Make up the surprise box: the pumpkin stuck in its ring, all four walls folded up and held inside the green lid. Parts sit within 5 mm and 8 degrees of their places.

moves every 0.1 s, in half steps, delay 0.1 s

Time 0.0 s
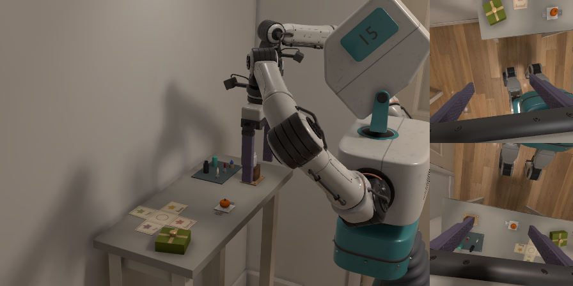C521 R541647670500600500457500409128e609593700 L529647580500600500542500591128e539599508

hold
B501500494
B503500480
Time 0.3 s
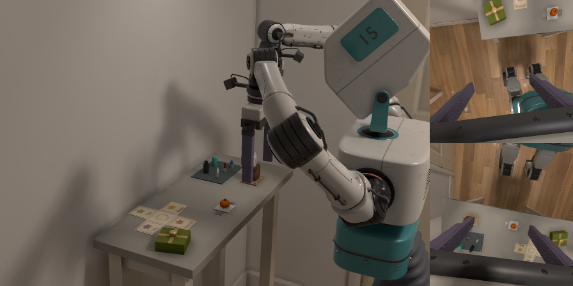C521 R541647670500600500457500410128e609593700 L528647580500600500542500591128e539599508

R501500502 B505500463
B507500449
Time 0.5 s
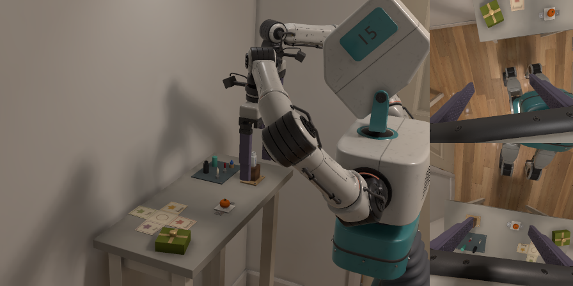C521 R544647673500600500454500411128e611593700 L527647584500600500546500589128e536599510

L499500503 B508499441
R501500502 L499500503 B508499440
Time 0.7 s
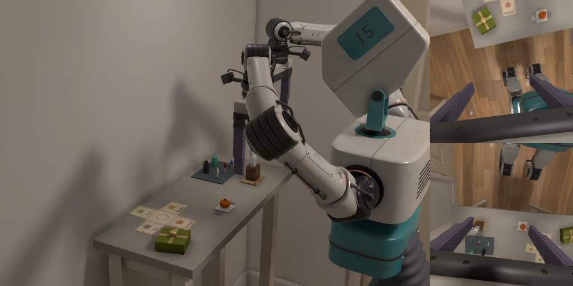C521 R548647679500600500449500414128e618593701 L526647590500600500551500586128e529599517

L501500502 B506500447
B505500461
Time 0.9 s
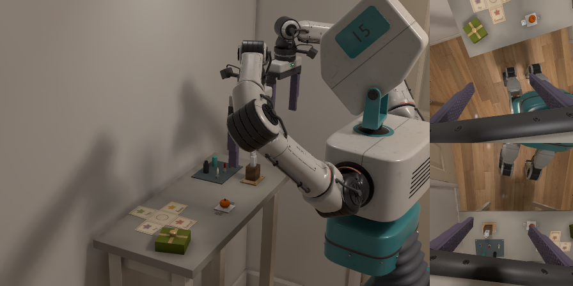C521 R556647688500600500439500421128e627593702 L524647603500600500560500580128e520599528

R500500496 B503500480
R498500497
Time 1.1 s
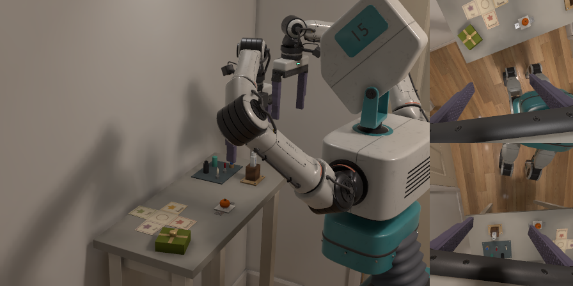C521 R560647691500600500435500424128e633593702 L524647608500600500565500576128e515599535

L500500496
hold
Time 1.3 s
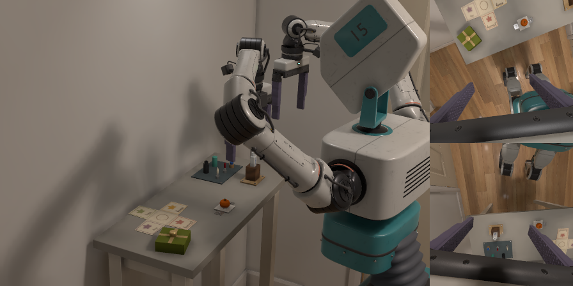C521 R560647691500600500435500424128e633593702 L524647608500600500565500576128e514599536

L500500500
hold
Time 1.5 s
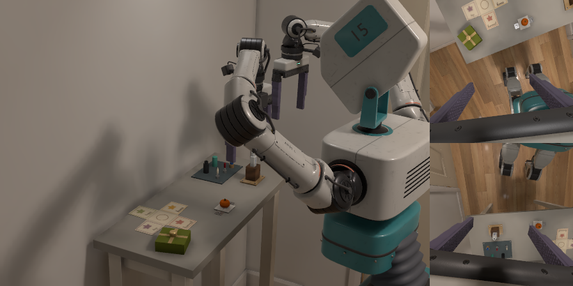C521 R560647691500600500435500424128e633593702 L524647607500600500565500576128e515599535

hold
hold
R499504498498504504493 L497512511500498500460
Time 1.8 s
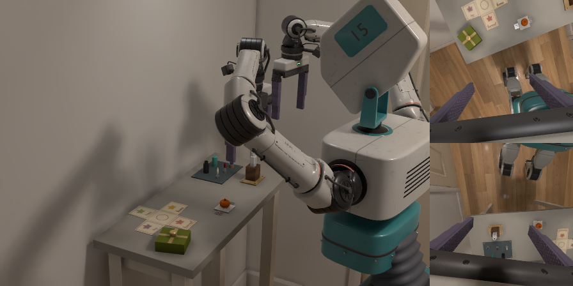C521 R560647691500600500435500424128e633593702 L524647607500600500565500576128e515599535

R497510495494508509500 L494526528500496500460
R493516493489514512500 L489546547500494500460
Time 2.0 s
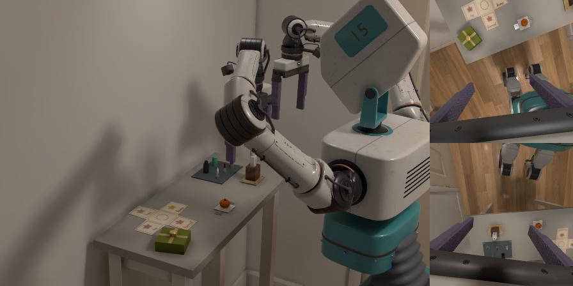C521 R560647691499600499434499425128e634594702 L523647608500600500564500577128e514599536

R489520490485520517500 L487560562500492500500
R488524489481524519500 L484570572500490500460e488496560
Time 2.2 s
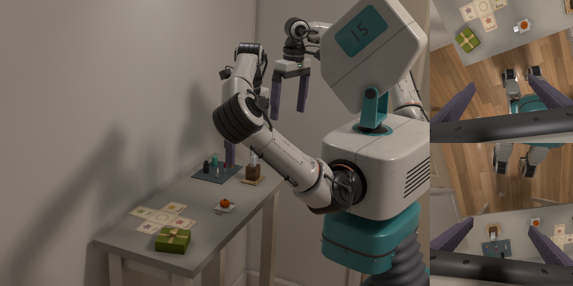C521 R559649690494600496431493428127e636595704 L522652613500600500562500578112e513599540

R491524489480524520500 L482574577501490502460e489498566
R490522488477524519500 L484574576501490502471e486504572
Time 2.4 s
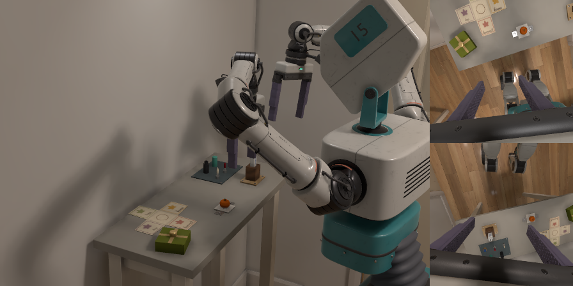C521 R558651689486599490425483436121e640597707 L521660621500600499560500580071e511599547

R488522489477524519500 L482574577502490499500e486510575
R488522489476524518500 L482576577503490501500e489514576
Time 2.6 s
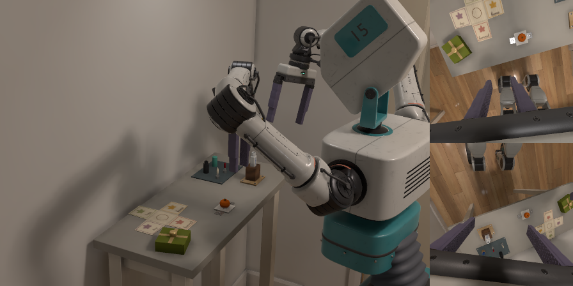C521 R557654688478596483422472445121e645600710 L519668629500600499556501583042e510599555

R490520488476524515500 L482576577503488501500e491520579
R491520489475524513500 L482574577503488501500e494526580
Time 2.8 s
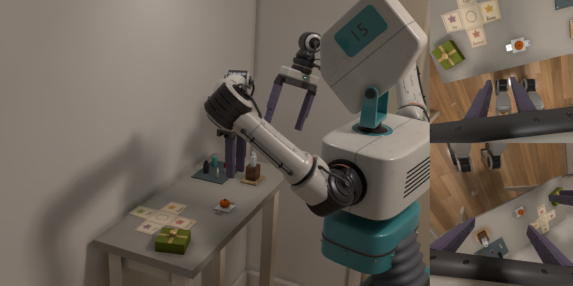C521 R556656687471593479420465452121e650603712 L517674635501600499554500584042e509600564

R491518489472524513500 L482574577503490501500e496530580
R492518491472522513500 L485570573501494502500
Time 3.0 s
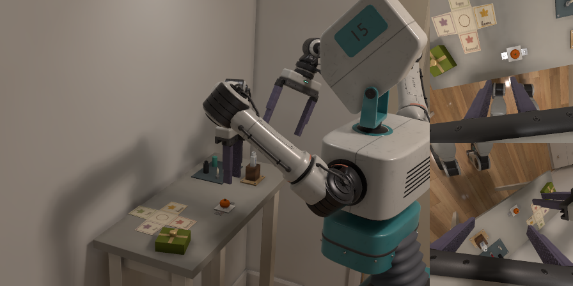C521 R555658685464590474418456463121e654607714 L516682644500600499550500586042e508603573

R492516491476520510500 L485564566501496502500
R493512493481516507500 L487550551
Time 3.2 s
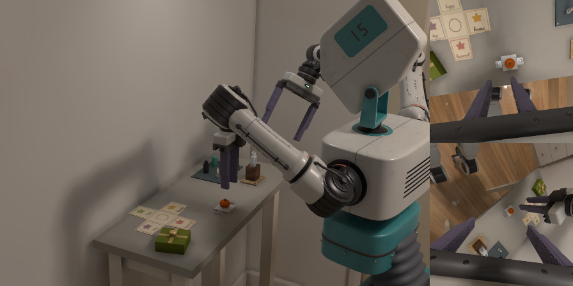C521 R553660684456583467418448479121e657611716 L514692654500600499547501588042e508607582

R495506496489510505500 L491534534503498501500
R499502498494504502500 L495514518
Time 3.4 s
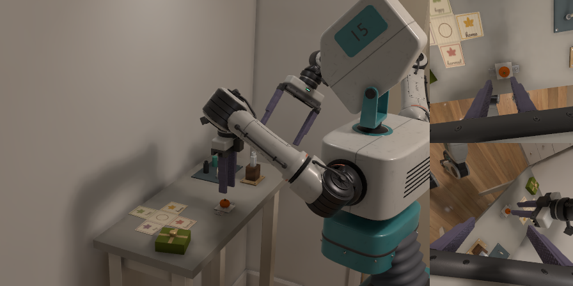C521 R552662683451579463418444488121e660614718 L512698660500600499546501589042e508611588

L499504506
R500500500500500500500
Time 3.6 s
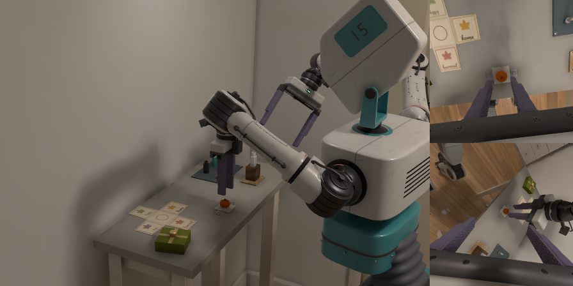C521 R552662683450578463418443491121e661614718 L512700662500600499546501589042e508612590

hold
L500500500
L500512500
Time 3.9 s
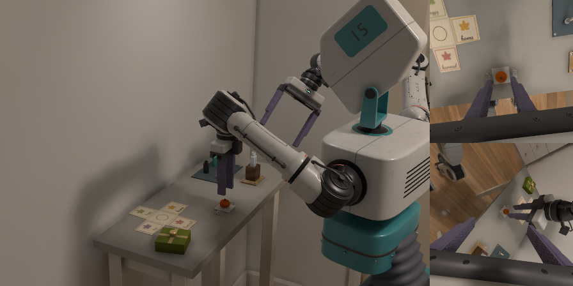C521 R552662683450578462418443491121e661615718 L512701662500600500546500589042e508612590

L500526500
L500538500
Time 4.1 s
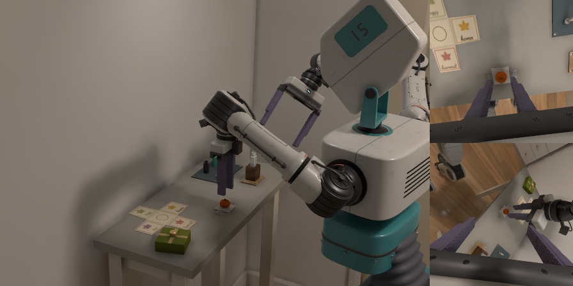C521 R552662683450578462418443491121e661615718 L512701662500600500546500589042e507613590

L500544500
L500540500
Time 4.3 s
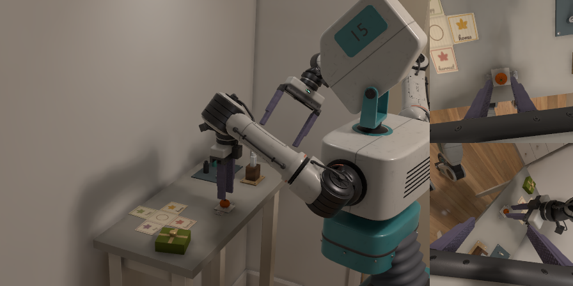C521 R552662683450578462418443491121e661615718 L512705662500600500546500589042e507615591

L500530500e500508507
L500516500
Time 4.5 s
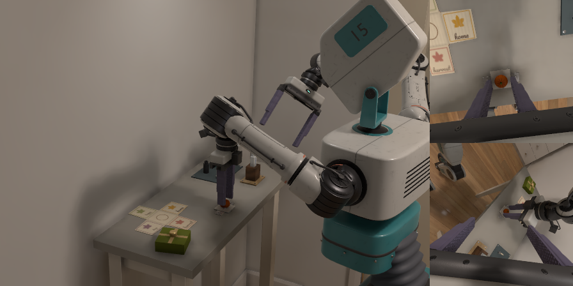C521 R552662683450578462418443491121e661615718 L512709662500600500546500589042e506617592

L500504500
hold
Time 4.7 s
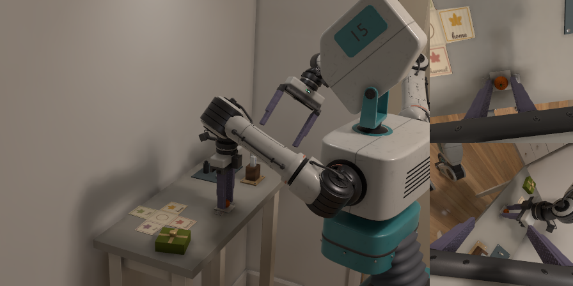C521 R552662683450578462418443491121e661615718 L512712662500600500546500589042e506617592

hold
L500500500500500500496
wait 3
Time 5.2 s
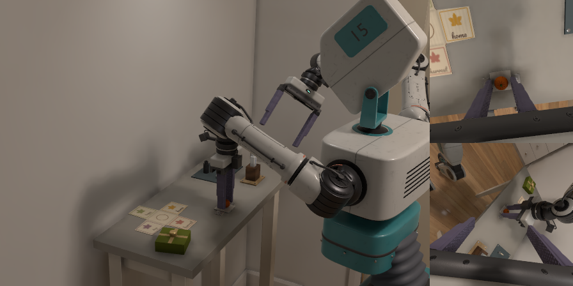C521 R552662683450578462418443491121e661615718 L512712662500600500546500589042e506617592

hold
L500500500500500500496
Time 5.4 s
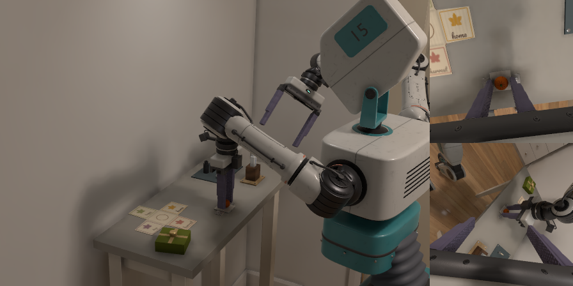C521 R552662683450578462418443491121e661615718 L512712662500600500546500589040e506617592

hold
L500500500500500500496
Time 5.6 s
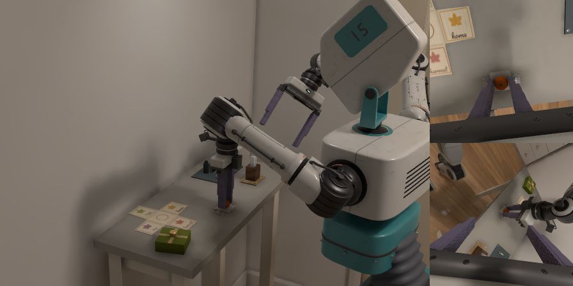C521 R552662683450578462418443491121e661615718 L512712662500600500546500589034e506617592

hold
L500500500500500500496
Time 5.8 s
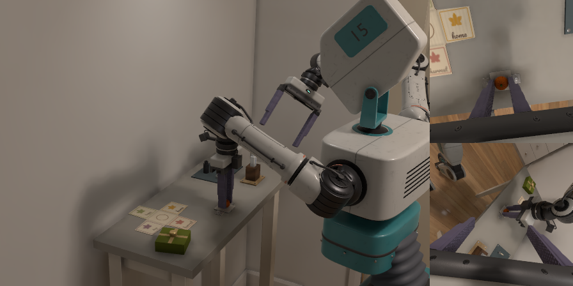C521 R552662683450578462418443491121e661615718 L512712662500600500546500589032e506617592

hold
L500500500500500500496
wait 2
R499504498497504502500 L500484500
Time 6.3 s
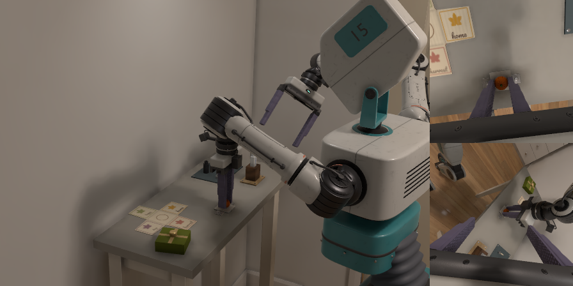C521 R552662683450578462418443491121e661615718 L512712662500600500546500589030e506617592

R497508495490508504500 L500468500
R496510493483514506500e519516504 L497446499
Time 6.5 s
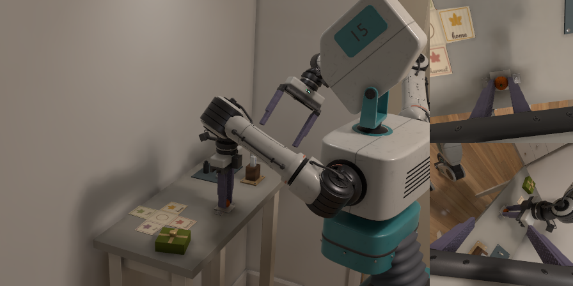C521 R552662683449577462419442493121e661615718 L512711662500600500546500589030e506616592

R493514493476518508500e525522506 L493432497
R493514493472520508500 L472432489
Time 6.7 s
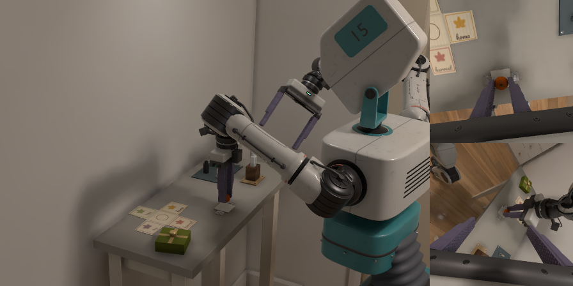C521 R552664682445574460420440500121e663617719 L511706662500600500546500589031e507614591

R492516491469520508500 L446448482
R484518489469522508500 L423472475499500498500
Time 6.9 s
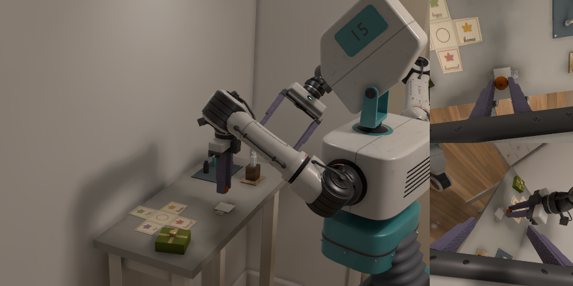C521 R551665681440568457422439513121e666620719 L509698661499600500546500589032e507612588

R474520485468522506500e505536511 L411492471
R461522480468520506500e485530514 L404500468e482516476
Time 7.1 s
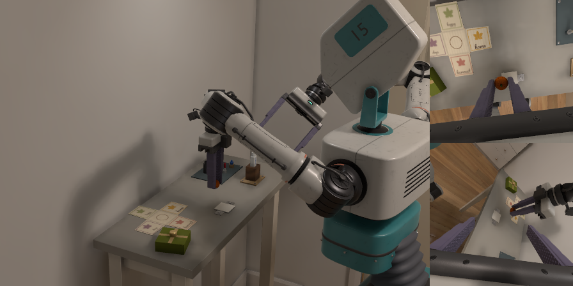C521 R549667680434561455425439526121e668624720 L501694658500600500546500589030e505612584

R452524476470520505500 L404500468e484514479
R445526473470520505500 L407502469e485518484
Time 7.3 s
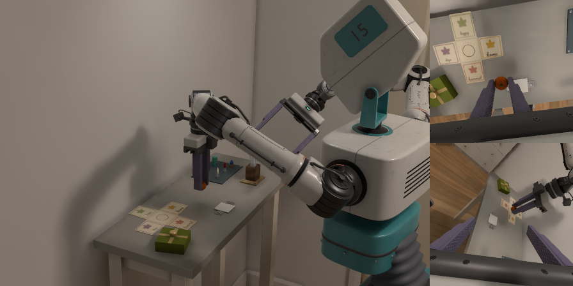C521 R545670678430553453429441539121e667627722 L491694655501600500546500589030e503614582

R443526470468518506500 L410510469
R444526471468518506500 L420524475e480540491
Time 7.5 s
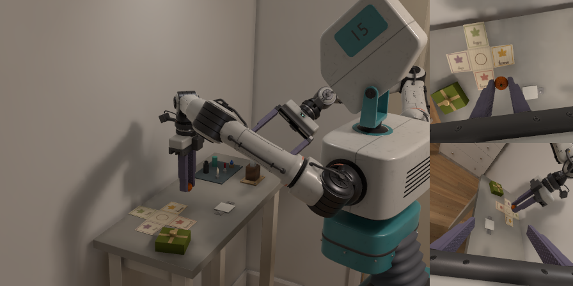C521 R539672675425547453434445551121e662628723 L480694651501600500546500589030e501616580

R447524476473518505500 L437538478e480544494
R461518482479514504500 L455538486
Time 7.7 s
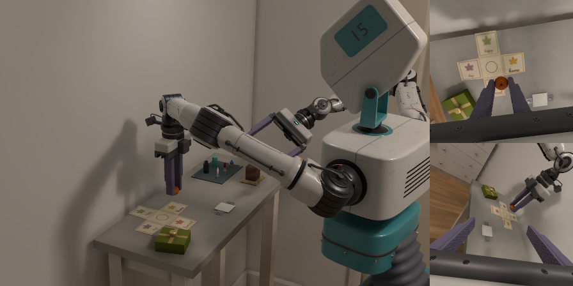C521 R533675672421540453439451562121e656631725 L471696648501600500546500589030e499621579

R475512487485508502500 L471528492
R490504495492504503500 L488516496
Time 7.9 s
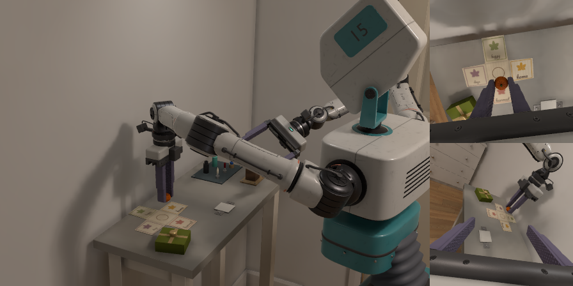C521 R529677670419536454442455568121e651633726 L467700647501600500546500589030e497625579

hold
R500500500
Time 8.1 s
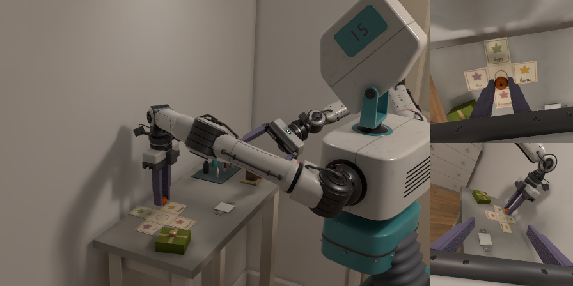C521 R527678669417532455444458572121e650635727 L464703646500600500546500589030e497626579

hold
R499500498 L500502500
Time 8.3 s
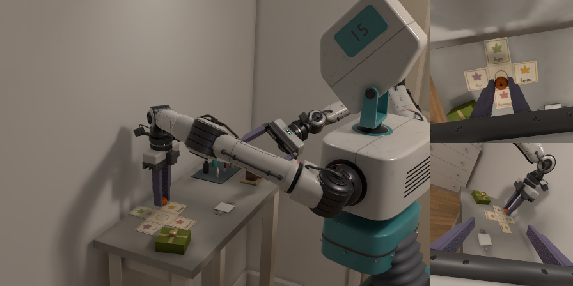C521 R527678669417532455445458572121e650635727 L465703646500600500546500589030e497626579

R491504494496502500500 L500510500
R479510489489506502500 L502522499
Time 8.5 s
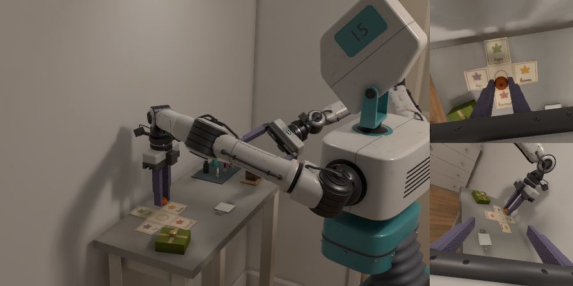C521 R527678669417532455445458572121e650635727 L465703646500600500546500589030e497626579

R464516485481510503500 L502534499
R455520481473514503500 L500538500
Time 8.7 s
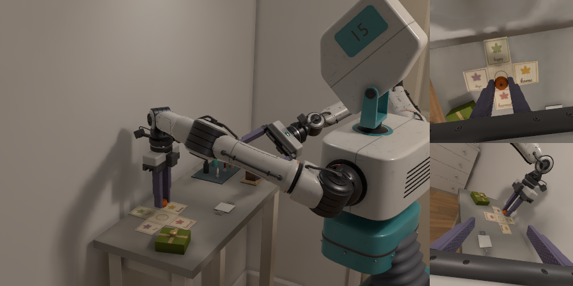C521 R525679668416530455446460574121e647637727 L465705646500600500546500589030e497627579

R451524479472516504500 L500532500
R453522478473516505500 L500524500
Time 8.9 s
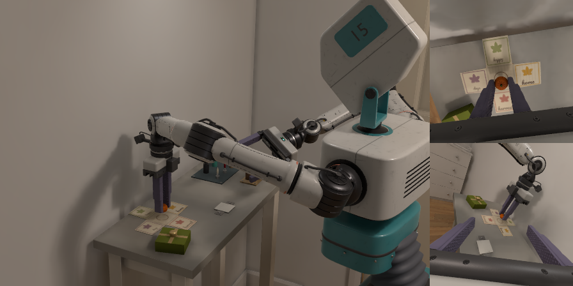C521 R520681666413525457450467580121e642642728 L465709646500600500546500589030e496629579

R463516483479512504500 L500518500
R476512489485508502500 L500512500
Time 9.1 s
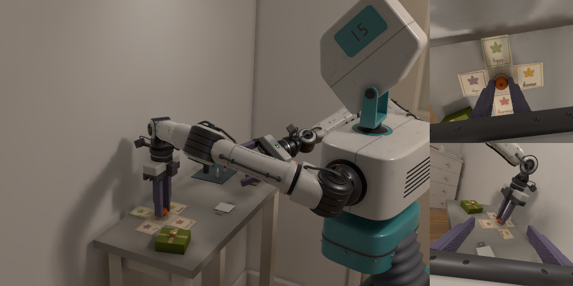C521 R516683664411521459454473585121e636649728 L465712646500600500546500589030e496630579

R488506496 L500506500
R496502500497502499500
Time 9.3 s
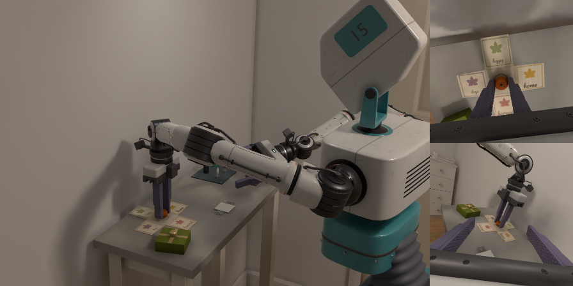C521 R512685662409516462459480589121e633653727 L465713646500600500546500589030e496630579

hold
hold
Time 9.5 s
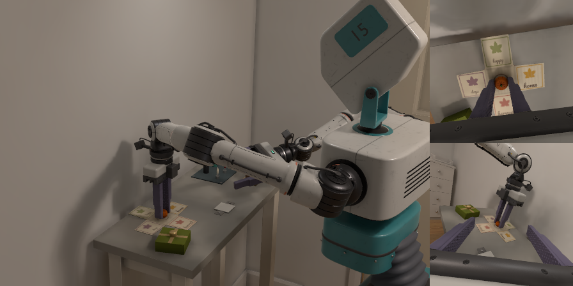C521 R511686662409516462460481590121e633654727 L465713646500600500546500589030e496630579

R492504495496502500500 L500496500
R483508492489504502500 L500486500
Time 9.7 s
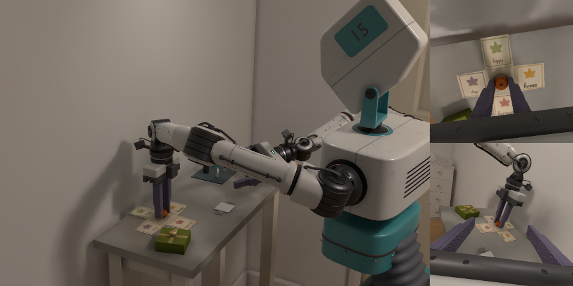C521 R511685662409516462460481590121e633654727 L465713646500600500546500589030e496630579

R473514487483508503500 L500468500
R464520485479512504500 L500454500
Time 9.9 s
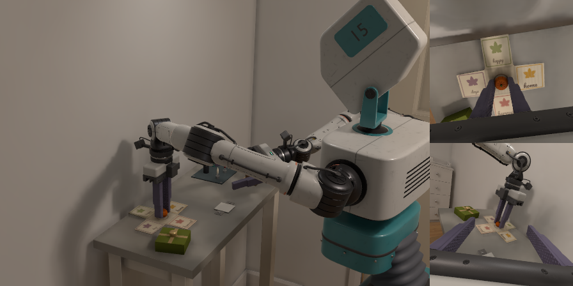C521 R509686661408514463461485591121e631657727 L465712646500600500546500589030e496630579

R454530479479512504500 L501444502
R449540480481510503500 L503438501
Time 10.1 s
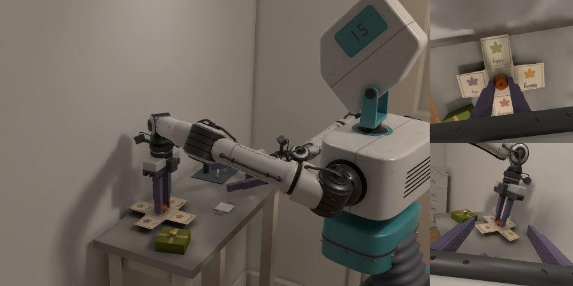C521 R505688659406510466465491593121e627663725 L465707646500600500546500589030e496628578

R454546484 L503436501e512470500
R462548488496502500500 L507442503e513470501
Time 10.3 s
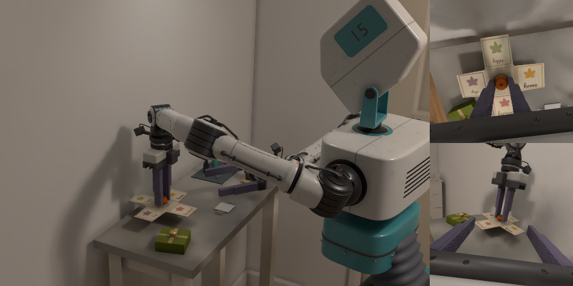C521 R500693657405506469469498595121e622671722 L465700646500600500546500589030e497625578

R470540490 L515460505
R479530492 L519480504
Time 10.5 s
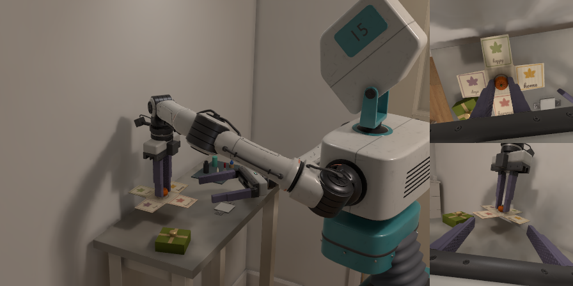C521 R495698656405505469469500595121e619677718 L466694646500600500546500589030e498622578

R489514497 L512494504
R497506499 L504498502
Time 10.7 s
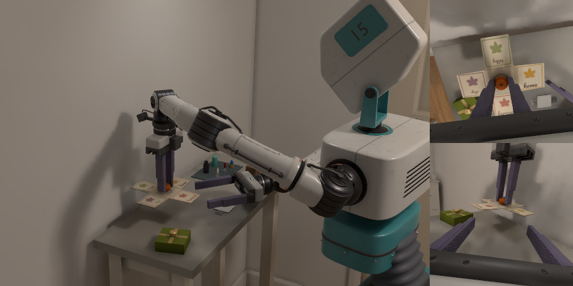C521 R493701655405505470470500595121e618681716 L467692646500600500546500589030e499620578

hold
hold
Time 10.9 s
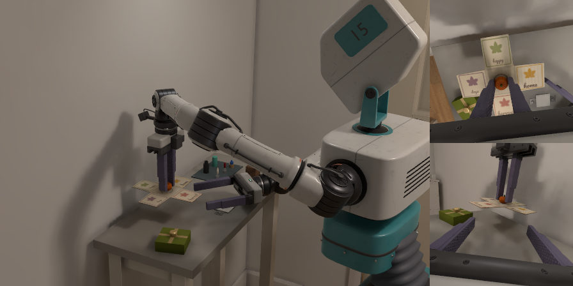C521 R492702655405505470470500595121e617681716 L468691647500600500546500589030e499620579

R488498496
R470498490
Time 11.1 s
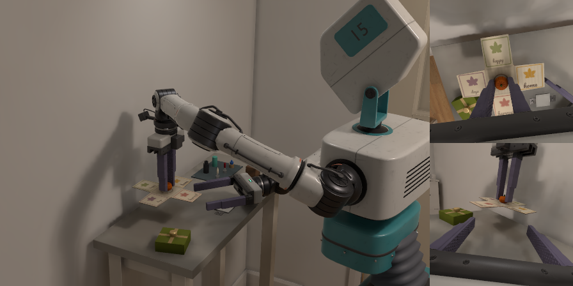C521 R492702655405505470470500595121e617681716 L468691647500600500546500589030e499620578

R449500483
R432500479
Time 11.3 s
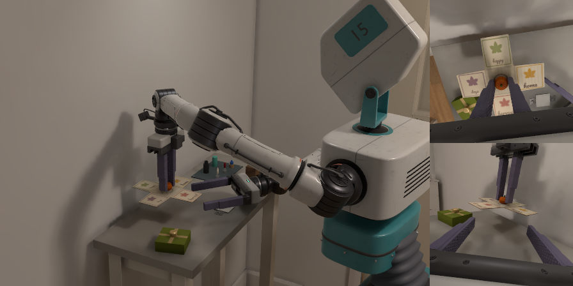C521 R489702654405505470469500595121e615681715 L468691647500600500546500589030e499620578

R424500477
R424500477
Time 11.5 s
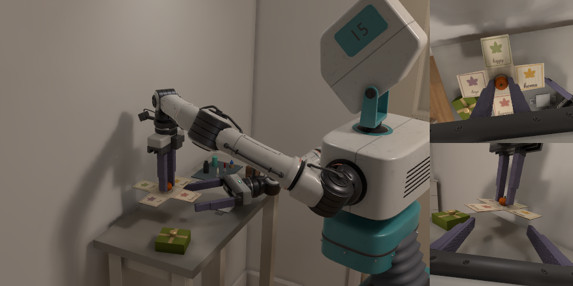C521 R482702651405505469469500595121e608682711 L468691647500600500546500589030e499620578

R424500477
R428500479500502500500
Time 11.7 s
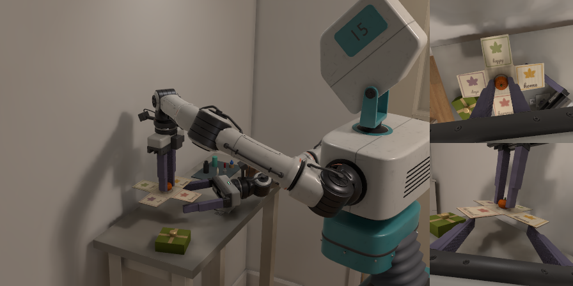C521 R473702649405505469469500595121e602683706 L468691647500600500546500589030e499620578

R444502483 L500502500
R462502488 L500506500
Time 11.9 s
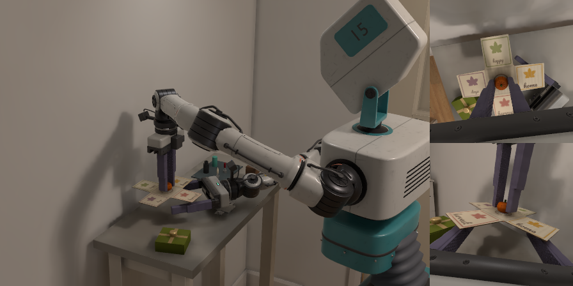C521 R465701646405505470470500595121e596684699 L468691647500600500546500589030e499620578

R481502496 L500514500
R494500499 L500522500
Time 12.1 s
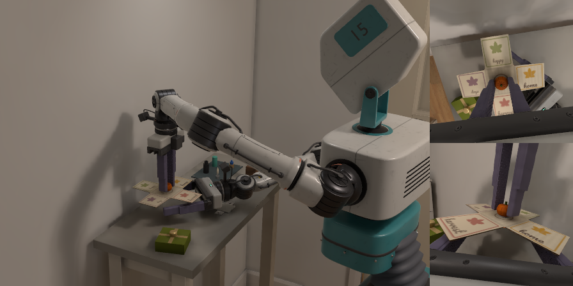C521 R461702645405505470470500595121e593686695 L468692647500600500546500589030e499620578

L500528500
L500532500
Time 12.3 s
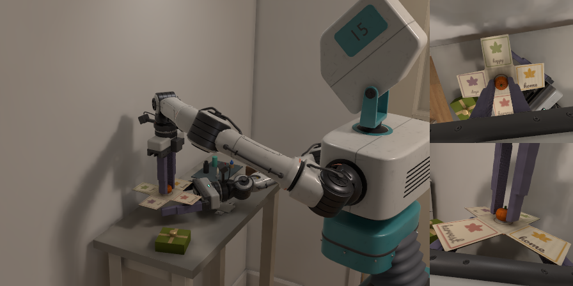C521 R460702645405505470470500595121e592686694 L468694647500600500546500589030e498621578

R500506500501500497500 L500536500
R500508500501500494500 L499540498
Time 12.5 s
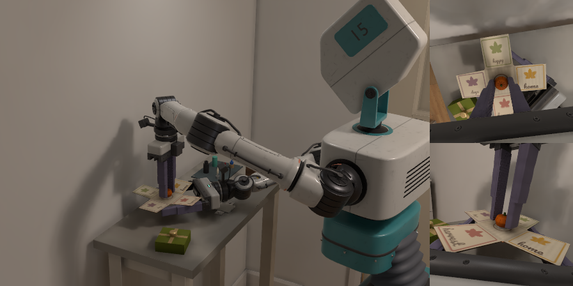C521 R460702645405505470470500595121e592686695 L468696647500600500546500589030e498623578

R500506500503500493500 L501544497500500500500
R501510502505500492500 L502546499
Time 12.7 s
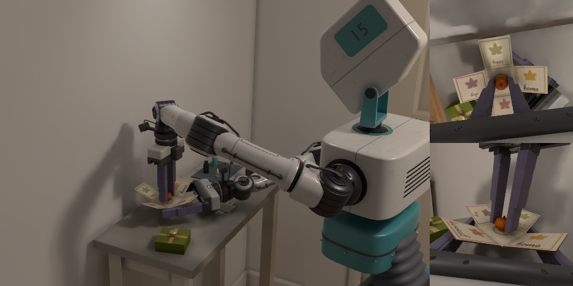C521 R460704645405508470470500595121e592684695 L468701647500600500546500589031e497624578

R501512502504500491500 L502542499
R501512502502500492500 L502538499
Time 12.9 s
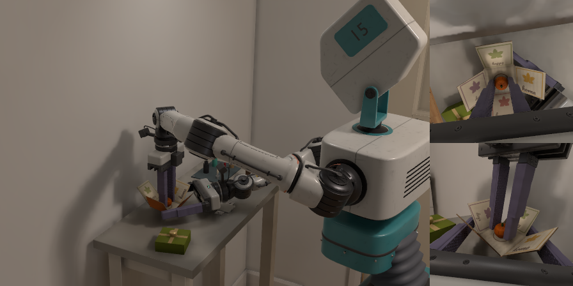C521 R461704644405510470470500595122e591680696 L468704647500600500546500589031e497626578

R500510500501500494500 L502532499
R500510500501500494500 L500526500
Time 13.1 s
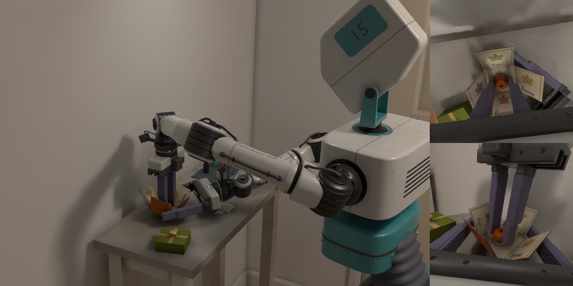C521 R461706645405514470470500595122e590677697 L468709647500600500546500589031e496628578

R500508500501500494500 L500520500e500504504
R500504500 L502514499e502498503
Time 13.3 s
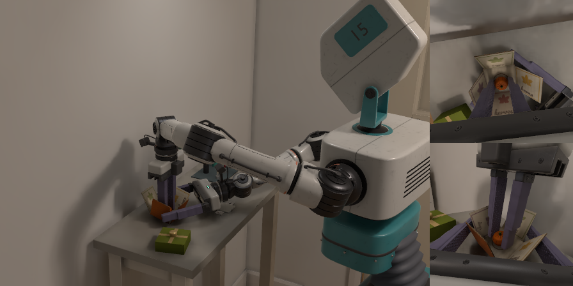C521 R461707645406516471470500595122e589676697 L468712647500600500546500589031e496629579

R502504499
hold
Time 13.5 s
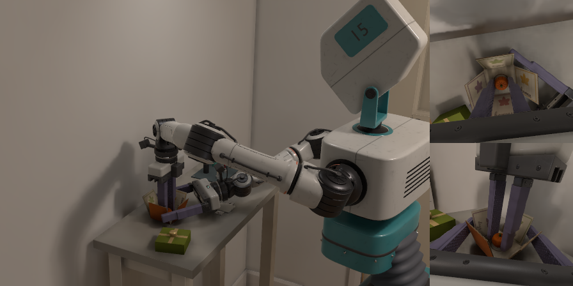C521 R461707645406517471470500596122e588674697 L468713647500600500546500589031e496629579

hold
hold
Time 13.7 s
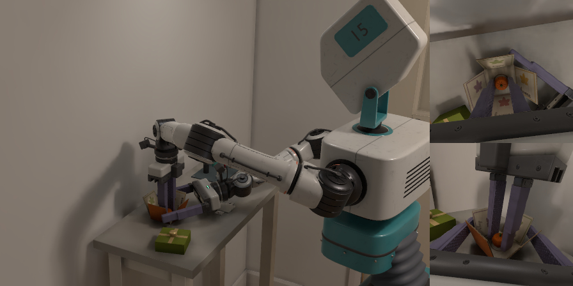C521 R461708645406517471470500595122e589674697 L468713647500600500546500589030e496629579

L500502500500500500510
L500502500500500500506
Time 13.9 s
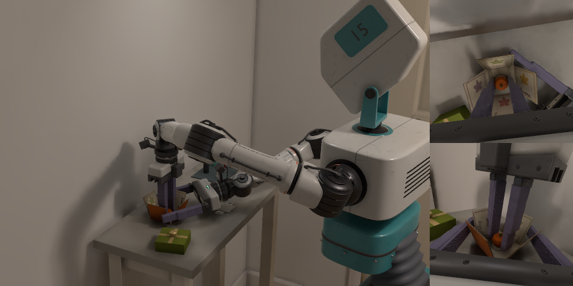C521 R461708645406517471470500595122e589674697 L468713647500600500546500589030e496629579

hold
hold
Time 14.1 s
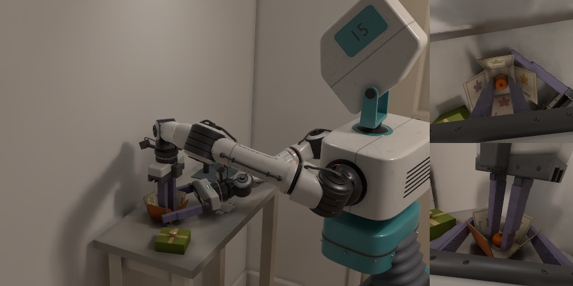C521 R461708645406517471470500595121e589674697 L468713647500600500546500589030e496629579

hold
hold
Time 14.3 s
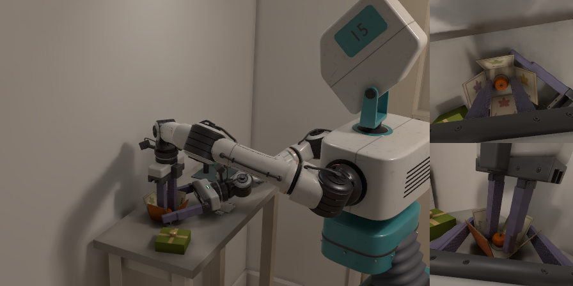C521 R461708645406517471470500595121e589674697 L468713647500600500546500589036e496629579

L501492502
L500482500
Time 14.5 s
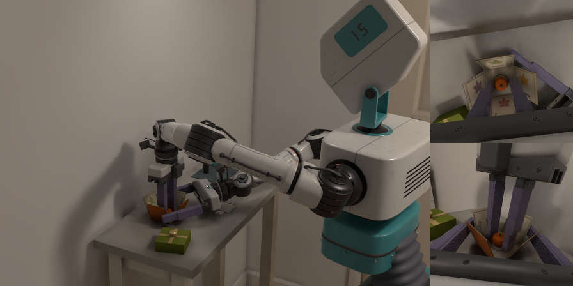C521 R461708645406517471470500595121e589674697 L468713647500600500546500589036e496629579

L500476500
L500474500
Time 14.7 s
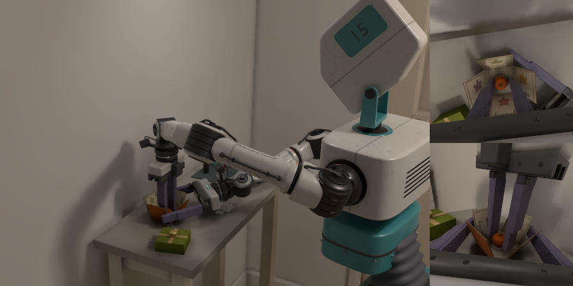C521 R461708645406517471470500595121e589674697 L468712647500600500546500589036e496628579

L500480500
L500490500
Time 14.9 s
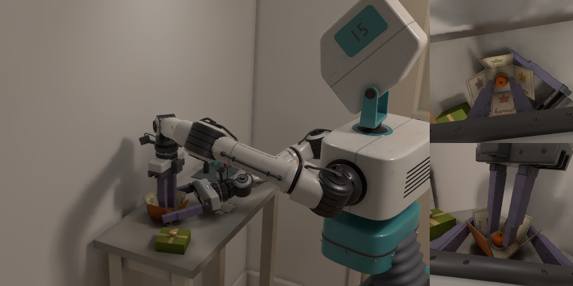C521 R461708645406517471470500595121e589674697 L468710647500600500546500589036e496627578

hold
hold
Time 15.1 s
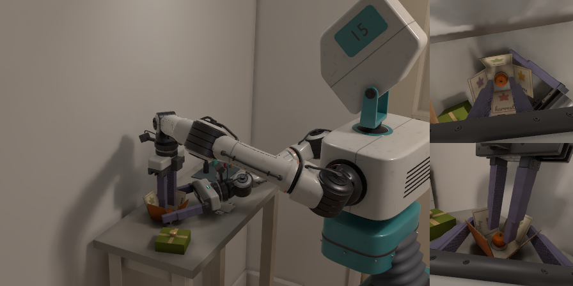C521 R461708645406517471470500595121e589674697 L468708647500600500546500589036e497627578

L500500500500500500477
hold
hold
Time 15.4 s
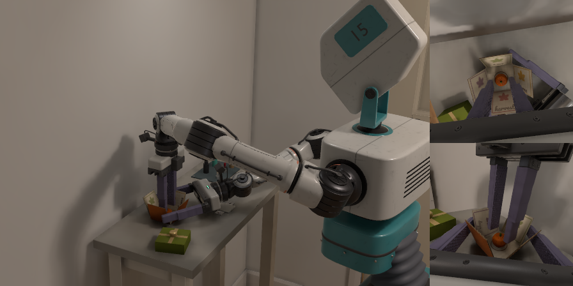C521 R461708645406517471470500595121e589674697 L468708647500600500546500589036e497627578

hold
hold
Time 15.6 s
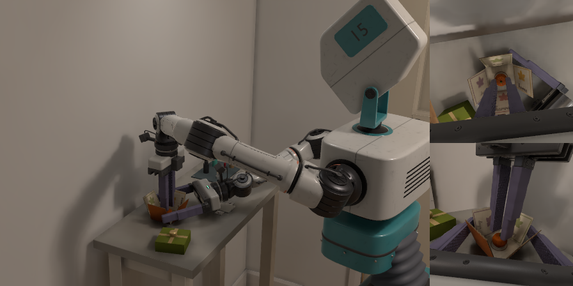C521 R461708645406517471470500595121e589674697 L468708647500600500546500589013e497627578

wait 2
L498506501
L498512501
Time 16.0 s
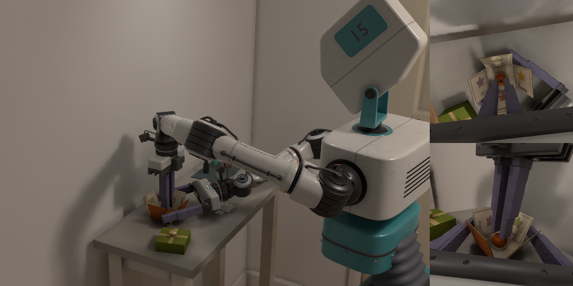C521 R461708645406517471470500595121e589674697 L468708647500600500546500589013e497627578

L498514501
L500512500
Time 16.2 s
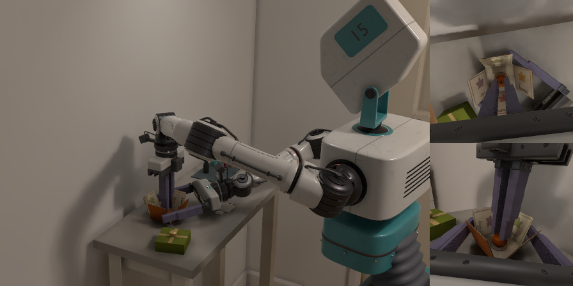C521 R461708645406517471470500595121e589674697 L468709647500600500546500589013e496627579

L500508500
hold
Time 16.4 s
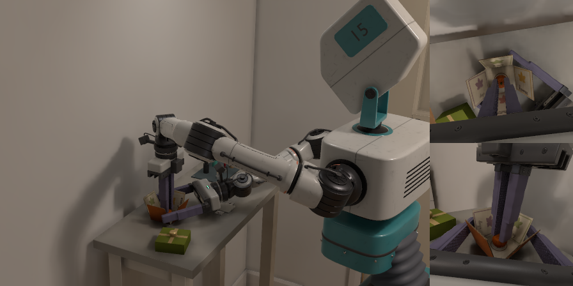C521 R461708645406517471470500595121e589674697 L468710647500600500546500589014e496628579

hold
L500494500
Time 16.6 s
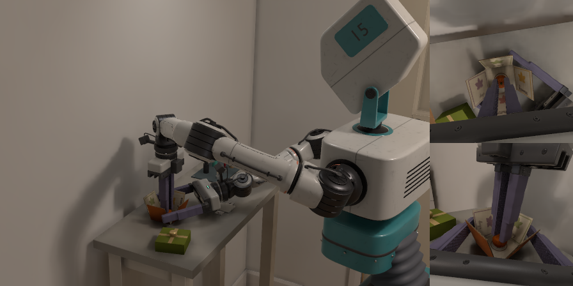C521 R461708645406517471470500595121e589675697 L468710647500600500546500589013e496628579

L500476500
L500450500
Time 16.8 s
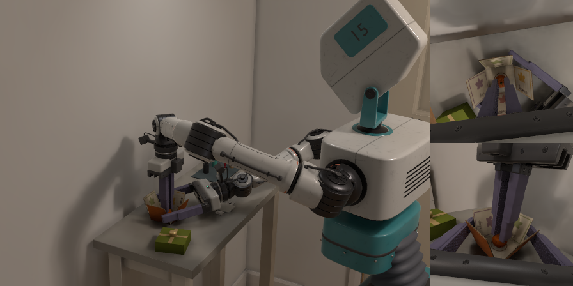C521 R461708645406517471470500595121e589675697 L468709647500600500546500589013e496628579

L500434500
L500440500
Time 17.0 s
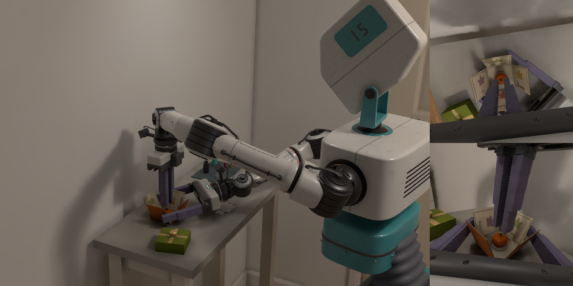C521 R461708645406517471470500595121e589674697 L468702647500600500546500589013e497626578

L500456500
L500478500
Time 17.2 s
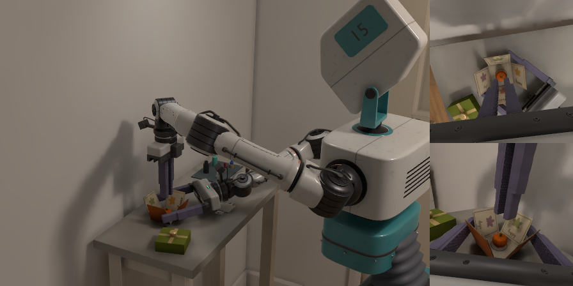C521 R461708645406517471470500595121e589674697 L468697647500600500546500589013e498623578

hold
hold
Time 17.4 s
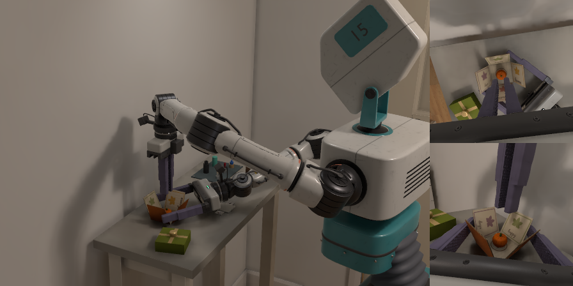C521 R461708645406517471470500595121e589674697 L468695647500600500546500589013e498622578

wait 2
R500500500500500500490 L504500483500500500520
R500500500500500500490 L508500464
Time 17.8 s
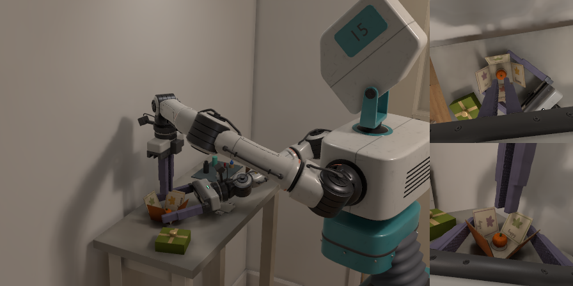C521 R461708645406517471470500595121e589674697 L468695647500600500546500589013e498622578

R500500500500500500490 L512500436e495482432
L515500415
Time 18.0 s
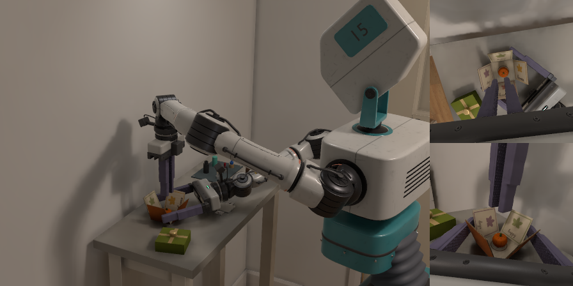C521 R461708645406517471470500595121e589674697 L468695645500600500546500589015e497621574

R500500500502500499490 L518502401e493500396
R499500498502500499490 L519506398e495518390
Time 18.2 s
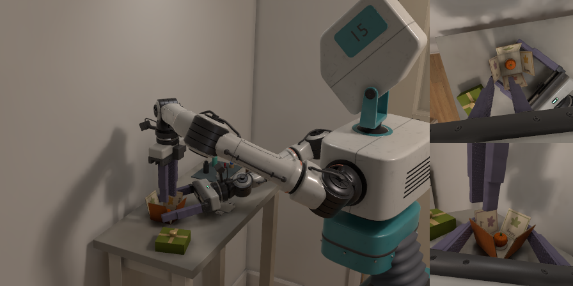C521 R461708645406517471470500595112e589675697 L470695637500600500546500589033e497619564

R499500498500500500490 L518508401
R500500500500500500490 L518510408
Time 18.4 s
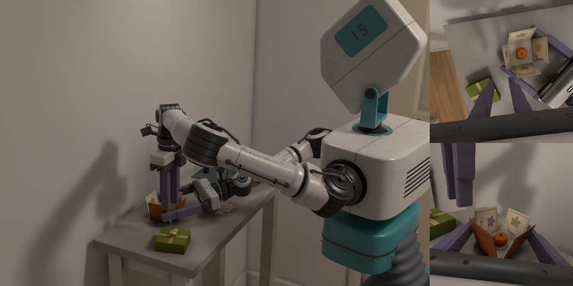C521 R461708645406518471470500595112e588674697 L472695626499600501546500589033e496621552

L513508430
L509506454
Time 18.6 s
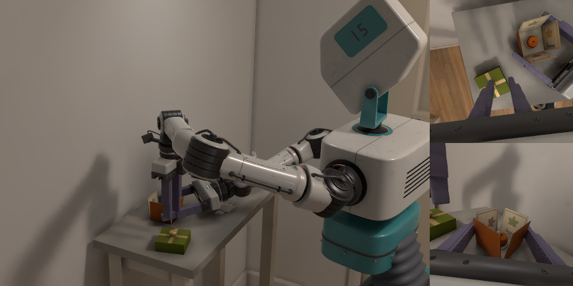C521 R461708645406518471470500595102e588674697 L474696613499600501546500589033e497623541

L504504476
R500500500500500500490
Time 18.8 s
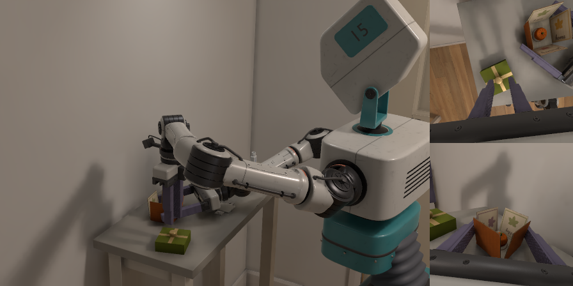C521 R461708645406518471470500595102e588674697 L475697608500600501546499589033e498625536

hold
hold
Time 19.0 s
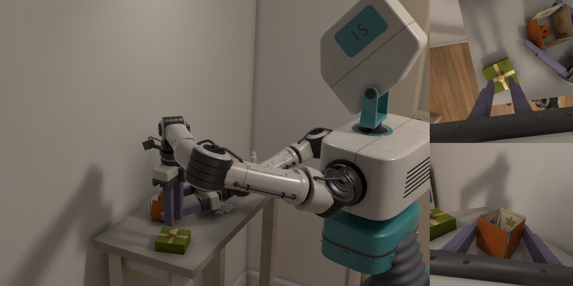C521 R461708645406518471470500595093e588674697 L475697606500600500546500589033e498625535

hold
hold
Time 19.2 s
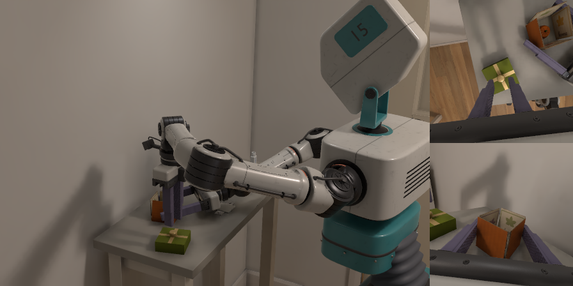C521 R461708645406518471470500595093e588674697 L475697607500600500546500589033e498625535

R500500500500500500497 L500510500
L499522498
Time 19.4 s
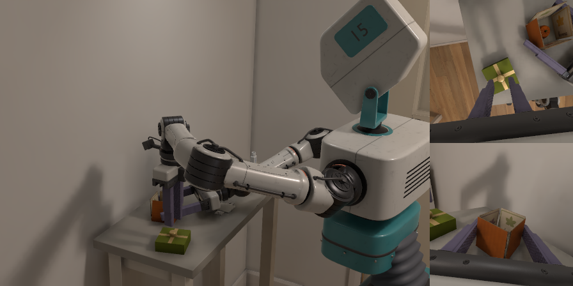C521 R461708645406518471470500595091e588674697 L475697607500600500546500589033e498625535

R500502500500500500497 L499532498e492526498
L500536500e492526498
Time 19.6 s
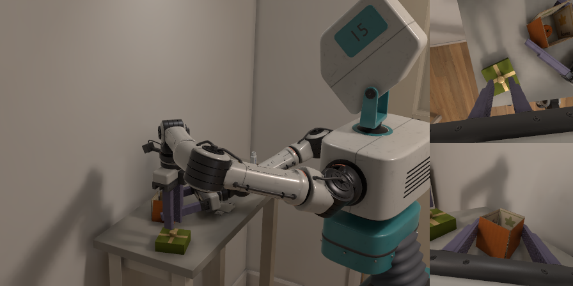C521 R461708645406518471470500595090e588674697 L475700606500600500546500589033e498626535

L500534500
L500526500
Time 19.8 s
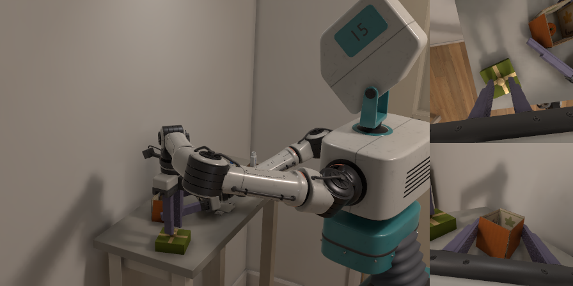C521 R461708645406518471470500595090e588674697 L475704606500600500546500589033e497629535

L500514500
hold
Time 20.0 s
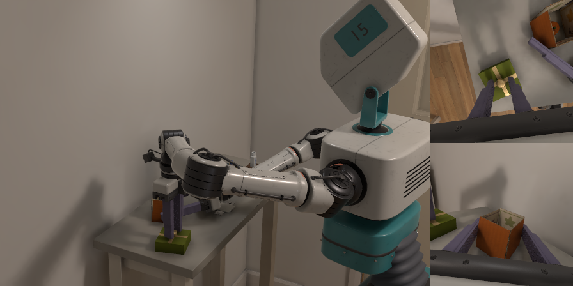C521 R461708645406517471470500595090e588674697 L475707606500600500546500589033e497630535

hold
L500500500500500500495
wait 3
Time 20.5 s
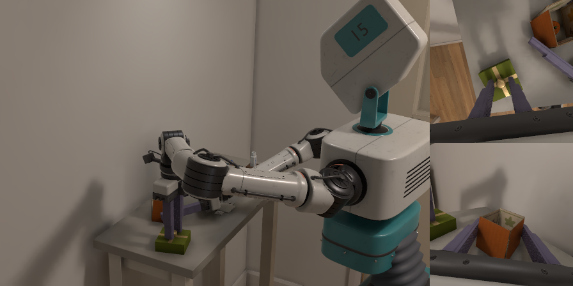C521 R461708645406517471470500595090e588674697 L475707606500600500546500589033e497630535

L500500500500500500495
hold
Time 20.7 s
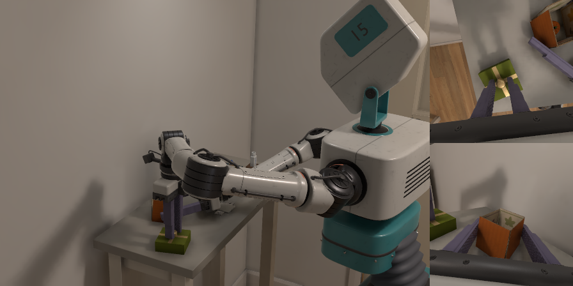C521 R461708645406517471470500595090e588674697 L475707606500600500546500589028e497630535

L500500500500500500495
hold
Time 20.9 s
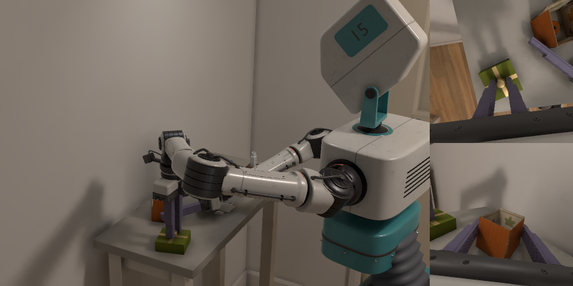C521 R461708645406517471470500595090e588674697 L475707606500600500546500589024e497630535

L500500500500500500495
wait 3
L497484499
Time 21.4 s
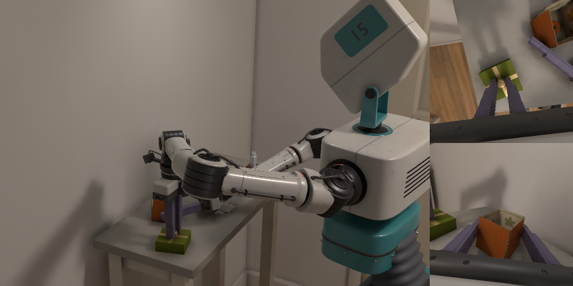C521 R461708645406517471470500595090e588674697 L475707606500600500546500589021e497630535

L497466499
L500442500
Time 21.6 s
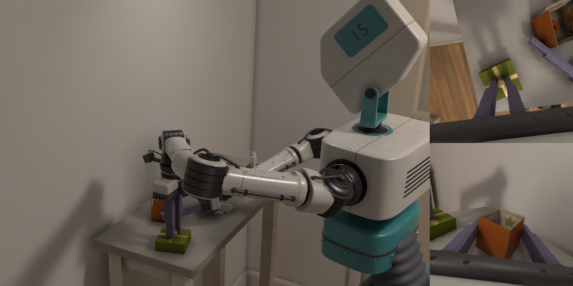C521 R461708645406517471470500595090e588674697 L475707606500600500546500589021e497630535

L500422504499502498500
L495418522e504464526
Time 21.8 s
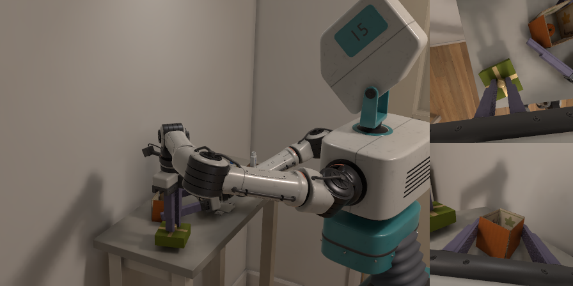C521 R461708645406517471470500595090e588674697 L475702606500600500546500589021e497629534

L490428544500502500500e500458549
L485454571
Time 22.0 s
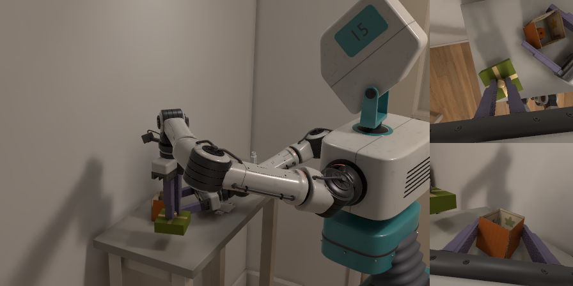C521 R461708645406517471470500595090e588674697 L475693607500600500547500588021e498625537

L481482590500504500500
L480498600
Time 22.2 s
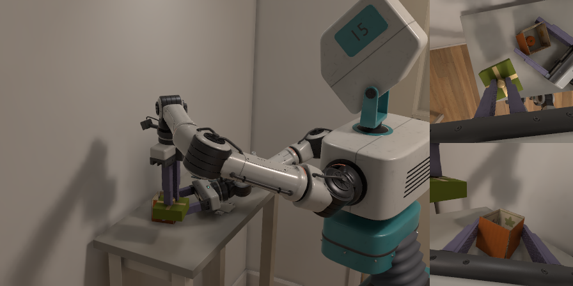C521 R461708645406517471470500595090e588674697 L473685615500600500547500588021e497621544

L479502601501504502500
L480508595
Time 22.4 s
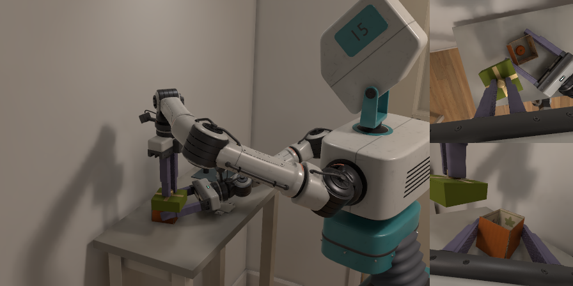C521 R461708645406517471470500595090e588674697 L472684623501600499549500587021e496620556

L481514583501502502500
L486514563
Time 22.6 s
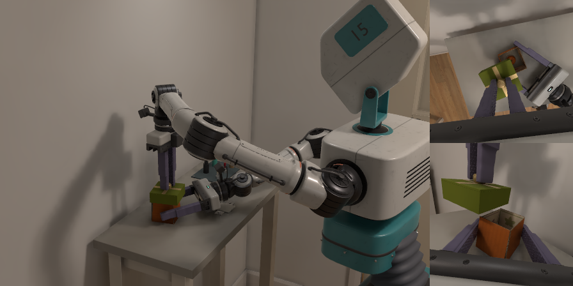C521 R461708645406517471470500595090e588674697 L469685637501600499550500587021e497621568

L489512542
L494506520
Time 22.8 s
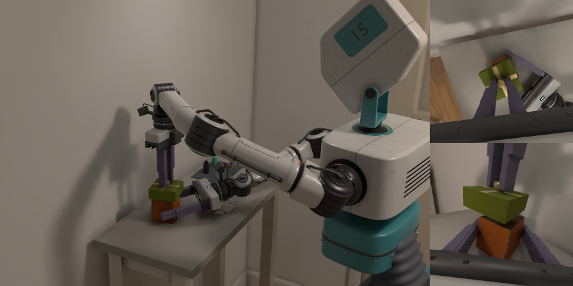C521 R461708645406517471470500595090e588674697 L468686643501600499550500586021e497622576

L496502505
hold
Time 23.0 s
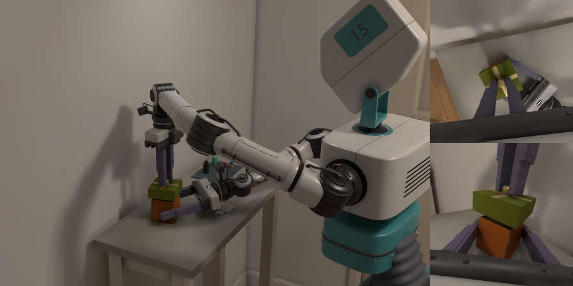C521 R461708645406517471470500595090e588674697 L467687647501600500550500586021e498623579

hold
L500500500
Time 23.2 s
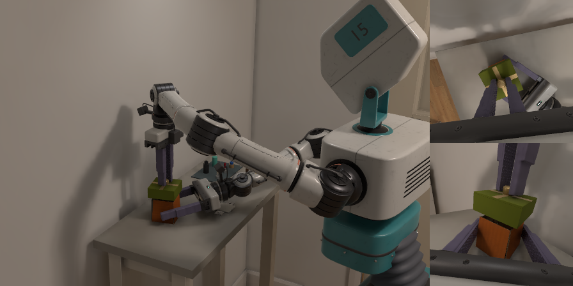C521 R461708645406517471470500595090e588674697 L467687647500600500550500586021e498623579

hold
L500504500
L500512500
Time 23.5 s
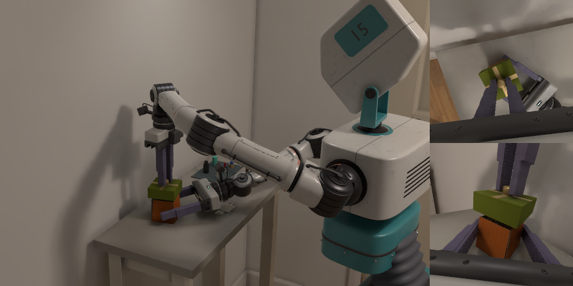C521 R461708645406517471470500595090e588674697 L467687647500600500550500586021e498623578

L499518498
L500520500
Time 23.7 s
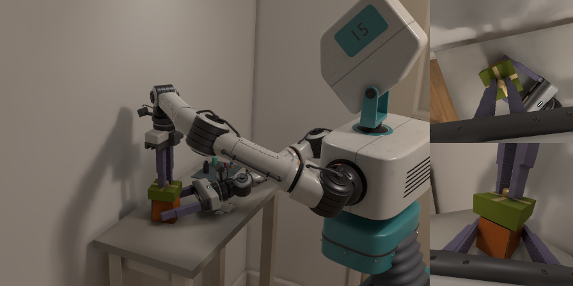C521 R461708645406517471470500595090e588674697 L467688647500600500550500586021e498623578

L500518500
L500516500e501500497
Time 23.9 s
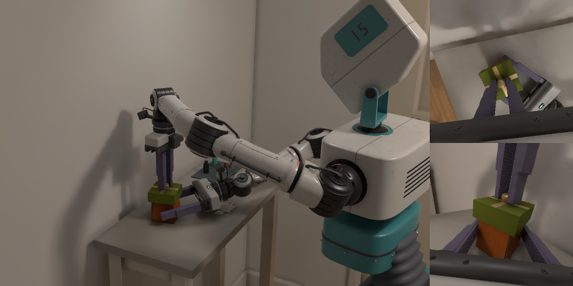C521 R461708645406517471470500595090e588674697 L467690647500600500550500586021e497624578

L500512500
hold
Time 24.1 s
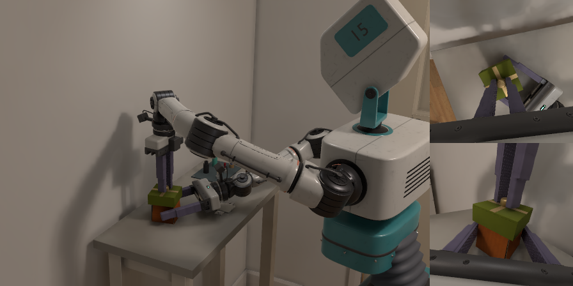C521 R461708645406517471470500595090e588674697 L467693647500600500550500587021e497625578

hold
hold
R500502500500500500538
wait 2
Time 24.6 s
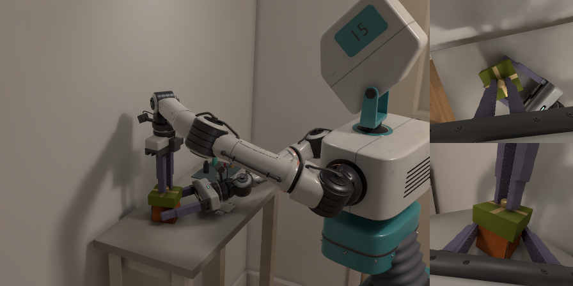C521 R461708645406517471470500595090e588674697 L467693647500600500550500586021e497625578

hold
hold
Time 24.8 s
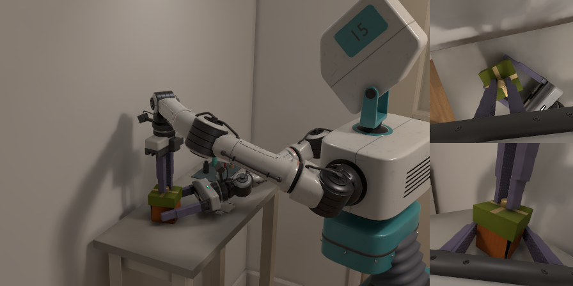C521 R461708645406517471470500595095e588674697 L467693647500600500550500586021e497625578

hold
hold
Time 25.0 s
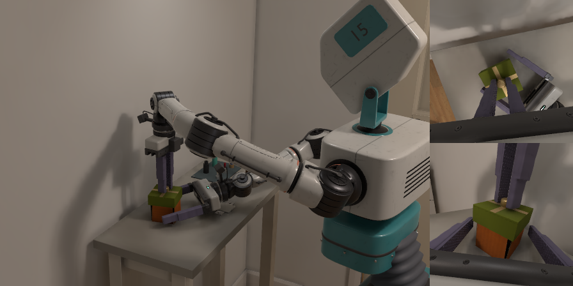C521 R461708645406518471470500595128e588674697 L467693647500600500550500586021e497625578

hold
R500498500 L500504500
L502510499
L502516499
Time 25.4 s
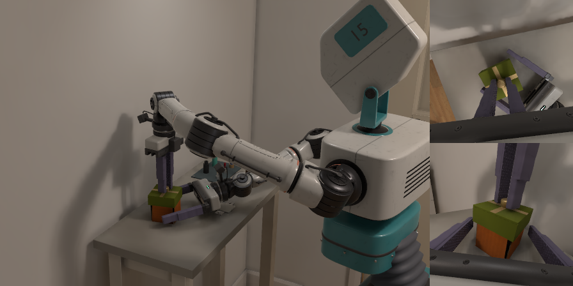C521 R461708645406517471470500595128e588674697 L467693647500600500550500586021e497625578

L502518499
L500514500
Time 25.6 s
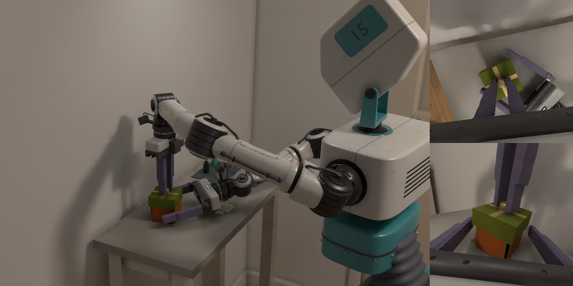C521 R461708645406517471470500595128e588674697 L467695647500600500550500586021e497625578

L499512498
L499508498
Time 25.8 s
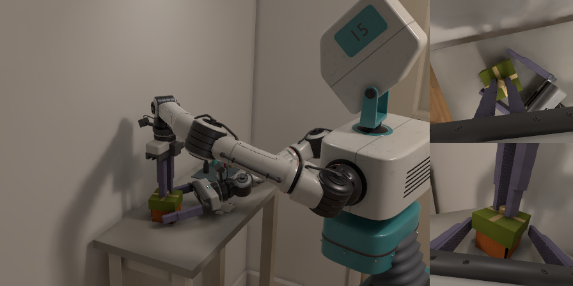C521 R461708645406517471470500595128e588674697 L467696647500600500550500586021e496626578

hold
L500504500
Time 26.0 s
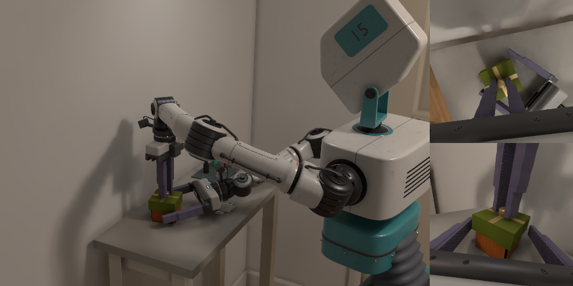C521 R461708645406517471470500595128e588674697 L467697646500600500550500586021e496626577

hold
hold
L500500500
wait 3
L500500500500500500524
hold
hold
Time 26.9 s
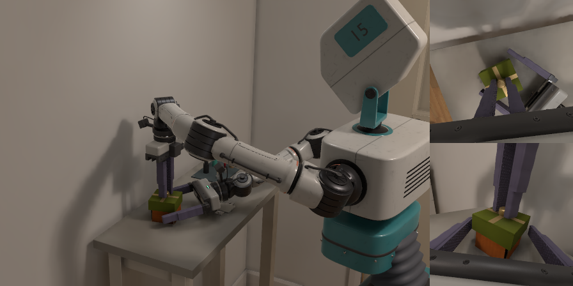C521 R461708645406517471470500595128e588674697 L467697646500600500550500586021e496626577

hold
hold
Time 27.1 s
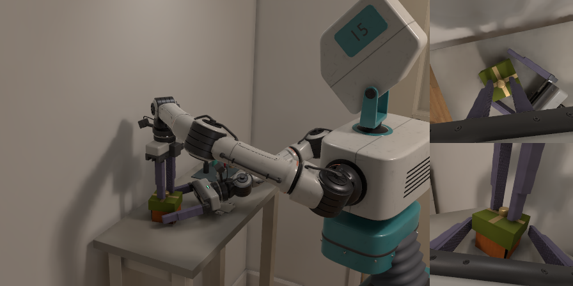C521 R461708645406517471470500595128e588674697 L467697646500600500550500586037e496626577

hold
R504500502 L500496500
R515500505 L500488500
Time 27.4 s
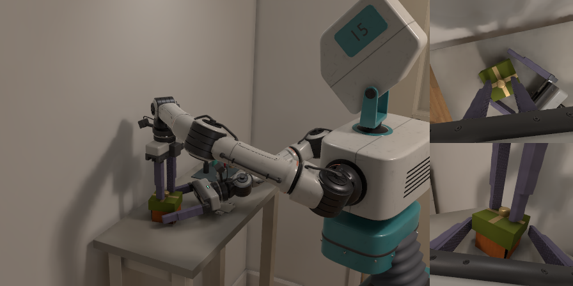C521 R461708645406517471470500595128e588674697 L467697646500600500550500586045e496626577

R531500509 L502472499
R545498514 L503456498
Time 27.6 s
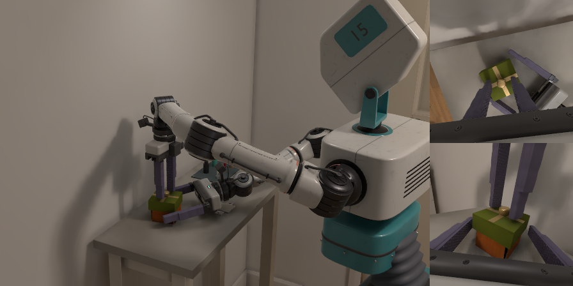C521 R462708645406518471470500595128e589674699 L467696646500600500550500587045e497626577

R556494517 L507444496
R562488520 L515440493
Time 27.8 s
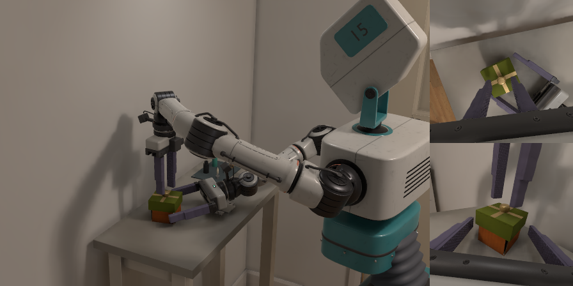C521 R467707647406517471470500595128e592672702 L468691646500600500550500587045e497624577

R562480520 L520448490
R561474518 L518462491
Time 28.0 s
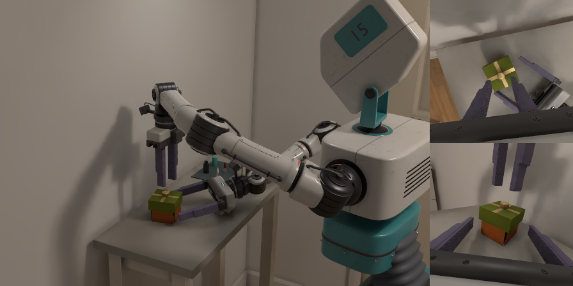C521 R474706649406518471470500595128e597670708 L469685645500600500550500586045e498621576

R556472517 L513476494
R542478514 L505488497
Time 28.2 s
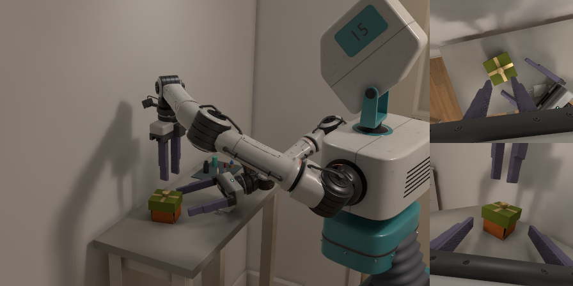C521 R479704650406518471470500595128e602667712 L471681645500600500550500586045e499619575

R524486508
R509494504
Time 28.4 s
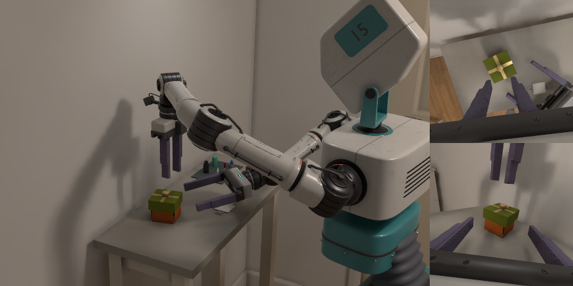C521 R486701653406518471470500595128e605664716 L472679644500600500550500586045e499618574

hold
hold
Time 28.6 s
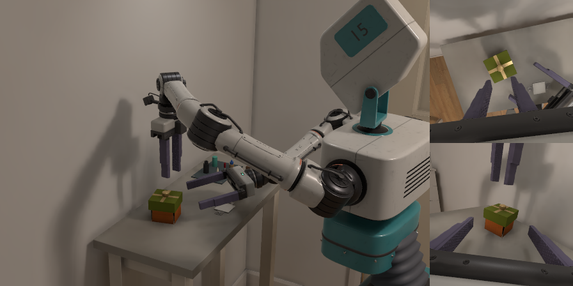C521 R487700653406518471470500595128e607663716 L472678644500600500550500586045e499618574

hold
hold
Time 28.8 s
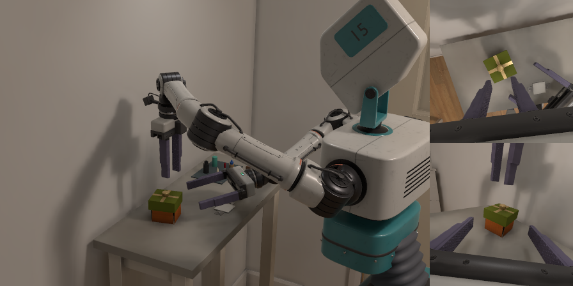C521 R487700653406518471470500595128e607664716 L472678644500600500550500586045e499618574

hold
hold
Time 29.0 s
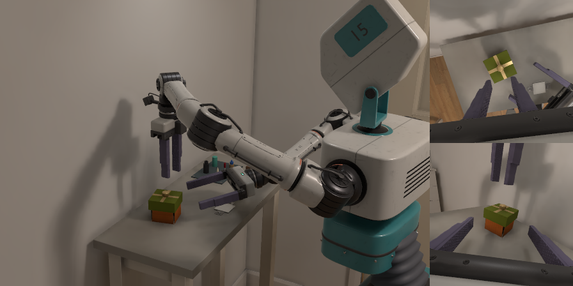C521 R487700653406517471470500595128e607664716 L472679644500600500550500586045e499618575

hold
hold
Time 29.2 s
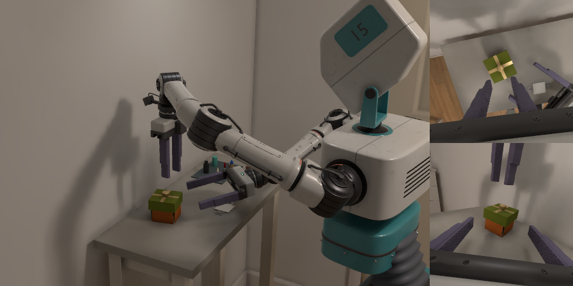C521 R487700653406517471470500595128e607664716 L472679644500600500550500586045e499618575

hold
hold
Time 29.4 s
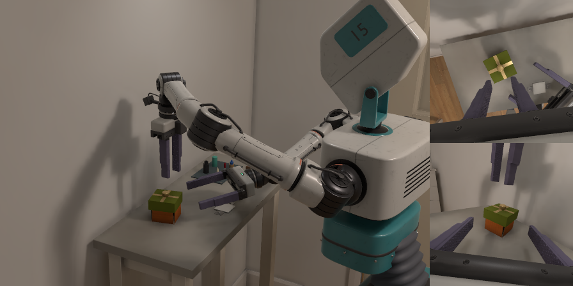C521 R487700653406517471470500595128e607664716 L472679644500600500550500586045e499618575

done
